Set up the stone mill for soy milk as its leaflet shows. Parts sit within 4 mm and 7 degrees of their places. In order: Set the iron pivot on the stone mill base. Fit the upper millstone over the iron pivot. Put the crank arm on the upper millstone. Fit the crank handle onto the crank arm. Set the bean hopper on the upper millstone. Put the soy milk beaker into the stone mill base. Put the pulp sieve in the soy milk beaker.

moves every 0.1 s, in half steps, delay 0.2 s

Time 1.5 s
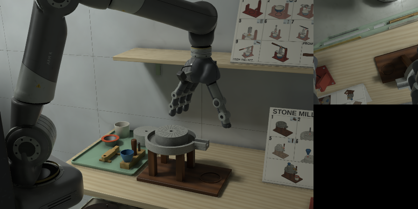C518 R528598536500600500430500572152t500408676i530590678m500590678r470590678e436506506

hold
B502500495
B508500483
B516500467
R504502499 B523499452
B528499441
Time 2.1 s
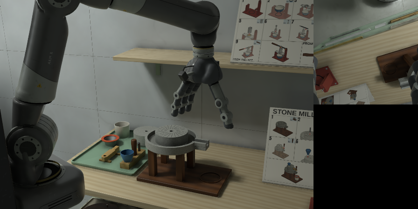C518 R530598533500600500433500574152t500408676i530590678m500590678r470590678e437506506

B531498435
B532498432
R501500498 B531498435
B528498442
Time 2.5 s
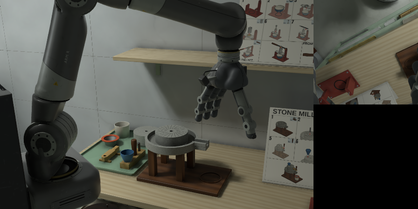C518 R546598516500600500448500585152t500408676i530590678m500590678r470590678e449506507

B523499452
R497498501 B517499466
B509500482
hold
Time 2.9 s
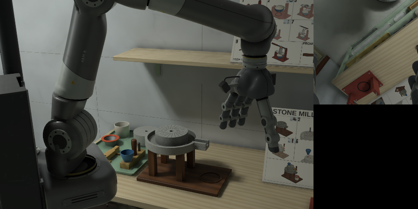C518 R557598498500600500463500593152t500408676i530590678m500590678r470590678e460506505

R496500503
hold
R502500501
hold
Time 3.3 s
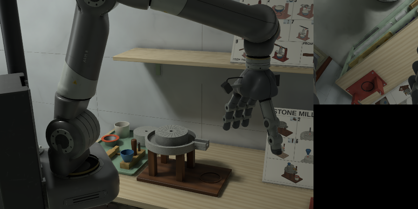C518 R558598497500600500464500593152t500408676i530590678m500590678r470590678e462506505

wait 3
Ri500502499r500502499
Ri500511495r500511495
Ri500517491r500517491
Ri500523487r500523487
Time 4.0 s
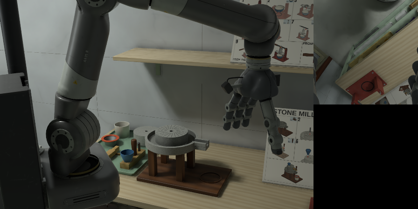C518 R558598497500600500464500593152t500408676i530590678m500590678r470590678e462506505

Ri500521487r500521487
Ri500519487r500519487
Ri500512491r500512491
hold
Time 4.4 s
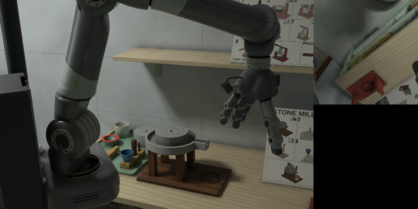C518 R558598497500600500464500593152t500407676i530613666m500590678r470613666e462506505

hold
R495494511t500509500m500492500
R491488524t500512500m500488500
R482486547t500511500m500489500
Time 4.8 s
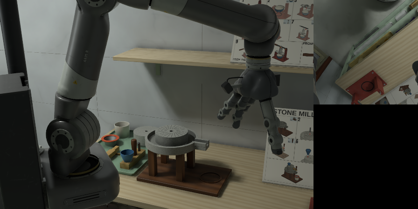C518 R558598497500600500464500593152t500407676i530624658m500590678r470624658e462506505

R473490569t500509499m500490499
R463492591t500508499m500489499
R456494605500498500500t500507500m500489500
R453496613500496500500t500507500m500488500
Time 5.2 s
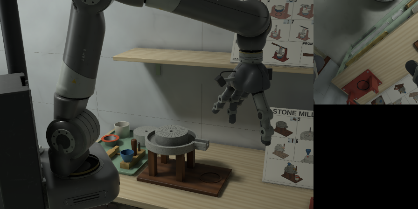C518 R555596507500600500465500594134t500420676i530624658m500577678r470624658e458505508

R451502612502492501500t500507500m500488500
R449506611503490499500t500507500m500488500
R448510613503488499500t500508500m500488500
R446512612503484499500t500508499m500488500
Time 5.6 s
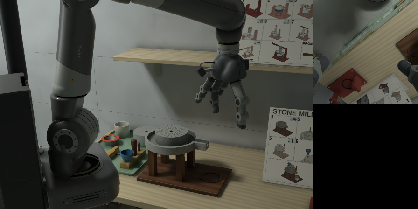C518 R544595531501600500462501592111t500428676i530624658m500563678r470624658e449503512

R447514610505482498500t500509500m500488500
R448518608505480498500t500509500m500488500
R446520607505478498500t500510500m500488500
R444524608505478498500t500510500m500488500
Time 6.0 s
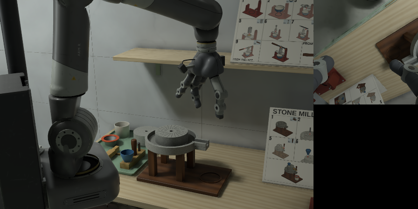C518 R533598556502600501452500587089t500436676i530624658m500549678r470624658e444503515

R445524607505478498500t500510500m500488500
R445526605505478498500t500510500m500488500
R445530605507478499500t500511500m500490500
R445534605507478499500t500512500m500495500
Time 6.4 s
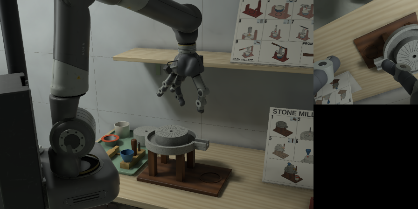C518 R520603580503600504438499578065t500447676i530624658m500535678r470624658e445503517

R445536602505478498500t500512500m500496500
R445540602505478498500t500512500m500498500
R445542602507478499500t500513500e557518534
R445546600507478499500t500503499m500495499
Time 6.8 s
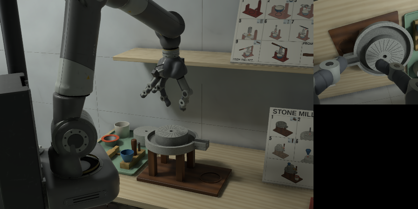C518 R508610603503600508425497567044t500459676i530624658m500526678r470624658e453505522

R446548598507478499500t500511497i500498501m500482494r500498501
R445552596506478501500t500505500i500501499m500501500r500501499
R448556595507478499500t500509498i500499500m500492497r500500499
R450562591507480499500t500502501i500503497m500510503
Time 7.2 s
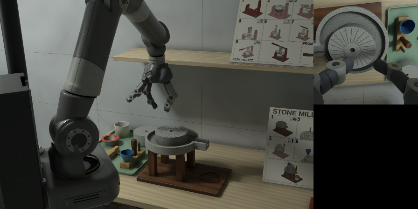C518 R495621625502599512415496553028t500468676i530623659m500520677r470623659e466510532

R449566589506480501500t500500501i500505496r500505496
R450572585506482501500i500505496r500505496
R454580582505484498500
R459588576505488498500i500504496r500504496
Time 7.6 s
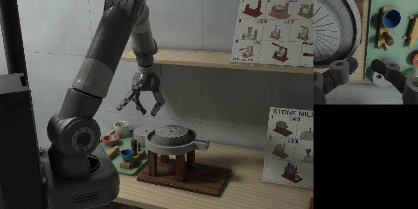C518 R483634646500599515408494539023t500474675i530619662m500521677r470619662e475519548

R464592565504490500500i500502498r500502498
R477590549
R487582532503496499500
R496562518
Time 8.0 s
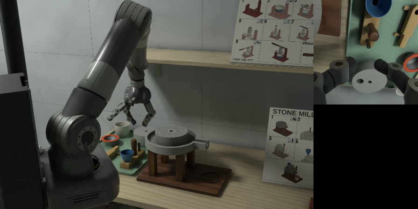C518 R473653662498599517405493529028t500473676i530624658m500524678r470624657e479532567

R504542506
R504520500
hold
hold
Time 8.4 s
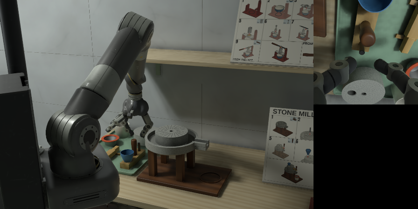C518 R471667667498598517404493528028t500473676i530625657m500524678r470625657e479541575

hold
hold
hold
R503500499
hold
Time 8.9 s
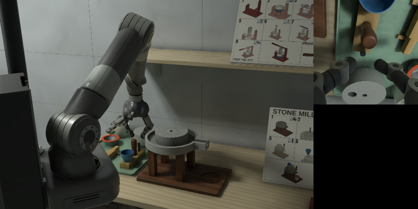C518 R471667667498598518404493528028t500473676i530625657m500524678r470625657e480541575

hold
hold
R501506503
R503516504502500501500
R503526504
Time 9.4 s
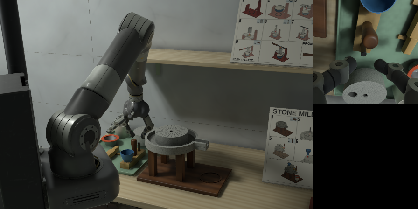C518 R471667667498598518404493528028t500473676i530625657m500524678r470625657e480541575

R503530504t500505500m500496500
R500532504m500495500
R500534504t500505500
R501528503t500503499i500499501m500496499r500499501
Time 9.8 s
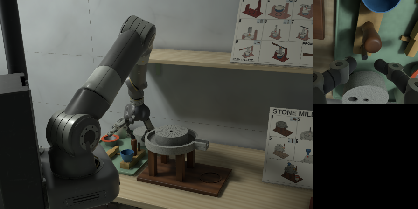C518 R472673668498598519404493528027t500474676i530625657m500524678r470625657e481544577

R500522500t500506498i500495504m500491497r500495504
R500512500t500503499i500499500m500497499r500499501
R499508502t500505499i500496504m500494498r500495504
Rt500503501i500504497m500499502r500503498
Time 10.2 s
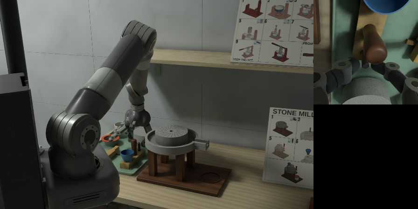C518 R472679669498598519404493528015t500479675i530623658m500517677r470624658e481548580

Rt500499501
Rt500501500i500501499m500498500r500502498
Rt500505497i500497503m500491495r500495504
Rt500509496i500492507m500486493r500493506
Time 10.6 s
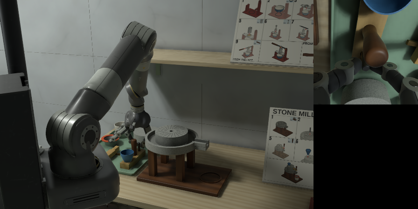C518 R472680669498598519404493528010t500482676i530624658m500515678r470623658e481549581

R501498498t500509496i500492507r500492506
R499486497t500510497i500490508m500486495r500492506
R498470499t500506498i500491506m500491497r500492506
R500458500t500503500i500493505m500496499r500492505
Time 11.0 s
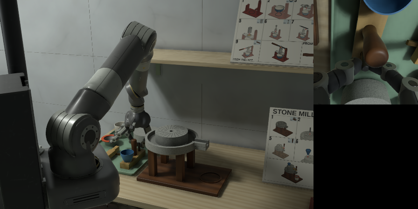C518 R472680669498598519404493528007t500483675i530618663m500513676r470618663e481549580

R501446498t500503499m500494498r500492505
R503428495t500505499i500494503m500492497r500492505
R508408488t500507498i500496503m500491496r500492505
R519394474t500508497i500496502m500489495r500492505
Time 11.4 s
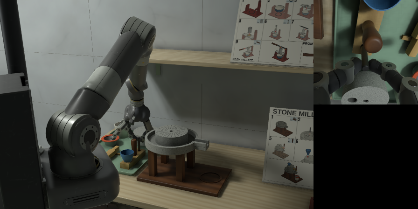C518 R472671669498598519404493528008t500482675i530610669m500513677r470608669e480544577

R529390458t500509496i500496502m500487494r500494503
R542398440t500509496i500501499m500485494
R552410428
R561424418t500510496r500498501
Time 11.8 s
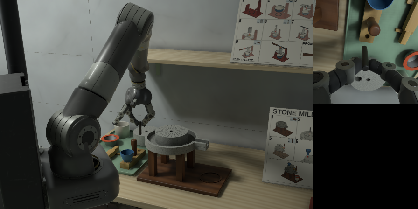C518 R476649663498598519404493527006t500483675i530603674m500513677r470599675e479531565

R566438412r500497501
R574452407
R578466407
R575482418
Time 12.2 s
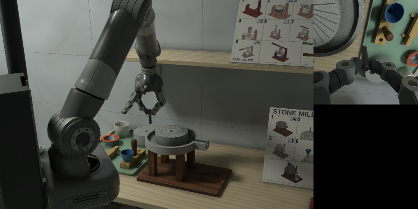C518 R488632646498598520404493528006t500483675i530603674m500513677r470597676e478519545

R567498434
R549510457
R532516475
R514512489t500508497m500487494
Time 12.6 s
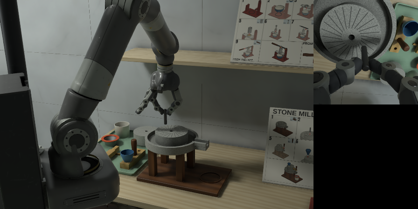C518 R504627628498598519404493527006t500483675i530603674m500513677r470595676e478514531

R504506497t500504499m500492497r500499500
R500500500t500503499m500494498r500501500
Ri500506496r500502499
hold
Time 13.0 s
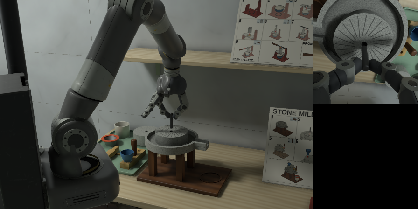C518 R508630625498598519404493528006t500483675i530603674m500513677r470594676e480515530

Rr500502499
hold
hold
R497500501
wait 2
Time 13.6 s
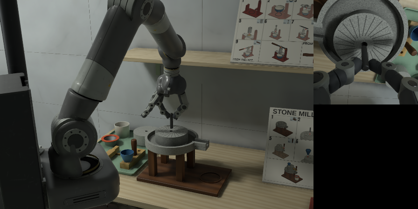C518 R508630625498598519404493528007t500483675i530604673m500513677r470597675e479515530

hold
R501504498
R501508498499500497500
R501508498
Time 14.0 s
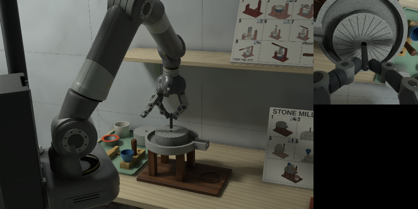C518 R508630625498598519404493528007t500483675i530604673m500513677r470597675e479515531

R498508499
R501510498
R501512498
R500514500
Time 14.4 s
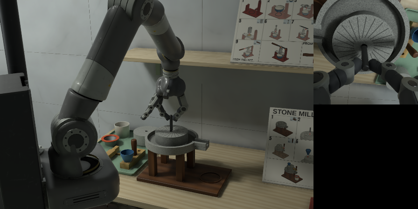C518 R508632625499598518404494528007t500483675i530604673m500513677r470597675e480515531

R500518500
R500520500
R500520500
R500514500
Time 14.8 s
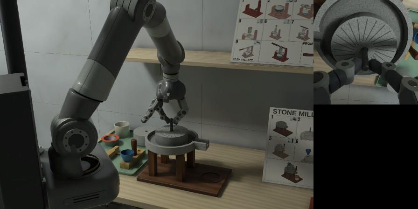C518 R508636625499598518404494528007t500483675i530604673m500513677r470597675e481516532

R500508500
hold
hold
hold
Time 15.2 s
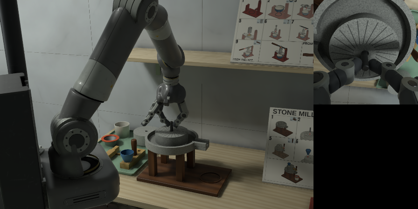C518 R508639625499598518404494528007t500483675i530604673m500513677r470597675e483517533

Rt500500501i500505497m500497500
Rt500482506i500504497m500515505r500499500
Rt500460509i500497501m500535507r500496501
Rt500444505i500488505m500566502r500494502
Rt500442497i500492503m500562497r500495502
Rt500457493i500496501r500497502
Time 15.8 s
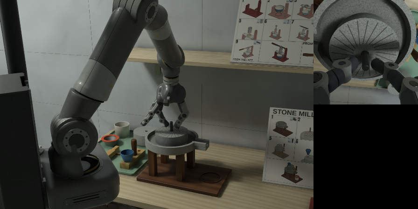C518 R508638625499598518404494528033t500469681i530604673m500525682r470596676e483517533

Rt500475493i500496501m500522494
Rt500487495m500509497
Rt500492496
hold
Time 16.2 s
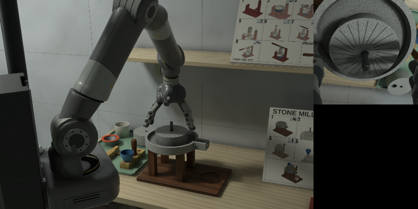C518 R508639625499598518404494528149t500414679i530595677m500586679r470591678e483517533

Rt500497499i500499500
hold
R499498497t500504500i500496500m500496500r500496500
R500490496t500504502i500499501m500498501r500498501
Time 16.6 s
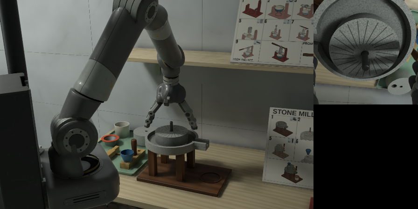C518 R508639625499598518404494528152t500407676i530591678m500590678r470591678e483517533

R498478495t500502500i500498500m500498500r500498500
R487466485t500502500i500499500m500499500r500499500
R473456474t500507502i500495501m500496501r500496501
R449448462t500499500i500501500m500501500r500501500
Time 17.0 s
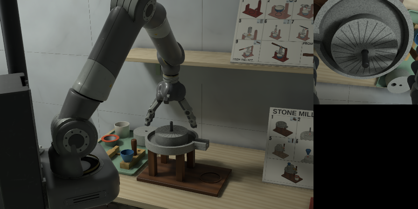C518 R508635624499598519404494528152t500410677i530588679m500588679r470588679e481516532

R426446460500496500500t500504501i500498500m500498500r500498500
R414462476502492501500t500499499i500501499m500501499r500501499
R410482497504488500500t500505501i500497500m500497500r500497500
R415508526504482500500t500508502i500496501m500495501r500496501
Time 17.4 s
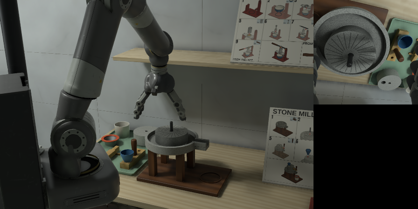C518 R495624616500598519404495526149t500413678i530586679m500586679r470586679e466508524

R418530552507476499500t500497499i500501500m500501500r500501500
R431550575509470500500i500502499r500502499
R444560589513466502500t500494497
R461566599513466502500t500497498
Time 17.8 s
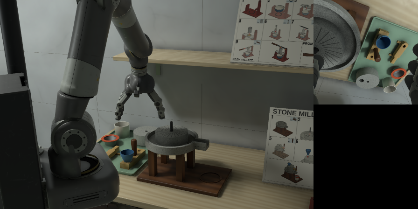C518 R476628624497597523401495511144t500416678i530585679m500584679r470585679e460507525

R475568603513466500500
R486570604514466502500
R496570605514466502500
R508568604514468502500
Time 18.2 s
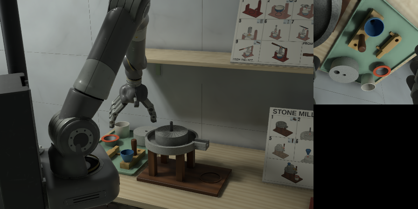C518 R468642646490595530401494484151t500412676i530586678m500586679r470586678e478518542

R515566603513470504500
R524564602513470504500
R533562602513472504500e547614564
R540556601512476503500e530612563
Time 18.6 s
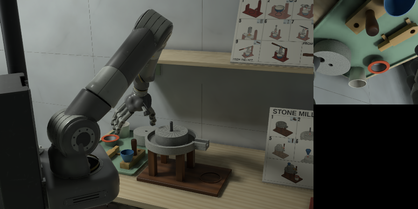C518 R469657668479592534409494460151t500412676i530586678m500586679r470586678e493538560

R546552598508482502500
R549544588506488501500
R548536576
R539526557504500500500
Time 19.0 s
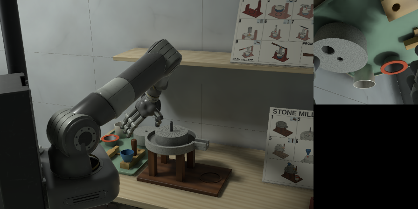C518 R477669690470589534417494444151t500412676i530586678m500586679r470586678e500563574

R529518536
R519508520
hold
hold
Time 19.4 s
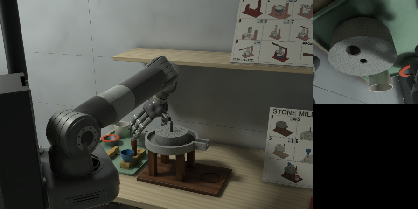C518 R484674701469588536418494443151t500412676i530586678m500586679r470586678e498579583

R501500498500500500500
hold
hold
R496508503
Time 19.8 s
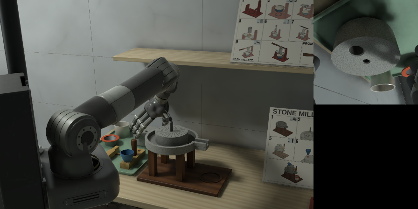C518 R485674702469588536418495443151t500412676i530586678m500586679r470586678e498580584

R494516508t500505500i500495500m500497499r500495500
R490526511t500506500m500496499
R489532515501500498500i500495500m500496500r500495500
R489532513t500503500i500496500m500495500r500496500
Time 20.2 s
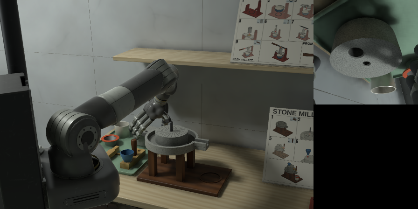C518 R484676703469588536418495443147t500414676i530584678m500584678r470584678e497582585

R490526511t500500501i500499500m500499500r500499500
R495516506t500505502i500497501m500496501r500497501
R498510504t500501500i500497500m500497500r500497500
Rt500510499i500488500m500489500r500488500
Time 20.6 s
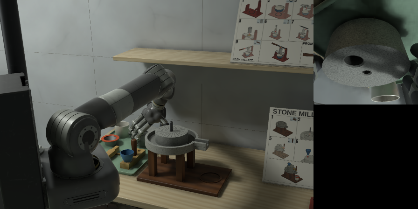C518 R481683705470588536418495443139t500417676i530579678m500580678r470579678e494587588

Rt500509499m500489500
R500500500t500509499i500491500m500502500r500491500
Rt500497500i500501500m500499500r500501500
Rt500510503i500495501m500492502r500495501
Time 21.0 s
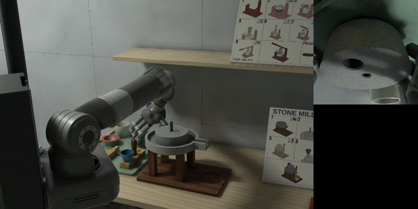C518 R481684706470588536418495443128t500423676i530570678m500574678r470570678e494588589

Rt500524504i500487502m500483502r500487502
Rt500536502i500482501m500480502r500481501
R498498499
R498488499t500536500i500481500m500478501r500480500
R497476496
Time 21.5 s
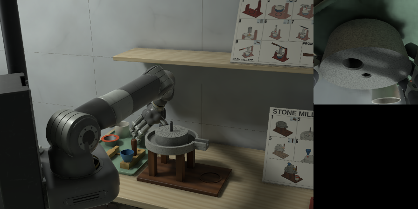C518 R481684706470588536418496443126t500424677i530569679m500574678r470569679e494588589

R490466489500502500500
R484458477502504501500
R475460459499512502500
R470456446499520502500
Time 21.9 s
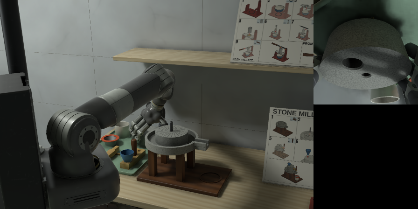C518 R480682705471589536418495443125t500424676i530568678m500573678r470568678e494585588

R470454441497526501500
R478452443497532501500
R493450450496540503500
R506444459496544503500
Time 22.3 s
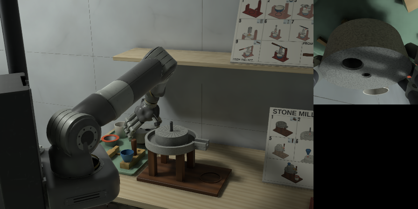C518 R474675695475589539410494456125t500424676i530568678m500573678r470568678e496568580

R512440466496548503500
R514442471496550503500
R515440474496552503500
R517440475498554504500
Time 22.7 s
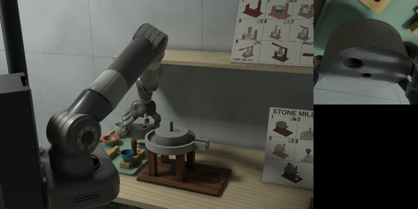C518 R475666686487589543401492489125t500424676i530568678m500573678r470568678e488548575

R516438472499556502500
R514440467497556501500
R512440466499556502500
R513442464500556500500
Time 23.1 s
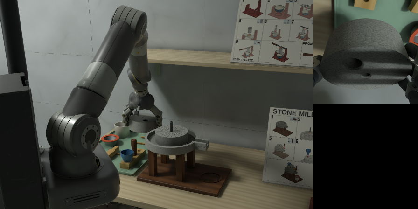C518 R478656681503590544405489530125t500424676i530568678m500573678r470568678e472533572

R511444463500556500500
R507446461498558499500
R507448457499558497500
R505450456499558497500
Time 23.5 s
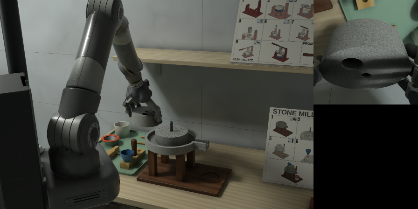C518 R481645673519590538427487567125t500424676i530568678m500573678r470568678e455524568

R506452454499558497500
R506454454497556496500
R506458454497556496500
R509460453497558496500
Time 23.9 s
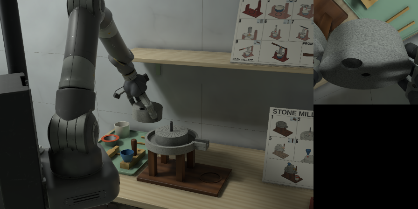C518 R483637664534590526464487592125t500424676i530568678m500573678r470568678e442519565

R511462454495558496500
R514462453495556497500e478508514
R515466454495556497500e483510516
R518466453495558497500
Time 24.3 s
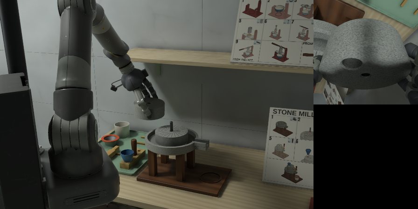C518 R485630654543590507506489599125t500424676i530568678m500573678r470568678e436519565

R525468452495558497500
R535468450495556497500
R546472446494554499500
R555476444493552501500
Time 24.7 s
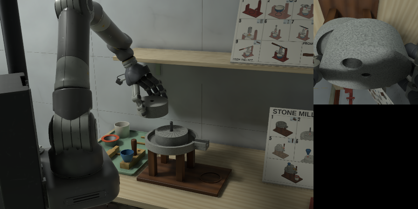C518 R489624644542589485548492587125t500424676i530568678m500573678r470568678e434521568

R562488445493542501500
R562500450496528500500
R544508463498516499500
R522512477
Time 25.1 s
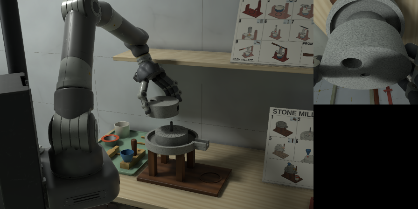C518 R501621632533589467577495563125t500424676i530568678m500573678r470568678e439523571

R504504491
R498494499
hold
hold
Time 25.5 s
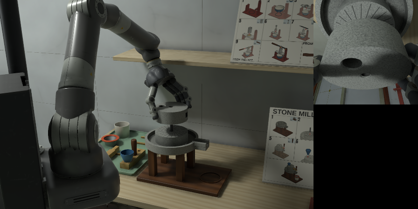C518 R507625626530588464582496557125t500424676i530568678m500573678r470568678e442524572

R498490499
hold
hold
R497488496
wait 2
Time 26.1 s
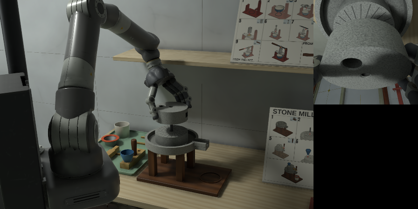C518 R507625626530588464582495558125t500424676i530568678m500573678r470568678e442524572

hold
R500496500500502500500
R500502500
R500502500
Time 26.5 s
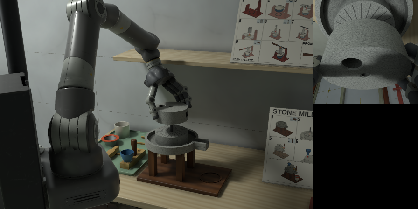C518 R507625626530588464582495558125t500424676i530568678m500573678r470568678e442524572

R497500501
R496500498
R496502498
R498506499
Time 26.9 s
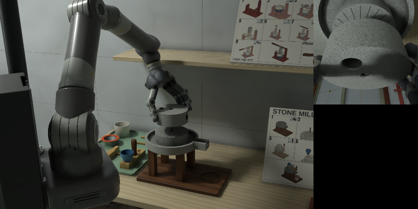C518 R507628626530588464582496557125t500424676i530568678m500573678r470568678e442525573

R498512499
R498516499
R497516501
R496516500
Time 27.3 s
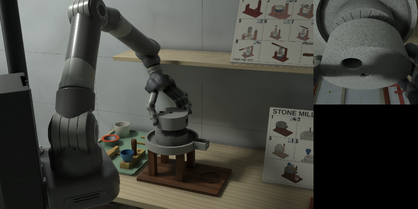C518 R508632626530588464582496557125t500424676i530568678m500573678r470568678e443526574

R499522497t500527502i500486501m500484502r500486501
R499516497t500509502i500495501m500495501r500495501
R498502499t500499500i500501500m500501500r500501500
Rt500498500i500502500m500502500r500502500
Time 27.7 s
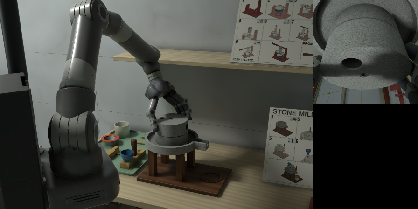C518 R508638626530588464582495557126t500424676i530568678m500573678r470568678e443528576

Ri500502500m500502500r500502500
R498500499
hold
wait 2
Rm500498500
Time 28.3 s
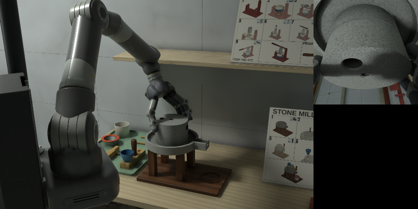C518 R507638626530588464582495557131t500421676i530571678m500576678r470572678e443528577

R499500502
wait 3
Rt500496500i500508500m500504500r500507500
Rt500497500m500505500
Rm500505500
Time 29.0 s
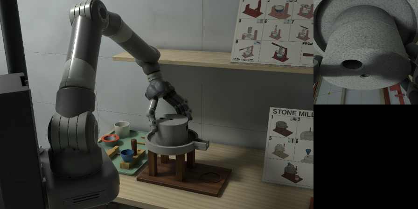C518 R507638626530588464582495557131t500421676i530571678m500575678r470572678e443529577

R501500498m500501500
hold
hold
R496494503t500493500i500508500m500506500r500508500
R495482506m500507500
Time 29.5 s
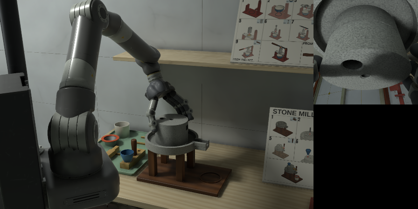C518 R507639626530588464582495557138t500418676i530579678m500580678r470578678e443529577

R488468512t500509500i500491500m500490500r500491500
R481452517t500515500i500489500m500487500r500489500
R463444522500504500500i500490500r500489500
R440444524502508501500t500508499i500491499m500489499r500490499
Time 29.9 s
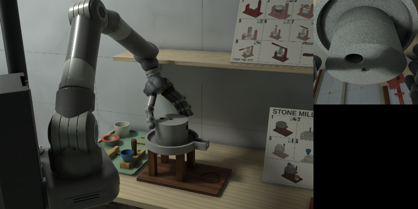C518 R505633628530588464582495557137t500418676i530579679m500579678r470579679e442528576

R415460524505516503500t500504500i500490500m500488500r500490500
R398482524509528504500t500503500i500490500m500488500r500489500
R391506528513536506500t500505500i500489500m500487501r500488500e467504504
R391526532514540507500t500507500i500489500m500487501r500489500
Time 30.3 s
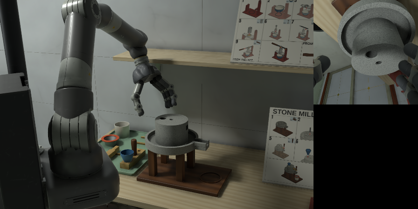C518 R490623633526590464587494549111t500429676i530567678m500564678r470566678e438525573

R397544535515542505500t500508500i500489500m500488500r500489500
R404558538516544503500t500509500i500489500m500489500r500488500
R412570540519544502500t500510500i500488500m500488500r500488500
R418578541520544501500t500510500i500488500m500488500r500488500
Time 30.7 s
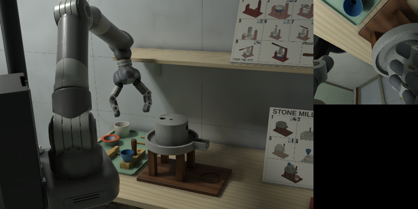C518 R466630641512594469598494519090t500436676i530554678m500549678r470553678e431527575

R427584541518544500500t500510500i500488500m500488500r500488500
R435590542519544498500t500510500i500488500m500494500r500488500
R443596546520540496500t500511500i500489500m500494500r500494500
R448598544517536497500t500511500i500494500r500494500
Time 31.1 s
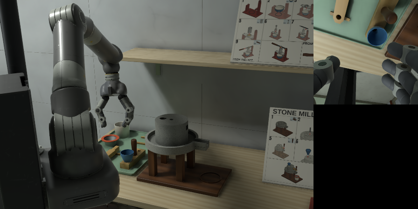C518 R449648650504598478599493485066t500446676i530541678m500536678r470539678e425532580

R459594540512528497500t500512500i500496500
R472586535508518497500t500512500
R484568528505508498500t500504499i500497499m500497499r500497499
R496548518504504500500t500511497i500493498m500493498r500494498
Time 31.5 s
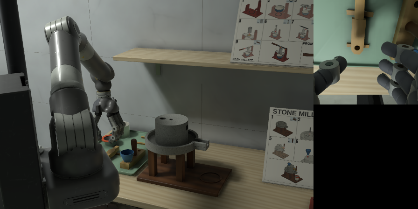C518 R438668660503599487591492460050t500458676i530532678m500532678r470532678e418543588

R505528509t500502500i500499500m500499500r500499500
Rt500509498i500497499m500497499r500497499
R502502501t500500501i500504501m500504501r500504501
hold
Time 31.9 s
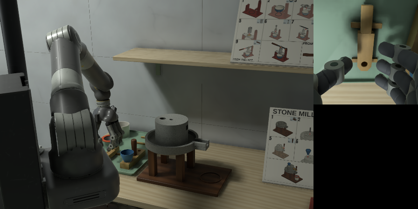C518 R437678663503599488590493457039t500466675i530528678m500528677r470529677e417551593

Rr500503501
hold
hold
hold
hold
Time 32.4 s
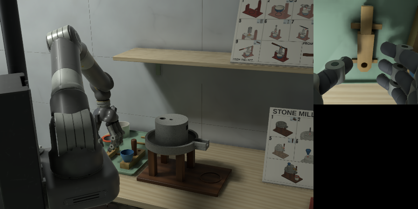C518 R437678663502599489590493457041t500467676i530532678m500531678r470531678e417551593

R501508498
R499516497t500504500i500496500m500496500r500496500
R499526497501498498500t500506499i500497499m500497499r500497499
R499532497t500503500i500497500m500497500r500497500
R497530496t500507498i500496499m500496499r500496499
R501524498t500513496i500492498m500493498r500492498
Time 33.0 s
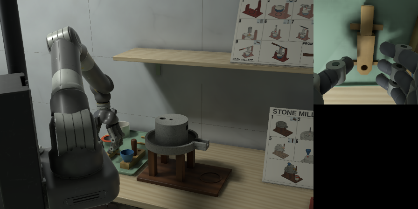C518 R437681663503599489590493458037t500469676i530529678m500529678r470529678e417553594

R501518498t500502500i500499500m500499500r500499500
R501510498t500497502i500498501m500498501r500498501
R499506497t500501500m500499500r500499500
Rt500515495i500493498m500493498r500492498
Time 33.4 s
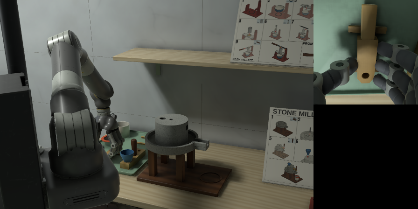C518 R437687663503599489591492458026t500476674i530525677m500525677r470525677e417556596

Rt500526489i500487496m500487496r500487496
R500496500t500527488i500486495m500486496r500486496
R502486501t500527488i500484495m500484495r500484495
R503470499
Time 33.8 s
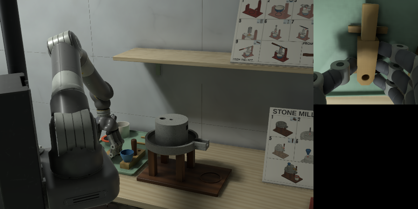C518 R436688662503599489591492458025t500476674i530524678m500524677r470524677e417556596

R510448494
R519430487499496502500
R536412480499488502500
R553402472499482502500
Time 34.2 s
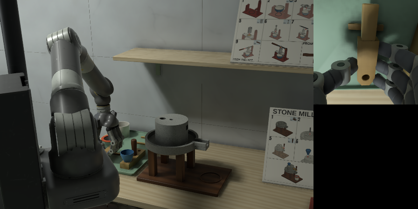C518 R437681662503599489591492458024t500477674i530524678m500524677r470524677e417552593

R560400467499474502500e529432454
R568402464499468502500e532436451
R571404463499460502500
R575406463498454504500
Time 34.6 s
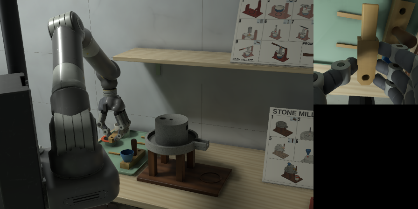C518 R448661656503599490595494471024t500477674i530524678m500524677r470524677e423537584

R577408464496452503500
R582412464497452501500
R586420464497452501500
R591426462497452501500
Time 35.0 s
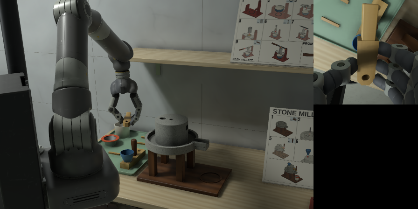C518 R464640648504600492600496504024t500477674i530524678m500524677r470524677e432524572

R599438459497452501500
R604450454498454499500
R603462447498454499500
R602474440501454498500
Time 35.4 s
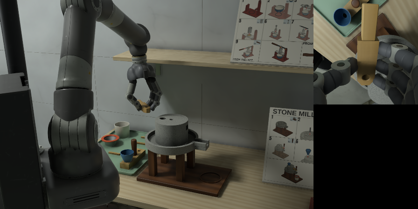C518 R484624640507600493592497540024t500477674i530524678m500524677r470524677e441517562

R604484435501454498500
R604490430501456498500
R604498435501460498500
R605506437501462498500
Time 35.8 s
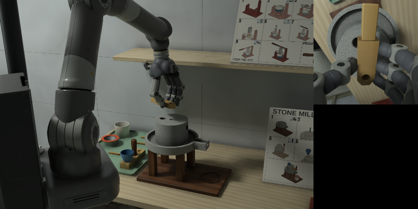C518 R507618627509599496572496569024t500477674i530524678m500524677r470524677e449513553

R607516443503468499500e537506496
R606526446503476499500
R593540458501484498500
R576552470501492498500
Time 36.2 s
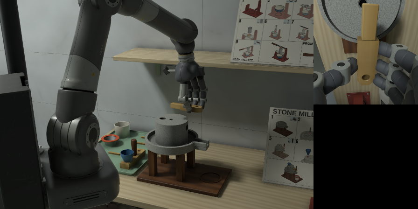C518 R531619613510599500550494587024t500477674i530524678m500524677r470524677e458513549

R546560487501496498500
R516562499
R494552504501500498500
R486534507
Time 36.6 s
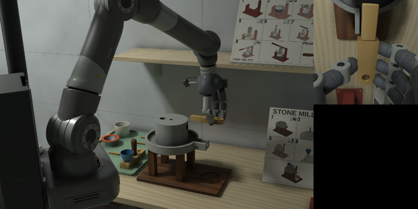C518 R548630606510599502542494590024t500477674i530524678m500524677r470524677e468518553

R489514504
R496504500
Rt500526490r500484495
hold
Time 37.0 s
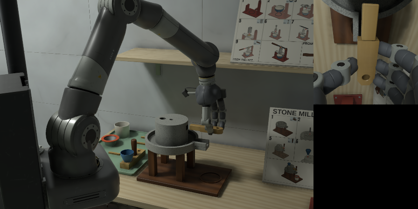C518 R546638607511599502542493590024t500477674i530524678m500524677r470524677e469520556

hold
R495500502503500499500
R489502504504500500500
R486504502504502500500
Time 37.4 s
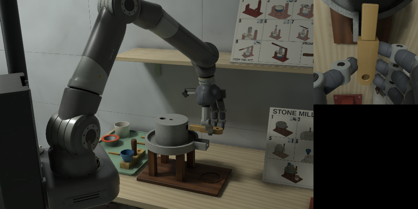C518 R546638607511599502542493590024t500477675i530524678m500524677r470524677e469520556

R488502503
R489500504501500498500
R489500504
R486500507
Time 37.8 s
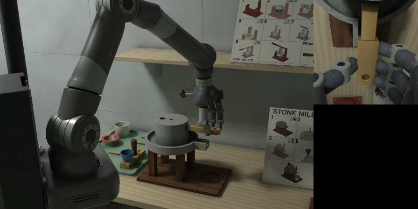C518 R544639608512599505543490590024t500477675i530524678m500524677r470524677e468519554

R482500509
R480500510
R480498510
R480500508
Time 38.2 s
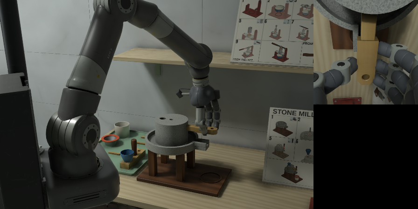C518 R541639609512599505543490590024t500477675i530523677m500524677r470524677e466518554

R480500508
R480500510
R482500509t500524489i500487495m500486495r500486495
R488500507t500519492i500490497m500489497r500489496
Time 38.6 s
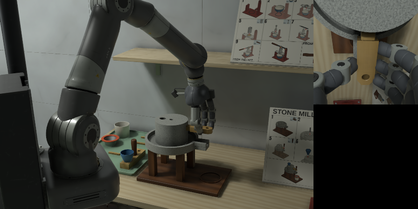C518 R536639611513599505543490590024t500477675i530523678m500524677r470524677e464517554

R491500505t500515495i500492498m500492498r500491498
Rt500512496i500494498m500493498r500492498
Rt500510496m500494498
Rt500509497i500495498r500493498
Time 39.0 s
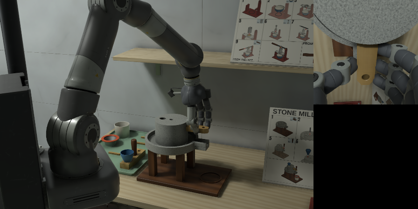C518 R533639613513599505543490590024t500476675i530523678m500524677r470524678e462517554

Rt500508498i500496499m500495499r500494498
Rt500506498i500497499m500497499r500496498
Rt500502500i500499500m500499500r500499500
Rt500499500i500501500m500501500r500501500
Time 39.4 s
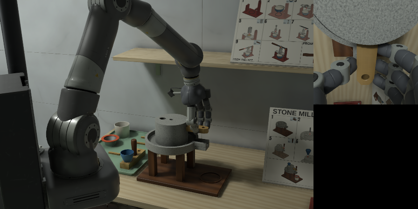C518 R533639613513599505543490590025t500475675i530524678m500524677r470524678e462517554

Rt500498500i500502500m500502500r500502500
Rt500497500i500503500m500503500r500503500
hold
Rm500501500
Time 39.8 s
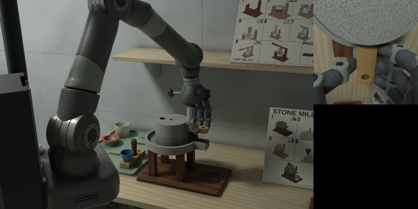C518 R533639613512599505543490590028t500473676i530525678m500525678r470525678e462517554

Rt500499500
R500498500t500496500i500504500m500503500r500504500
R500486500t500495500m500504500
R498472499t500496500
R493454501
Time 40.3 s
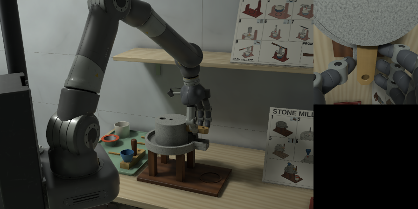C518 R533639613512599505543490590033t500471676i530528678m500527678r470528678e462517554

R486438507500498500500
R462432519500494500500
R436432532498486499500
R412444544498478499500
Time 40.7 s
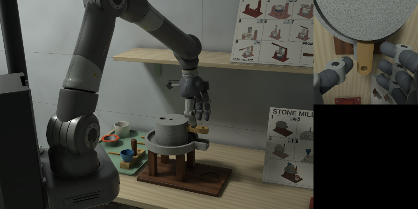C518 R531629614512599505542490590040t500467676i530531678m500531678r470531678e459514550

R400460552498470499500
R394480554496464498500
R394498556497462496500
R395518558499460497500e472502513
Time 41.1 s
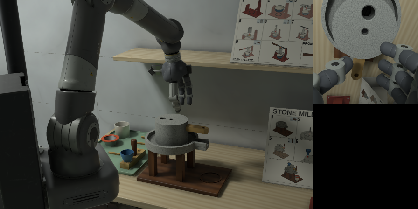C518 R513617623513599507527490596040t500467676i530531678m500531678r470531678e451510545

R397534557499460497500
R405550554499462497500
R411562553501462498500
R420576551501460498500
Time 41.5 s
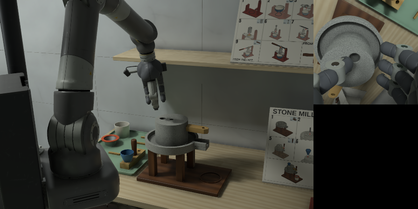C518 R490620635513599509497492600041t500467676i530531678m500531678r470531678e445510547

R430586549502462496500
R443596546502466496500
R456600541501470498500
R474594536502480501500
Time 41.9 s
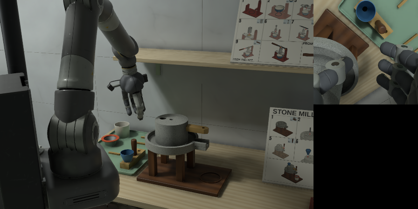C518 R472636647512598512468492594041t500467676i530531678m500531678r470531678e443515558

R490582531502490501500
R499560520503496499500
R506538512503498499500
R505518504
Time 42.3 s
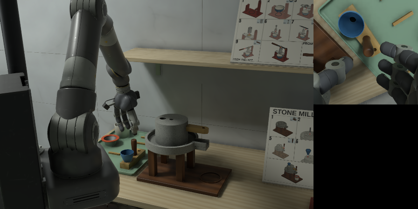C518 R465656655511598514453493588041t500467676i530531678m500531678r470531678e444524572

hold
hold
hold
R504508500
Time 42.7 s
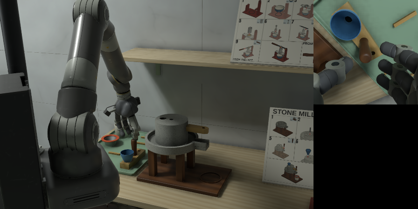C518 R465662657511598515452493587041t500467676i530531678m500531678r470531678e445527575

R506518501t500504500i500496500m500497500r500496500
R505530503t500505500i500495500m500496500r500495500
R505538504
R505536504t500501500i500499500m500500501r500499500
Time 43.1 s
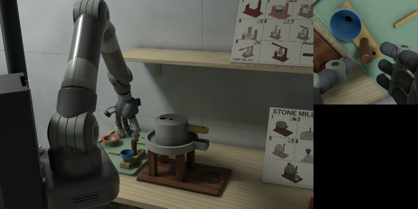C518 R466664657511598515452493587040t500467676i530530678m500531678r470531678e445528576

R503530504t500504499i500498500m500498500r500498500
R501520503t500501500i500499500m500499500r500499500
R502510501t500505499i500498500m500498500r500498500
R502504501t500504500i500495500m500495500r500495500
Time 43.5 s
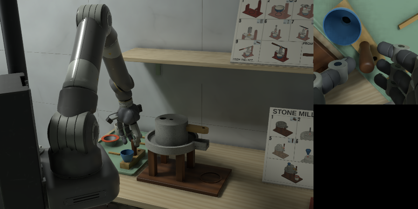C518 R467671658511598515452493587033t500471676i530526678m500528678r470527678e446532580

Rt500504500
Rt500504500i500495500m500495500r500495500
Rt500501500i500495500m500495500r500495500
Rt500501500i500499500m500499500r500499500
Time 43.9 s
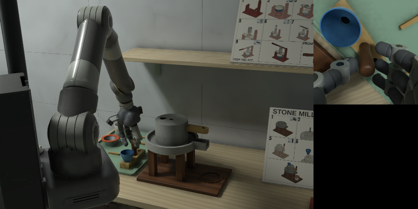C518 R467673658511598515452493587025t500475675i530522678m500524678r470523678e447533581

Rt500505498i500499499m500497498r500499499
Rt500509497i500498499m500496498r500498499
R500498500m500495498
R500486500i500497499m500493498r500497499
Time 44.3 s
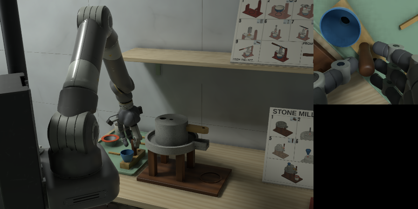C518 R467673658512598515452493587024t500476676i530519678m500523678r470519678e447533581

R501472498m500492498
R499456497m500491498e492478479
R501444498e491472473
R504422495e497464461
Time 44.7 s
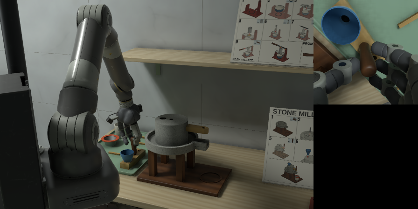C518 R467670658512598515452492587022t500479675i530517677m500524678r470517677e446532580

R513404491e500456449
R522390482e501454438
R530382474500502500500e503454433
R540384468499506502500e504456431
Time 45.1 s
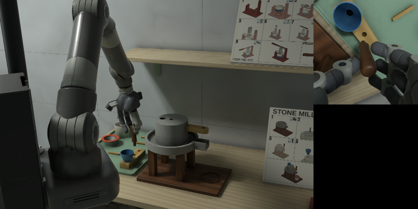C518 R468653657512598515452492587022t500479675i530516676m500524678r470516676e445524571

R550388460499508502500
R560396453499510502500
R567402448497510501500
R576412443497512501500
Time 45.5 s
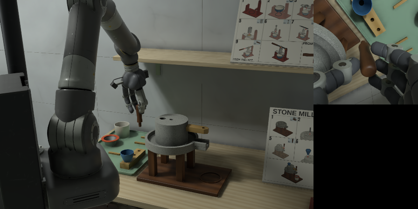C518 R477628650511598515455491589022t500479675i530516676m500524678r470516676e446514555

R583424438500512500500
R590440432500512500500
R596454429497512501500
R603474429497512501500
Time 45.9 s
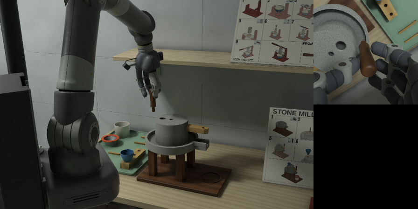C518 R493608638512598515463491592022t500479675i530516676m500524678r470516676e447508542

R604492430499512502500
R606514431500512500500
R603532438500510500500
R590548452
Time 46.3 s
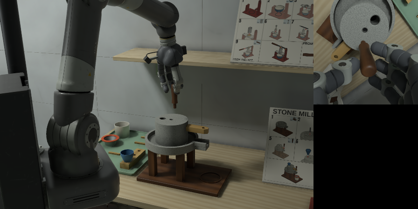C518 R515602622512598513471491595022t500479675i530516676m500524678r470516676e451507536

R573552468500504500500
R549542481
R530530492
R512514497
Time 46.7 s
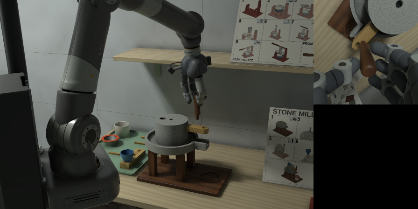C518 R535611611512599512476491597022t500479675i530516676m500524678r470516676e458509539

hold
R500498500
Rm500490497
hold
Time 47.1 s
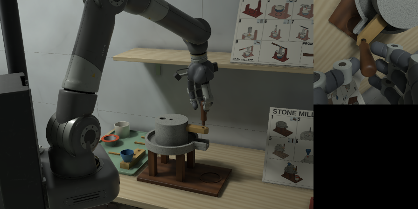C518 R539615610512598512477491597022t500479675i530516676m500524678r470516676e461511541

hold
R501504498503500499500
R502510496506500501500
R502512496506500501500
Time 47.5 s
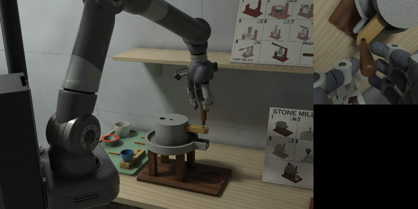C518 R539615610512598512477491597022t500479675i530516676m500524678r470516676e461511541

R502510496504500500500
R501510498
R500510500502500501500
R500514500e498504508
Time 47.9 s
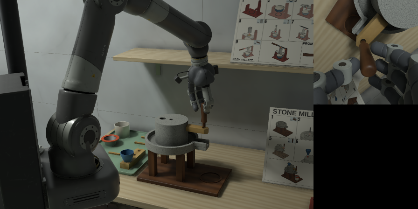C518 R539618610512598516477487596022t500479675i530516676m500524678r470516676e461510540

R498518499
R498518499
R500516500t500504499m500492498
R500514500t500501500m500497499
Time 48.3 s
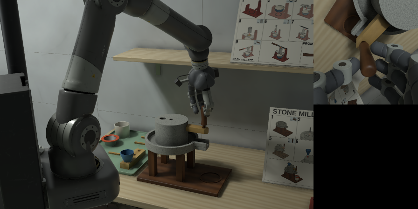C518 R539621609512598517477486596022t500479675i530516676m500524678r470516676e462511541

R500508500m500499500
R500504500t500501500
Rm500499500
hold
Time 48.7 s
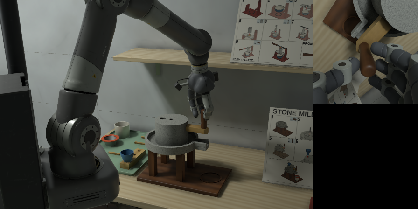C518 R539624610512598517477486596023t500478675i530516676m500525679r470516676e462512542

hold
Rm500498499
Rt500497499i500504500m500502499r500504500
Rt500496499i500505500m500504499r500505500
Rt500495499
Rt500497500i500504500m500502500r500504500
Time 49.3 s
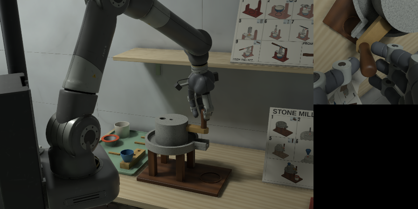C518 R539624610512598517477486596025t500477675i530517676m500526678r470518676e462512542

R498496499t500494501i500507501m500502500r500507501
R499486497t500493501i500509501m500502500r500509501
R497474496i500508501
R495462496t500487501i500514501m500510500r500514501
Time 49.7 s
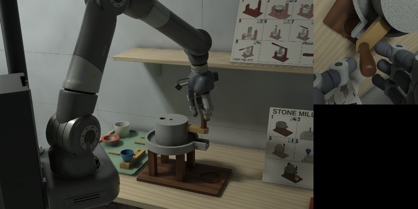C518 R539623609512598517477486596033t500473675i530524677m500529678r470524677e462512542

R489454495t500482501i500519501m500517500r500519501
R474460494
R453472495t500489500
R427484500499498502500
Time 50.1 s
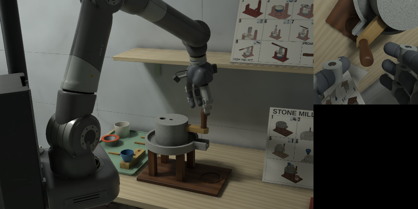C518 R537615608512598517477486596058t500459676i530540678m500541678r470540678e459510539

R402492506496494503500
R388504513496492505500
R382516519496490505500
R385530527495488506500
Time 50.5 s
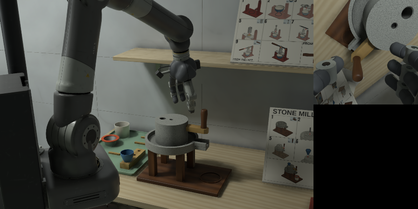C518 R519612609511598517474487596072t500451676i530546678m500547678r470547678e451506531

R389538533495488506500
R397550539495490506500
R401560544497490507500
R410568550497488507500
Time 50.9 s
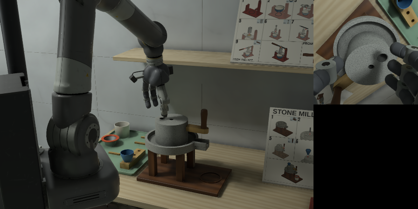C518 R494619615506599514466489594072t500451676i530547678m500547678r470547678e446505529

R418576552495488506500
R428582552495488506500
R437588554497488505500e505534587
R446594556497490505500
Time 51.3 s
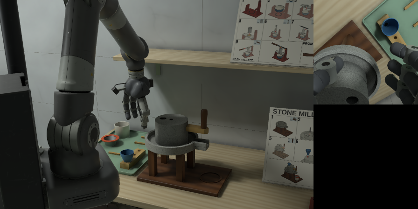C518 R474635626500600509459492591072t500451676i530547678m500547678r470547678e447508541

R456598554498492504500
R471592546501494503500
R483578536501496503500
R491556524
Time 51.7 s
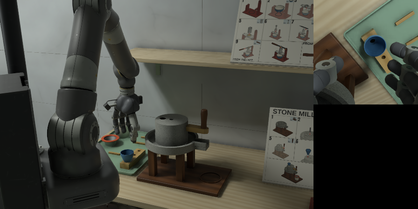C518 R463656638497600506453493588072t500451676i530547678m500547678r470547678e449518561

R498538514
R500518504
hold
R501500498
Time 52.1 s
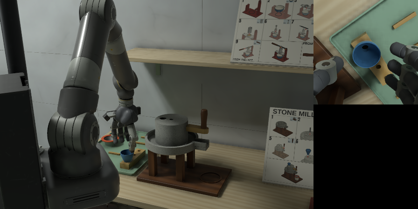C518 R461668643496600506452493588072t500451676i530547678m500547678r470547678e451526572

hold
R500502500
R502508501
R501516503501498498500t500504500i500496500m500496500r500496500
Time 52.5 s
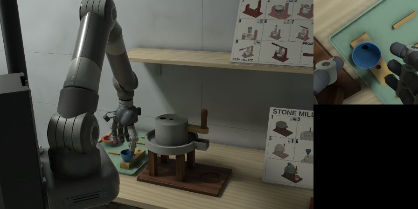C518 R461668643496600506452492588072t500451676i530547678m500547678r470547678e451526573

R501526503t500505500i500495500m500495500r500495500
R499532502m500495500
R499532502t500504500i500498500m500498500r500498500
R499526502t500502500i500499500m500499500r500499500
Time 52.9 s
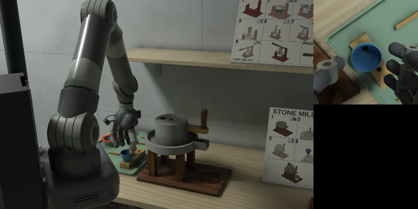C518 R461672643497600507451493587066t500454676i530543678m500544678r470544678e451528575

R500516500t500501500m500499500r500499500
R500510500t500504500i500496500m500496500r500496500
Rt500512500i500488500m500488500r500488500
Rt500512500i500488500m500488500r500488500
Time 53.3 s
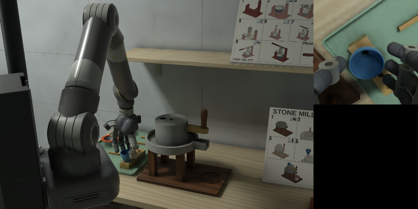C518 R461677643497600507451493587063t500456676i530542678m500542678r470542678e452531578

R498500499t500512500i500487500m500488500r500487500
Rt500502499i500501499m500497499r500501499
Rt500505498i500502499m500494498r500502499
Rt500510497i500501499m500491498r500501499
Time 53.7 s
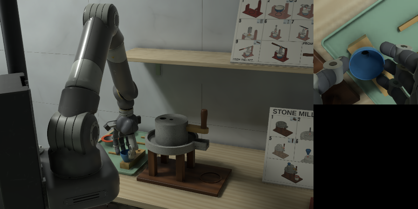C518 R461678644497600507451492587052t500463677i530529678m500538679r470529678e452531578

Rt500511497m500491498
R500498500t500512497i500496499m500489498r500496499
R500486500m500488497
R500472500m500487498
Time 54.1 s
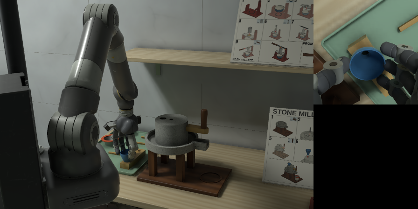C518 R461678643497600507451492587052t500464676i530531677m500539679r470531677e452531578

R500458500i500498500r500498500
R501446498m500486497
R504426497
R505406494e483458448
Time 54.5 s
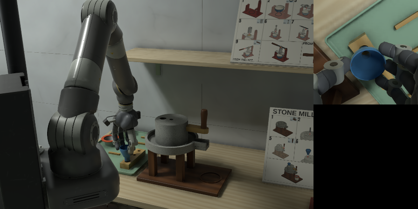C518 R461671644497600507451492587052t500465675i530528677m500540679r470528677e451528575

R511390487e483454439
R518382482e489454430
R529382476e494458429
R539388470e497464432
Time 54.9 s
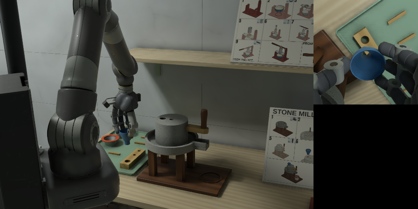C518 R462649642497600507451492587051t500465675i530528677m500540679r470527677e448519564

R555396464e501470438
R571406463e504478446
R590424465
R601442469
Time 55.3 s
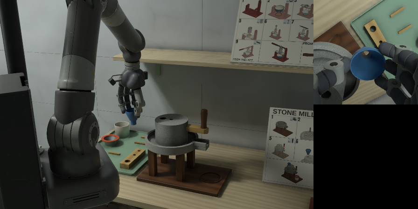C518 R472625635497600508451492587051t500465675i530528677m500540679r470527677e447510548

R601466479
R589486490
R563504494
R537514498
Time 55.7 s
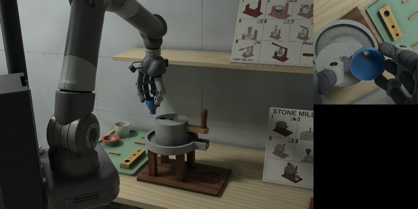C518 R493614629496600507451492587051t500465675i530528677m500540679r470527677e451509542

R515510501
R504504500
hold
hold
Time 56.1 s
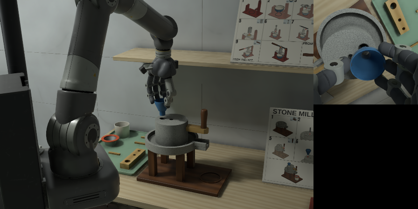C518 R500616629496600507451492587051t500465675i530528677m500540679r470527677e455511545

R501506498502500501500
R502510496501500503500
R504512495501500503500
R504512497
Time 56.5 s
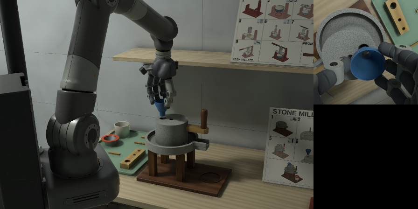C518 R500617628496600507452492587051t500465675i530528677m500540679r470527677e455511545

R500512500
R498510499
R500512500
R500516500
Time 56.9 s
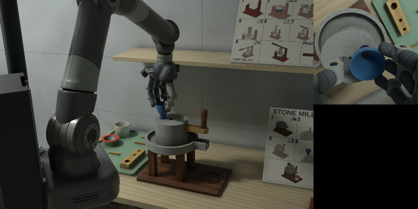C518 R501619628495600508452491587051t500465675i530528677m500540679r470527677e456511546

R501518498
R501516498t500508499m500488498
R500510500t500503500m500496500
R500506500t500499500i500501500m500501500r500501500
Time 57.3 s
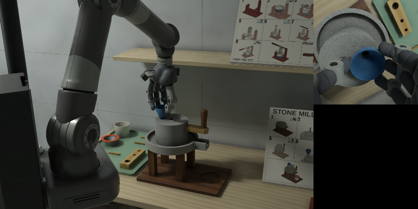C518 R501623628495600507452491587051t500465675i530528677m500540679r470527677e456512547

Rt500498500i500503500m500502500r500502500
Rt500498500m500502500r500503500
hold
hold
Rt500496500i500503500m500503500r500504500
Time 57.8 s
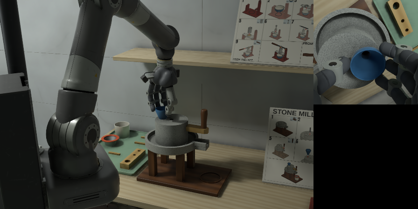C518 R501624628495600508452491587056t500463676i530530677m500542679r470529677e457512547

R500500500t500494500i500510501m500504500r500510501
Rt500494500i500510501m500502499r500511501
Ri500508501m500498499
Ri500504500
Ri500502500
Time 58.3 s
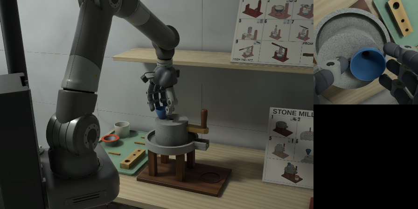C518 R501624628495600508452491587063t500458676i530538678m500545679r470537678e457512547

R500498500t500496500i500505500m500502500r500505500
R501488498t500494500i500506500m500504500r500506500
R501474498t500496500i500504500m500503500r500504500
R496460498t500489500i500510500m500510500r500510500
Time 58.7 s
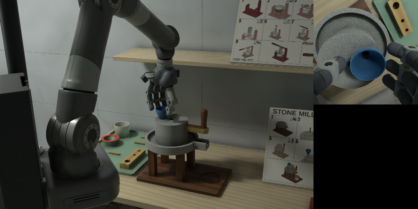C518 R501624628495600508452491587065t500455676i530543678m500543678r470543678e457512547

R492454503t500488500i500511500m500512500r500511500
R473458520500498500500i500510500r500510500
R452466539502496496500
R435486562504492491500
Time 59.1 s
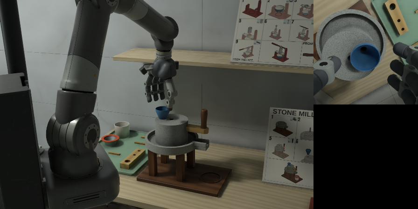C518 R499615628495600508452491587085t500445676i530553678m500553678r470553678e455511545

R426502580509486486500
R426520591510480483500
R432530592514478480500e472512540
R435540593518476477500
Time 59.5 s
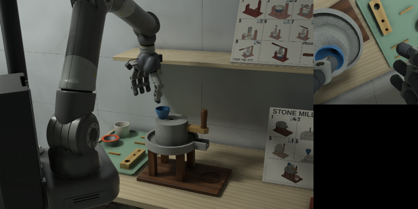C518 R485613643502599512444491582092t500441676i530556678m500557678r470556678e451511547

R438544592520474476500
R443552590522474477500
R448556590523474480500
R451560589525474481500
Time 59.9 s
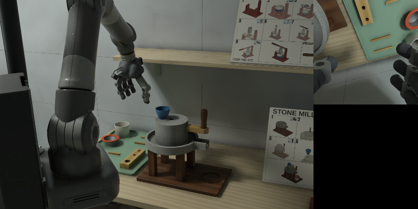C518 R471622664515596525428493569092t500441676i530556678m500557678r470556678e446514557

R455562589525472481500
R459566587526472483500
R459570587527474486500
R461572586527474486500
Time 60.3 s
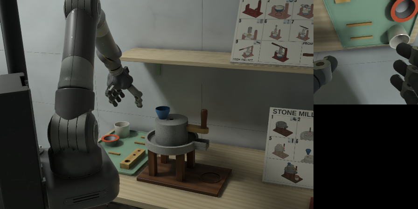C518 R461635685521587544415494552092t500441676i530556678m500557678r470556678e440522569

R464574585526476488500
R470578581522480491500
R474578578517484493500
R479572567512490494500
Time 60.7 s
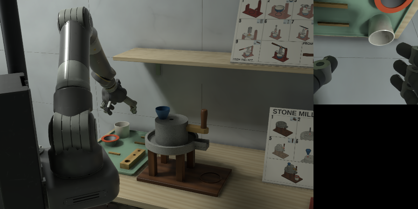C518 R452651704519576562407494535092t500441676i530556678m500557678r470556678e431534583

R486564553508494497500
R493548534
R499532520
R503516508
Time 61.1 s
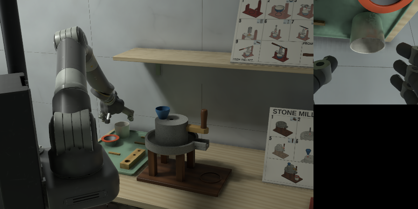C518 R447666718516572568404495528092t500441676i530556678m500557678r470556678e423552595

hold
hold
hold
R501506503501500498500
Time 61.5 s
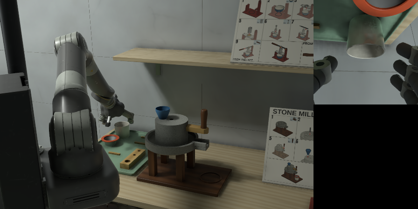C518 R447669720516571568404495528092t500441676i530556678m500557678r470556678e422557597

R502516505
R504528511
R507534514t500504500i500496500m500496500r500495500
R507540514t500505500i500495500m500495500
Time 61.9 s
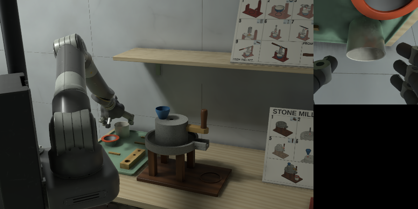C518 R447672721517571569404496528092t500441676i530556678m500557678r470556678e421559598

R504538515t500505500i500495500m500495500
R503532512t500502500i500499500m500499500r500499500
R503522508t500507500i500496500m500496500r500496500
R502512505t500502500i500499500m500498500r500498500
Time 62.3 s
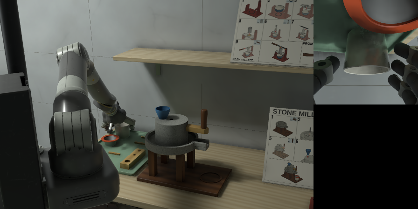C518 R448680724517571568404496528084t500445676i530552678m500553678r470552678e422567602

R501506503t500507500i500496500m500496500r500496500
Rt500506500i500493500m500494500r500494500
R500500500t500511500i500488500m500488500r500488500
Rt500503500i500499500m500498500r500498500
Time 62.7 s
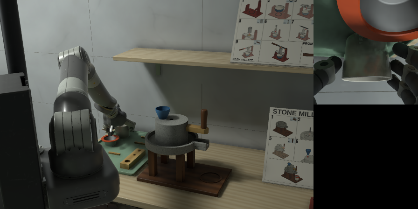C518 R448683725517571569404496528077t500449676i530550678m500550678r470549678e422571603

Rt500507499i500499500m500497500r500499500
Rt500512498i500499499m500495499r500497499
Rt500514497i500496499m500492499r500495499
R500488500t500515498i500493499m500489499r500491499
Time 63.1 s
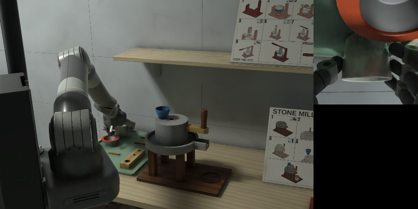C518 R448683725517571569404496528071t500453676i530545678m500548678r470545678e422571603

R501470498i500494500m500487499r500490499
R505446489t500514498
R509428476500498500500
R516414457
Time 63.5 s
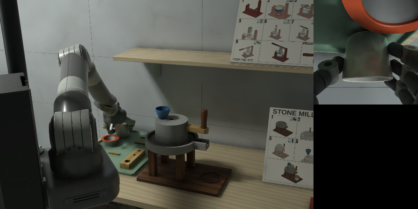C518 R448679725517571569404496528069t500455676i530541678m500547678r470544678e423569602

R524406441497498501500
R532406429497496501500
R539408423497494501500
R541412420495494502500
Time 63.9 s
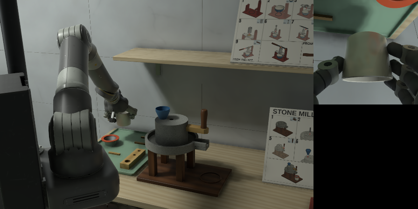C518 R452660715516571569404495527069t500455676i530541678m500547678r470544678e426550594

R542416422495492502500
R539430432495492502500
R533446445495494502500
R531452453496494503500
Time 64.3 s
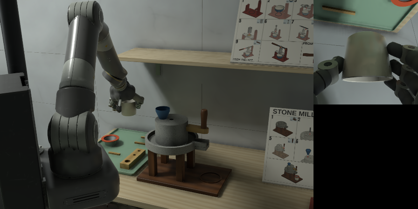C518 R462641698512573568403495522069t500455676i530541678m500547678r470544678e440529578

R531456455497494501500
R532456456497494501500
R530460457496494503500e558482444
R531462459496496503500e552484443
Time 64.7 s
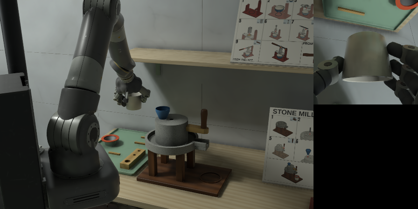C518 R468631687508574567402495518069t500455676i530541678m500547678r470544678e455521564

R531464459497494501500
R535462459497494501500
R536462457496494503500
R536462457
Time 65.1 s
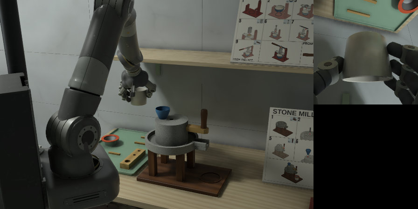C518 R475623678505575565401495514069t500455676i530541678m500547678r470544678e466517552

R537464456499494502500
R538466454497494501500
R542466454497494501500
R544466450499494502500
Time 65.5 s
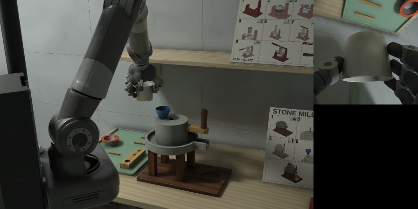C518 R483615668502577564401494510069t500455676i530541678m500547678r470544678e475515538

R546468445499492502500
R547468443497492501500
R550472437499492502500
R551476431499492502500
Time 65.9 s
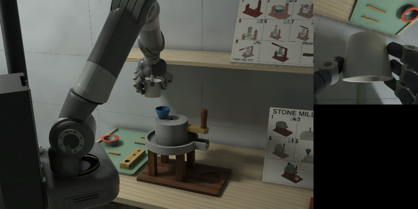C518 R492608656499577563400494505069t500455676i530541678m500547678r470544678e482515524

R554480424499492502500
R555486413499490502500
R555496404499490502500
R553508394502488501500
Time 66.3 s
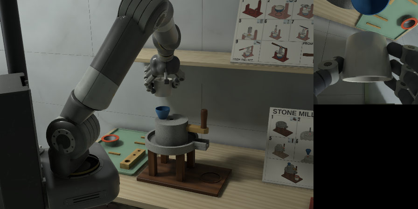C518 R503603640495578562400494499069t500455676i530541678m500547678r470544678e488518508

R546520389502488501500e521544395
R538534388502488501500e513548398
R530546390502488501500e510554401
R527558393504488502500e510562405
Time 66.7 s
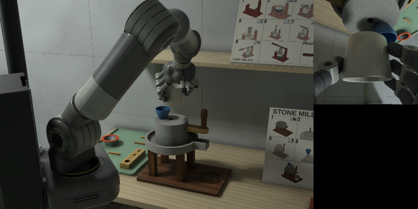C518 R514606617489577563401494490069t500455676i530541678m500547678r470544678e494526485

R524568398504490502500
R522580408504492500500
R521590419503494499500
R525598434502494501500
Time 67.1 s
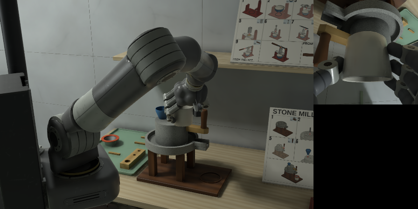C518 R519620594484575564402495482069t500455676i530541678m500547678r470544678e495539464

R530606448504496502500
R534612470504498502500
R539612492503498499500
R547608518
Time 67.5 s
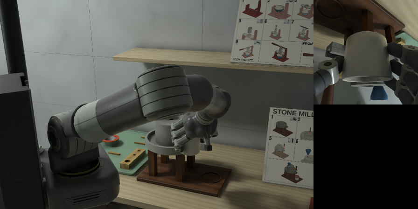C518 R525643581481573566403495478069t500455676i530541678m500547678r470544678e499555452

R553600538501500498500
R554586559503500499500
R553570574
R549548579
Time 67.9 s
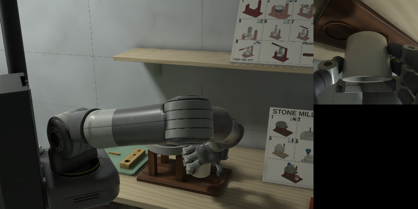C518 R535666586480571568403495476069t500455676i530541678m500547678r470544678e512573456

R540530574
R529514556
R519504535
R511496519
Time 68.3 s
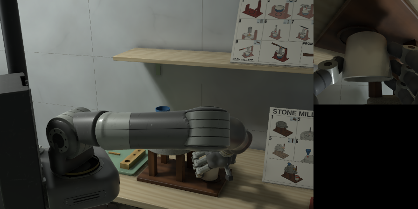C518 R545677602479571568403495475069t500455676i530541678m500547678r470544678e524585472

hold
hold
hold
R500502500
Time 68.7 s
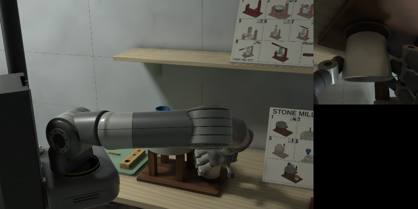C518 R546677606480571568403496476069t500455676i530541678m500547678r470544678e526586476

R497506501497500501500
R497508501
R499508502
R500510500
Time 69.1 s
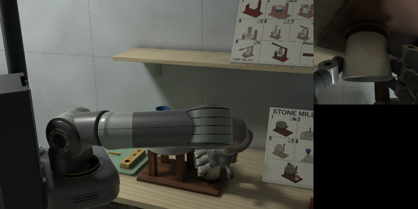C518 R546678606480572567403495476069t500455676i530541678m500547678r470544678e526585477

R501510498t500511498i500497499m500491499r500494499
R501508498t500504500i500499500m500497500r500498500
R500506500t500499500i500501500m500501500r500501500
Rt500498500i500502500m500502500r500502500
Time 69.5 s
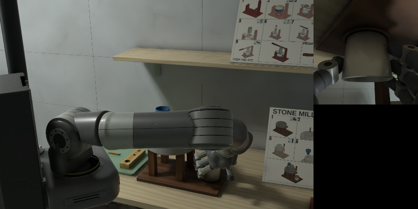C518 R546680606480572567403495476069t500455676i530541678m500547678r470544678e527587478

Ri500502500m500502500r500502500
Rt500499500
hold
Rt500495500i500505500m500504500r500504500
Rt500494500i500508500m500505500r500505500
Ri500508500m500504500
Rm500499500
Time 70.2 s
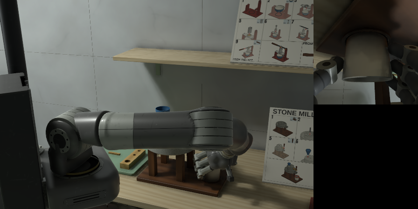C518 R546681606480572567403495476075t500452676i530544678m500550678r470547678e527587478

R501498498t500496500i500505500m500501500r500504500
R503490490t500493500i500506500m500503500r500506500
R505480480t500496500i500504500m500502499r500504500
R509466467t500491500i500508500m500508500r500508500
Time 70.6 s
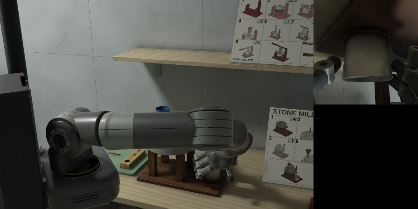C518 R546681606480572567403495476083t500447676i530551678m500553678r470551678e527587478

R510452456
R496438443497502501500
R476430435495506502500
R447422439488510501500
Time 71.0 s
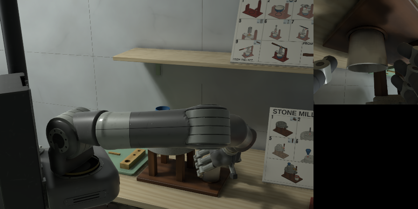C518 R548673599480572567403495476097t500439676i530559678m500559678r470559678e523583471

R422424449483516503500e432382470
R408434469478522505500e434388486
R405442486475526506500e442402505
R407450504474528508500e453410529
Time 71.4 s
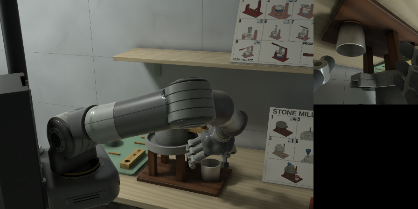C518 R538657586485577562401493486101t500437676i530561678m500561678r470561678e511562462

R408456516471530510500e463416549
R408462529470532512500e469416574
R408466540471534515500
R406470548469536518500
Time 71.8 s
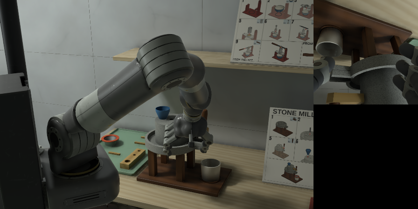C518 R517646585494588548401487510101t500437676i530561678m500561678r470561678e499540467

R409476556471536519500
R414480563473536520500
R421486562475534519500
R428492563480532519500
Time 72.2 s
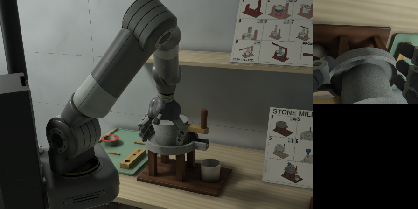C518 R497640595493596529410482540101t500437676i530561678m500561678r470561678e492523491

R434498564482532520500
R438504564484530519500
R442508565484530519500
R441514572483534521500
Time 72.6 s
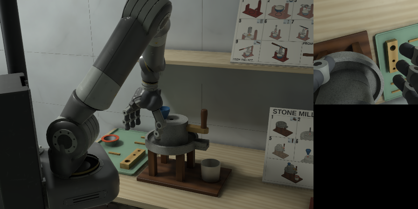C518 R480638608485598515427479565101t500437676i530561678m500561678r470561678e491520513

R441520578483538521500
R441530587484542524500e527552593
R442540594485546526500e530566594
R449550597485548526500e529574592
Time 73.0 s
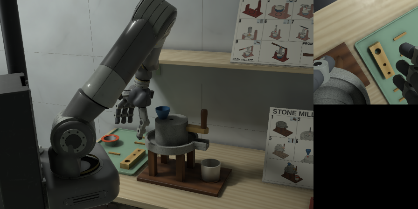C518 R467641624473596507450480584101t500437676i530561678m500561678r470561678e496526534

R459558600487550527500
R469562603492550527500
R477564604493546523500
R484562608495540520500
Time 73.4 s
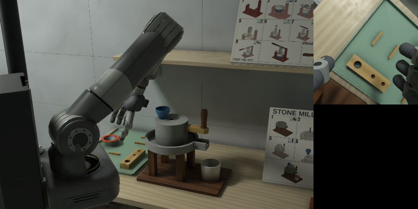C518 R455651646457590507488486598101t500437676i530561678m500561678r470561678e501542555

R489558612497532516500
R488552614497524510500
R482546616499516506500
R476536610501510503500
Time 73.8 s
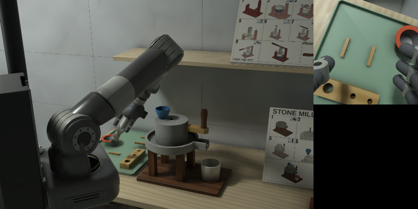C518 R450665670446583516519494598101t500437676i530561678m500561678r470561678e501561572

R477530595500506500500
R481522573
R488514548
R496506527
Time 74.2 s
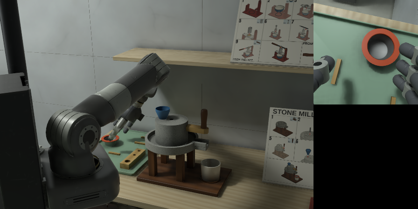C518 R445674693445582517527498596101t500437676i530561678m500561678r470561678e489579590

hold
hold
hold
hold
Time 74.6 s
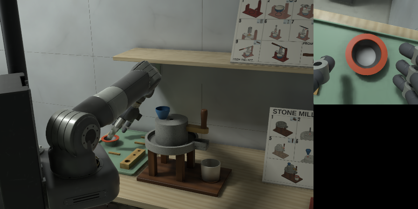C518 R443676700445582518528497596101t500437676i530561678m500562678r470561678e483585595

R494506504
R488514506501500498500t500505500i500496500m500497500r500496500
R483524507m500496500
R480528508r500496500
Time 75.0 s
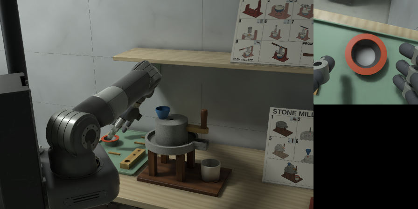C518 R443677700446582519528497596101t500437676i530561678m500562678r470561678e483585595

R481530507t500501500i500499500m500501500r500499500
R485524504t500505500i500497500m500499500r500498500
R488516503502500501500t500499500i500499500r500499500
R495510502t500504500i500496500m500496500r500496500
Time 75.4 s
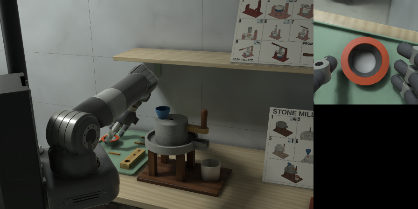C518 R439683702446582519528497596094t500441676i530558678m500558678r470557678e480589597

R497504501t500501500i500496500m500498500
Rt500503500i500495500m500496500r500495500
Rt500503500i500496500m500496500r500496500
Rt500504500m500496500
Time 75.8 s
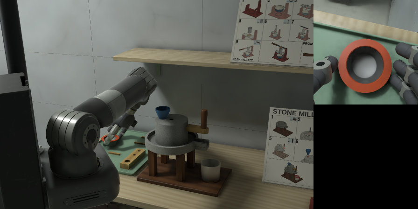C518 R437685702446582519528496596090t500443676i530554678m500556678r470555678e479591598

Rt500501500i500499500m500500499r500499500
Rt500506500i500496500m500497500r500496500
Rt500511500i500494500m500495500r500494500
R501496498t500514499i500492500m500492500r500492500
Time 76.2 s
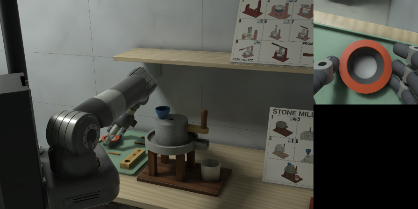C518 R437685702446582519528496596085t500445676i530551678m500554678r470551678e480591598

R501486498t500509499i500496500m500493500r500496500
R502474496i500496500m500491500r500496500
R501464483t500504500i500499500m500491500r500499500e520468485
R502456463t500502500m500492500r500501500e536448471
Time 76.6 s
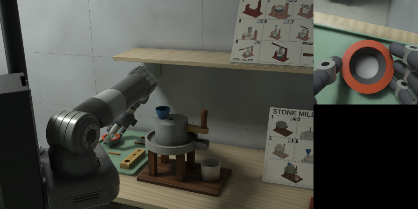C518 R437683702446582519528496596082t500451676i530544678m500556678r470545678e480590597

R507448435t500501500i500501500m500493500e551424453
R509444411499500497500t500501500i500502500e557408436
R515444394t500501500e553402426
R516446388499500497500m500494500r500501500e543402419
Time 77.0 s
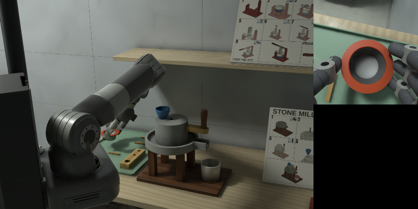C518 R438673692446582520528495596082t500449676i530544678m500555678r470545678e487578591

R518448384497502496500t500501500m500495500e534408414
R519450382i500501500r500501500
R521450382495500496500r500501500
R526452381496500494500
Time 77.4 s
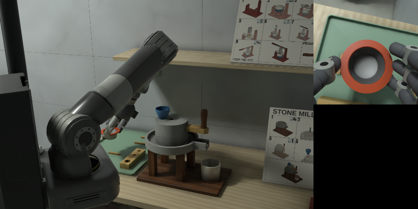C518 R442662667449584521530494595083t500448676i530545678m500554678r470546678e497556573

R527454382495500496500
R531456384497500496500r500501500
R536458388497500496500
R538460392496502498500
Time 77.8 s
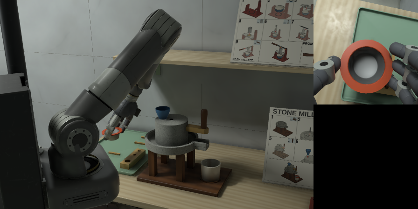C518 R448651641453586520531494595083t500448676i530546678m500554678r470546678e499538551

R545462393496500498500e463440400
R552462392496500498500e431430412
R560466393496500498500e412430429
R571470399e408442447
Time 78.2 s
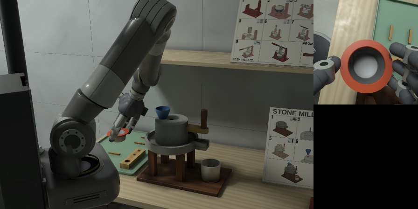C518 R457643617456588520532494595083t500448676i530546678m500554679r470547678e494524527

R583476409e437466456
R593482418i500501500
R605492428
R614500437499498502500
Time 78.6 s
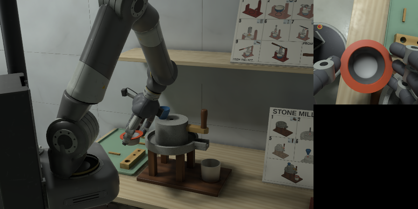C518 R473637595457588520532494594083t500448676i530546678m500554679r470547678e476511513

R618510448500498504500
R621520456500498504500
R623528466500496504500
R624532473500496504500
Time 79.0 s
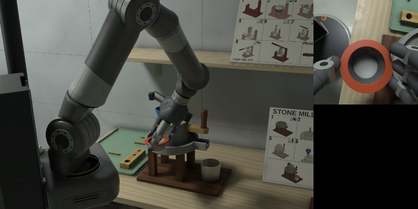C518 R497638582455587520532495595083t500448676i530546678m500554679r470547678e483515505

R622540481500498504500
R623544488500498504500
R621548502500498504500
R617552520501498503500
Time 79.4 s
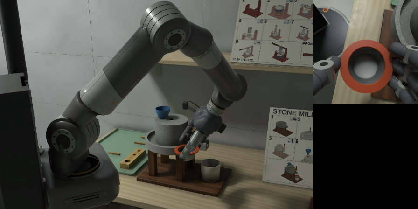C518 R524646576451585520530495595083t500448676i530546678m500554679r470547678e502528502

R605552546501498503500
R590548572501498503500
R563540595
R534532605500500500500
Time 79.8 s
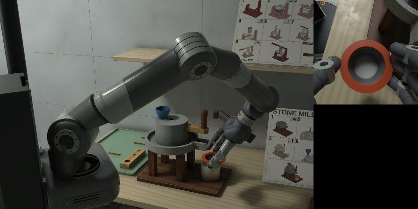C518 R548656582447583519528496596083t500448676i530546678m500554679r470547678e519549509

R501520596
R474514576e503522539
R464506547503500499500e498502513
R465500521
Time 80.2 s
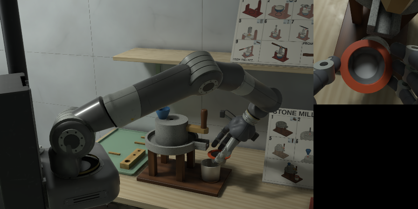C518 R553663602446582518528497596083t500448676i530546678m500554679r470547678e526564526

R480498506
hold
R500500500
hold
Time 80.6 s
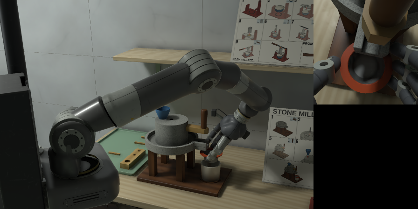C518 R547663607446582519528496596083t500448676i530546678m500554679r470547678e525564527

hold
hold
R498506499498500499500
R498510499
R498510499
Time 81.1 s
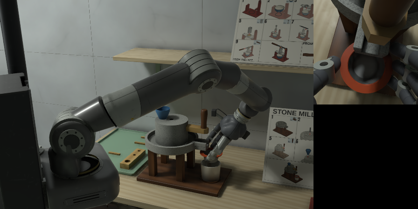C518 R547663607446582519528496596083t500448676i530546678m500554679r470547678e525563527

R501510498
R501512498
R500512500
R499518502
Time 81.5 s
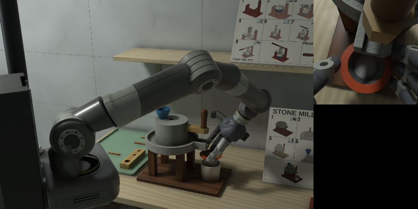C518 R547665606446582519528496596083t500448676i530546678m500554679r470547678e525564527

R500524500
R500526500
R500526500t500501500m500497500
R500518500m500499500
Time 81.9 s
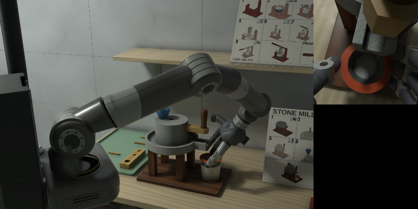C518 R546670607446582519528497596083t500448676i530546678m500554679r470547678e526567528

R501508498t500499500i500501500m500501500r500501500
R501502498t500498500i500502500m500502500r500502500
hold
hold
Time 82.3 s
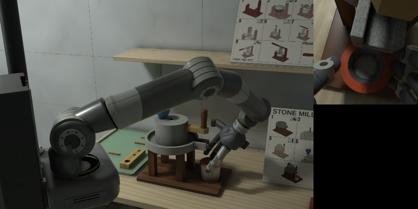C518 R547674607446582519528496596084t500447676i530546678m500555679r470547678e527569529

Ri500502500r500502500
Rt500496500i500508500m500503500r500507500
Rt500495500i500509500r500509500
Rm500501500r500507500
hold
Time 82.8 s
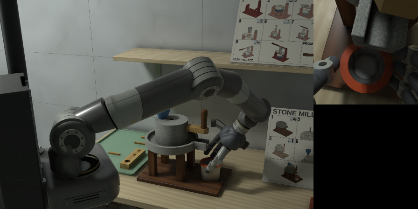C518 R547674606446582519528496596089t500444676i530552678m500557679r470552678e527569528

R500498500t500496500i500504500m500502500r500504500
R505490498t500495499i500505500m500504499r500505500
R513478495t500495499
R527462486t500497500m500503500
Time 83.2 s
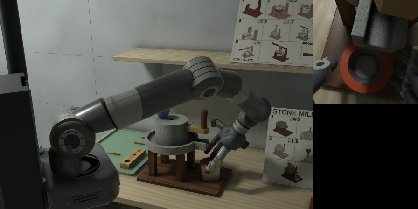C518 R547673606446582519528496596094t500440676i530558678m500558679r470558678e527569528

R536450475m500501500
R544440455
R547438434
R550438420
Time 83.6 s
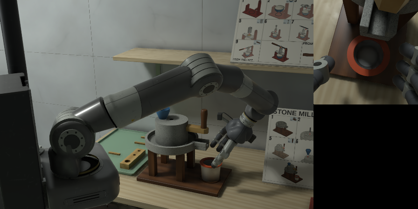C518 R553664602446582519528496596102t500437676i530561678m500562678r470561678e526566527

R547442416498500499500
R542446427
R534454443
R525468461
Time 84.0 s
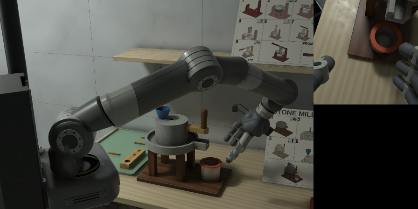C518 R564651585447583519528496596102t500436676i530561678m500562678r470561678e525560519

R517480473
R508492488
R502498496
hold
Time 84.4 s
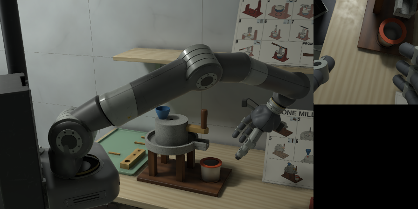C518 R569644577447583519528496596102t500436676i530561678m500562678r470561678e524558516

hold
hold
hold
hold
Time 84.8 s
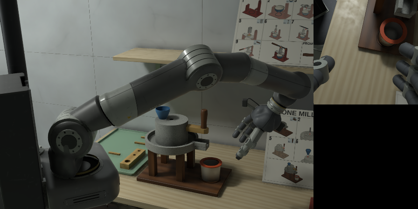C518 R569644577447583518528497596102t500436676i530561678m500562678r470561678e524558516

hold
hold
hold
hold
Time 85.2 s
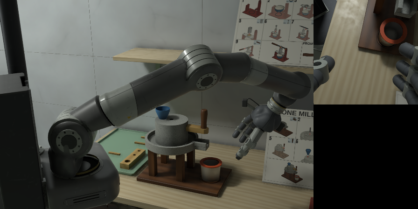C518 R569644577447583518528497596102t500436676i530561678m500562678r470561678e524558516

done
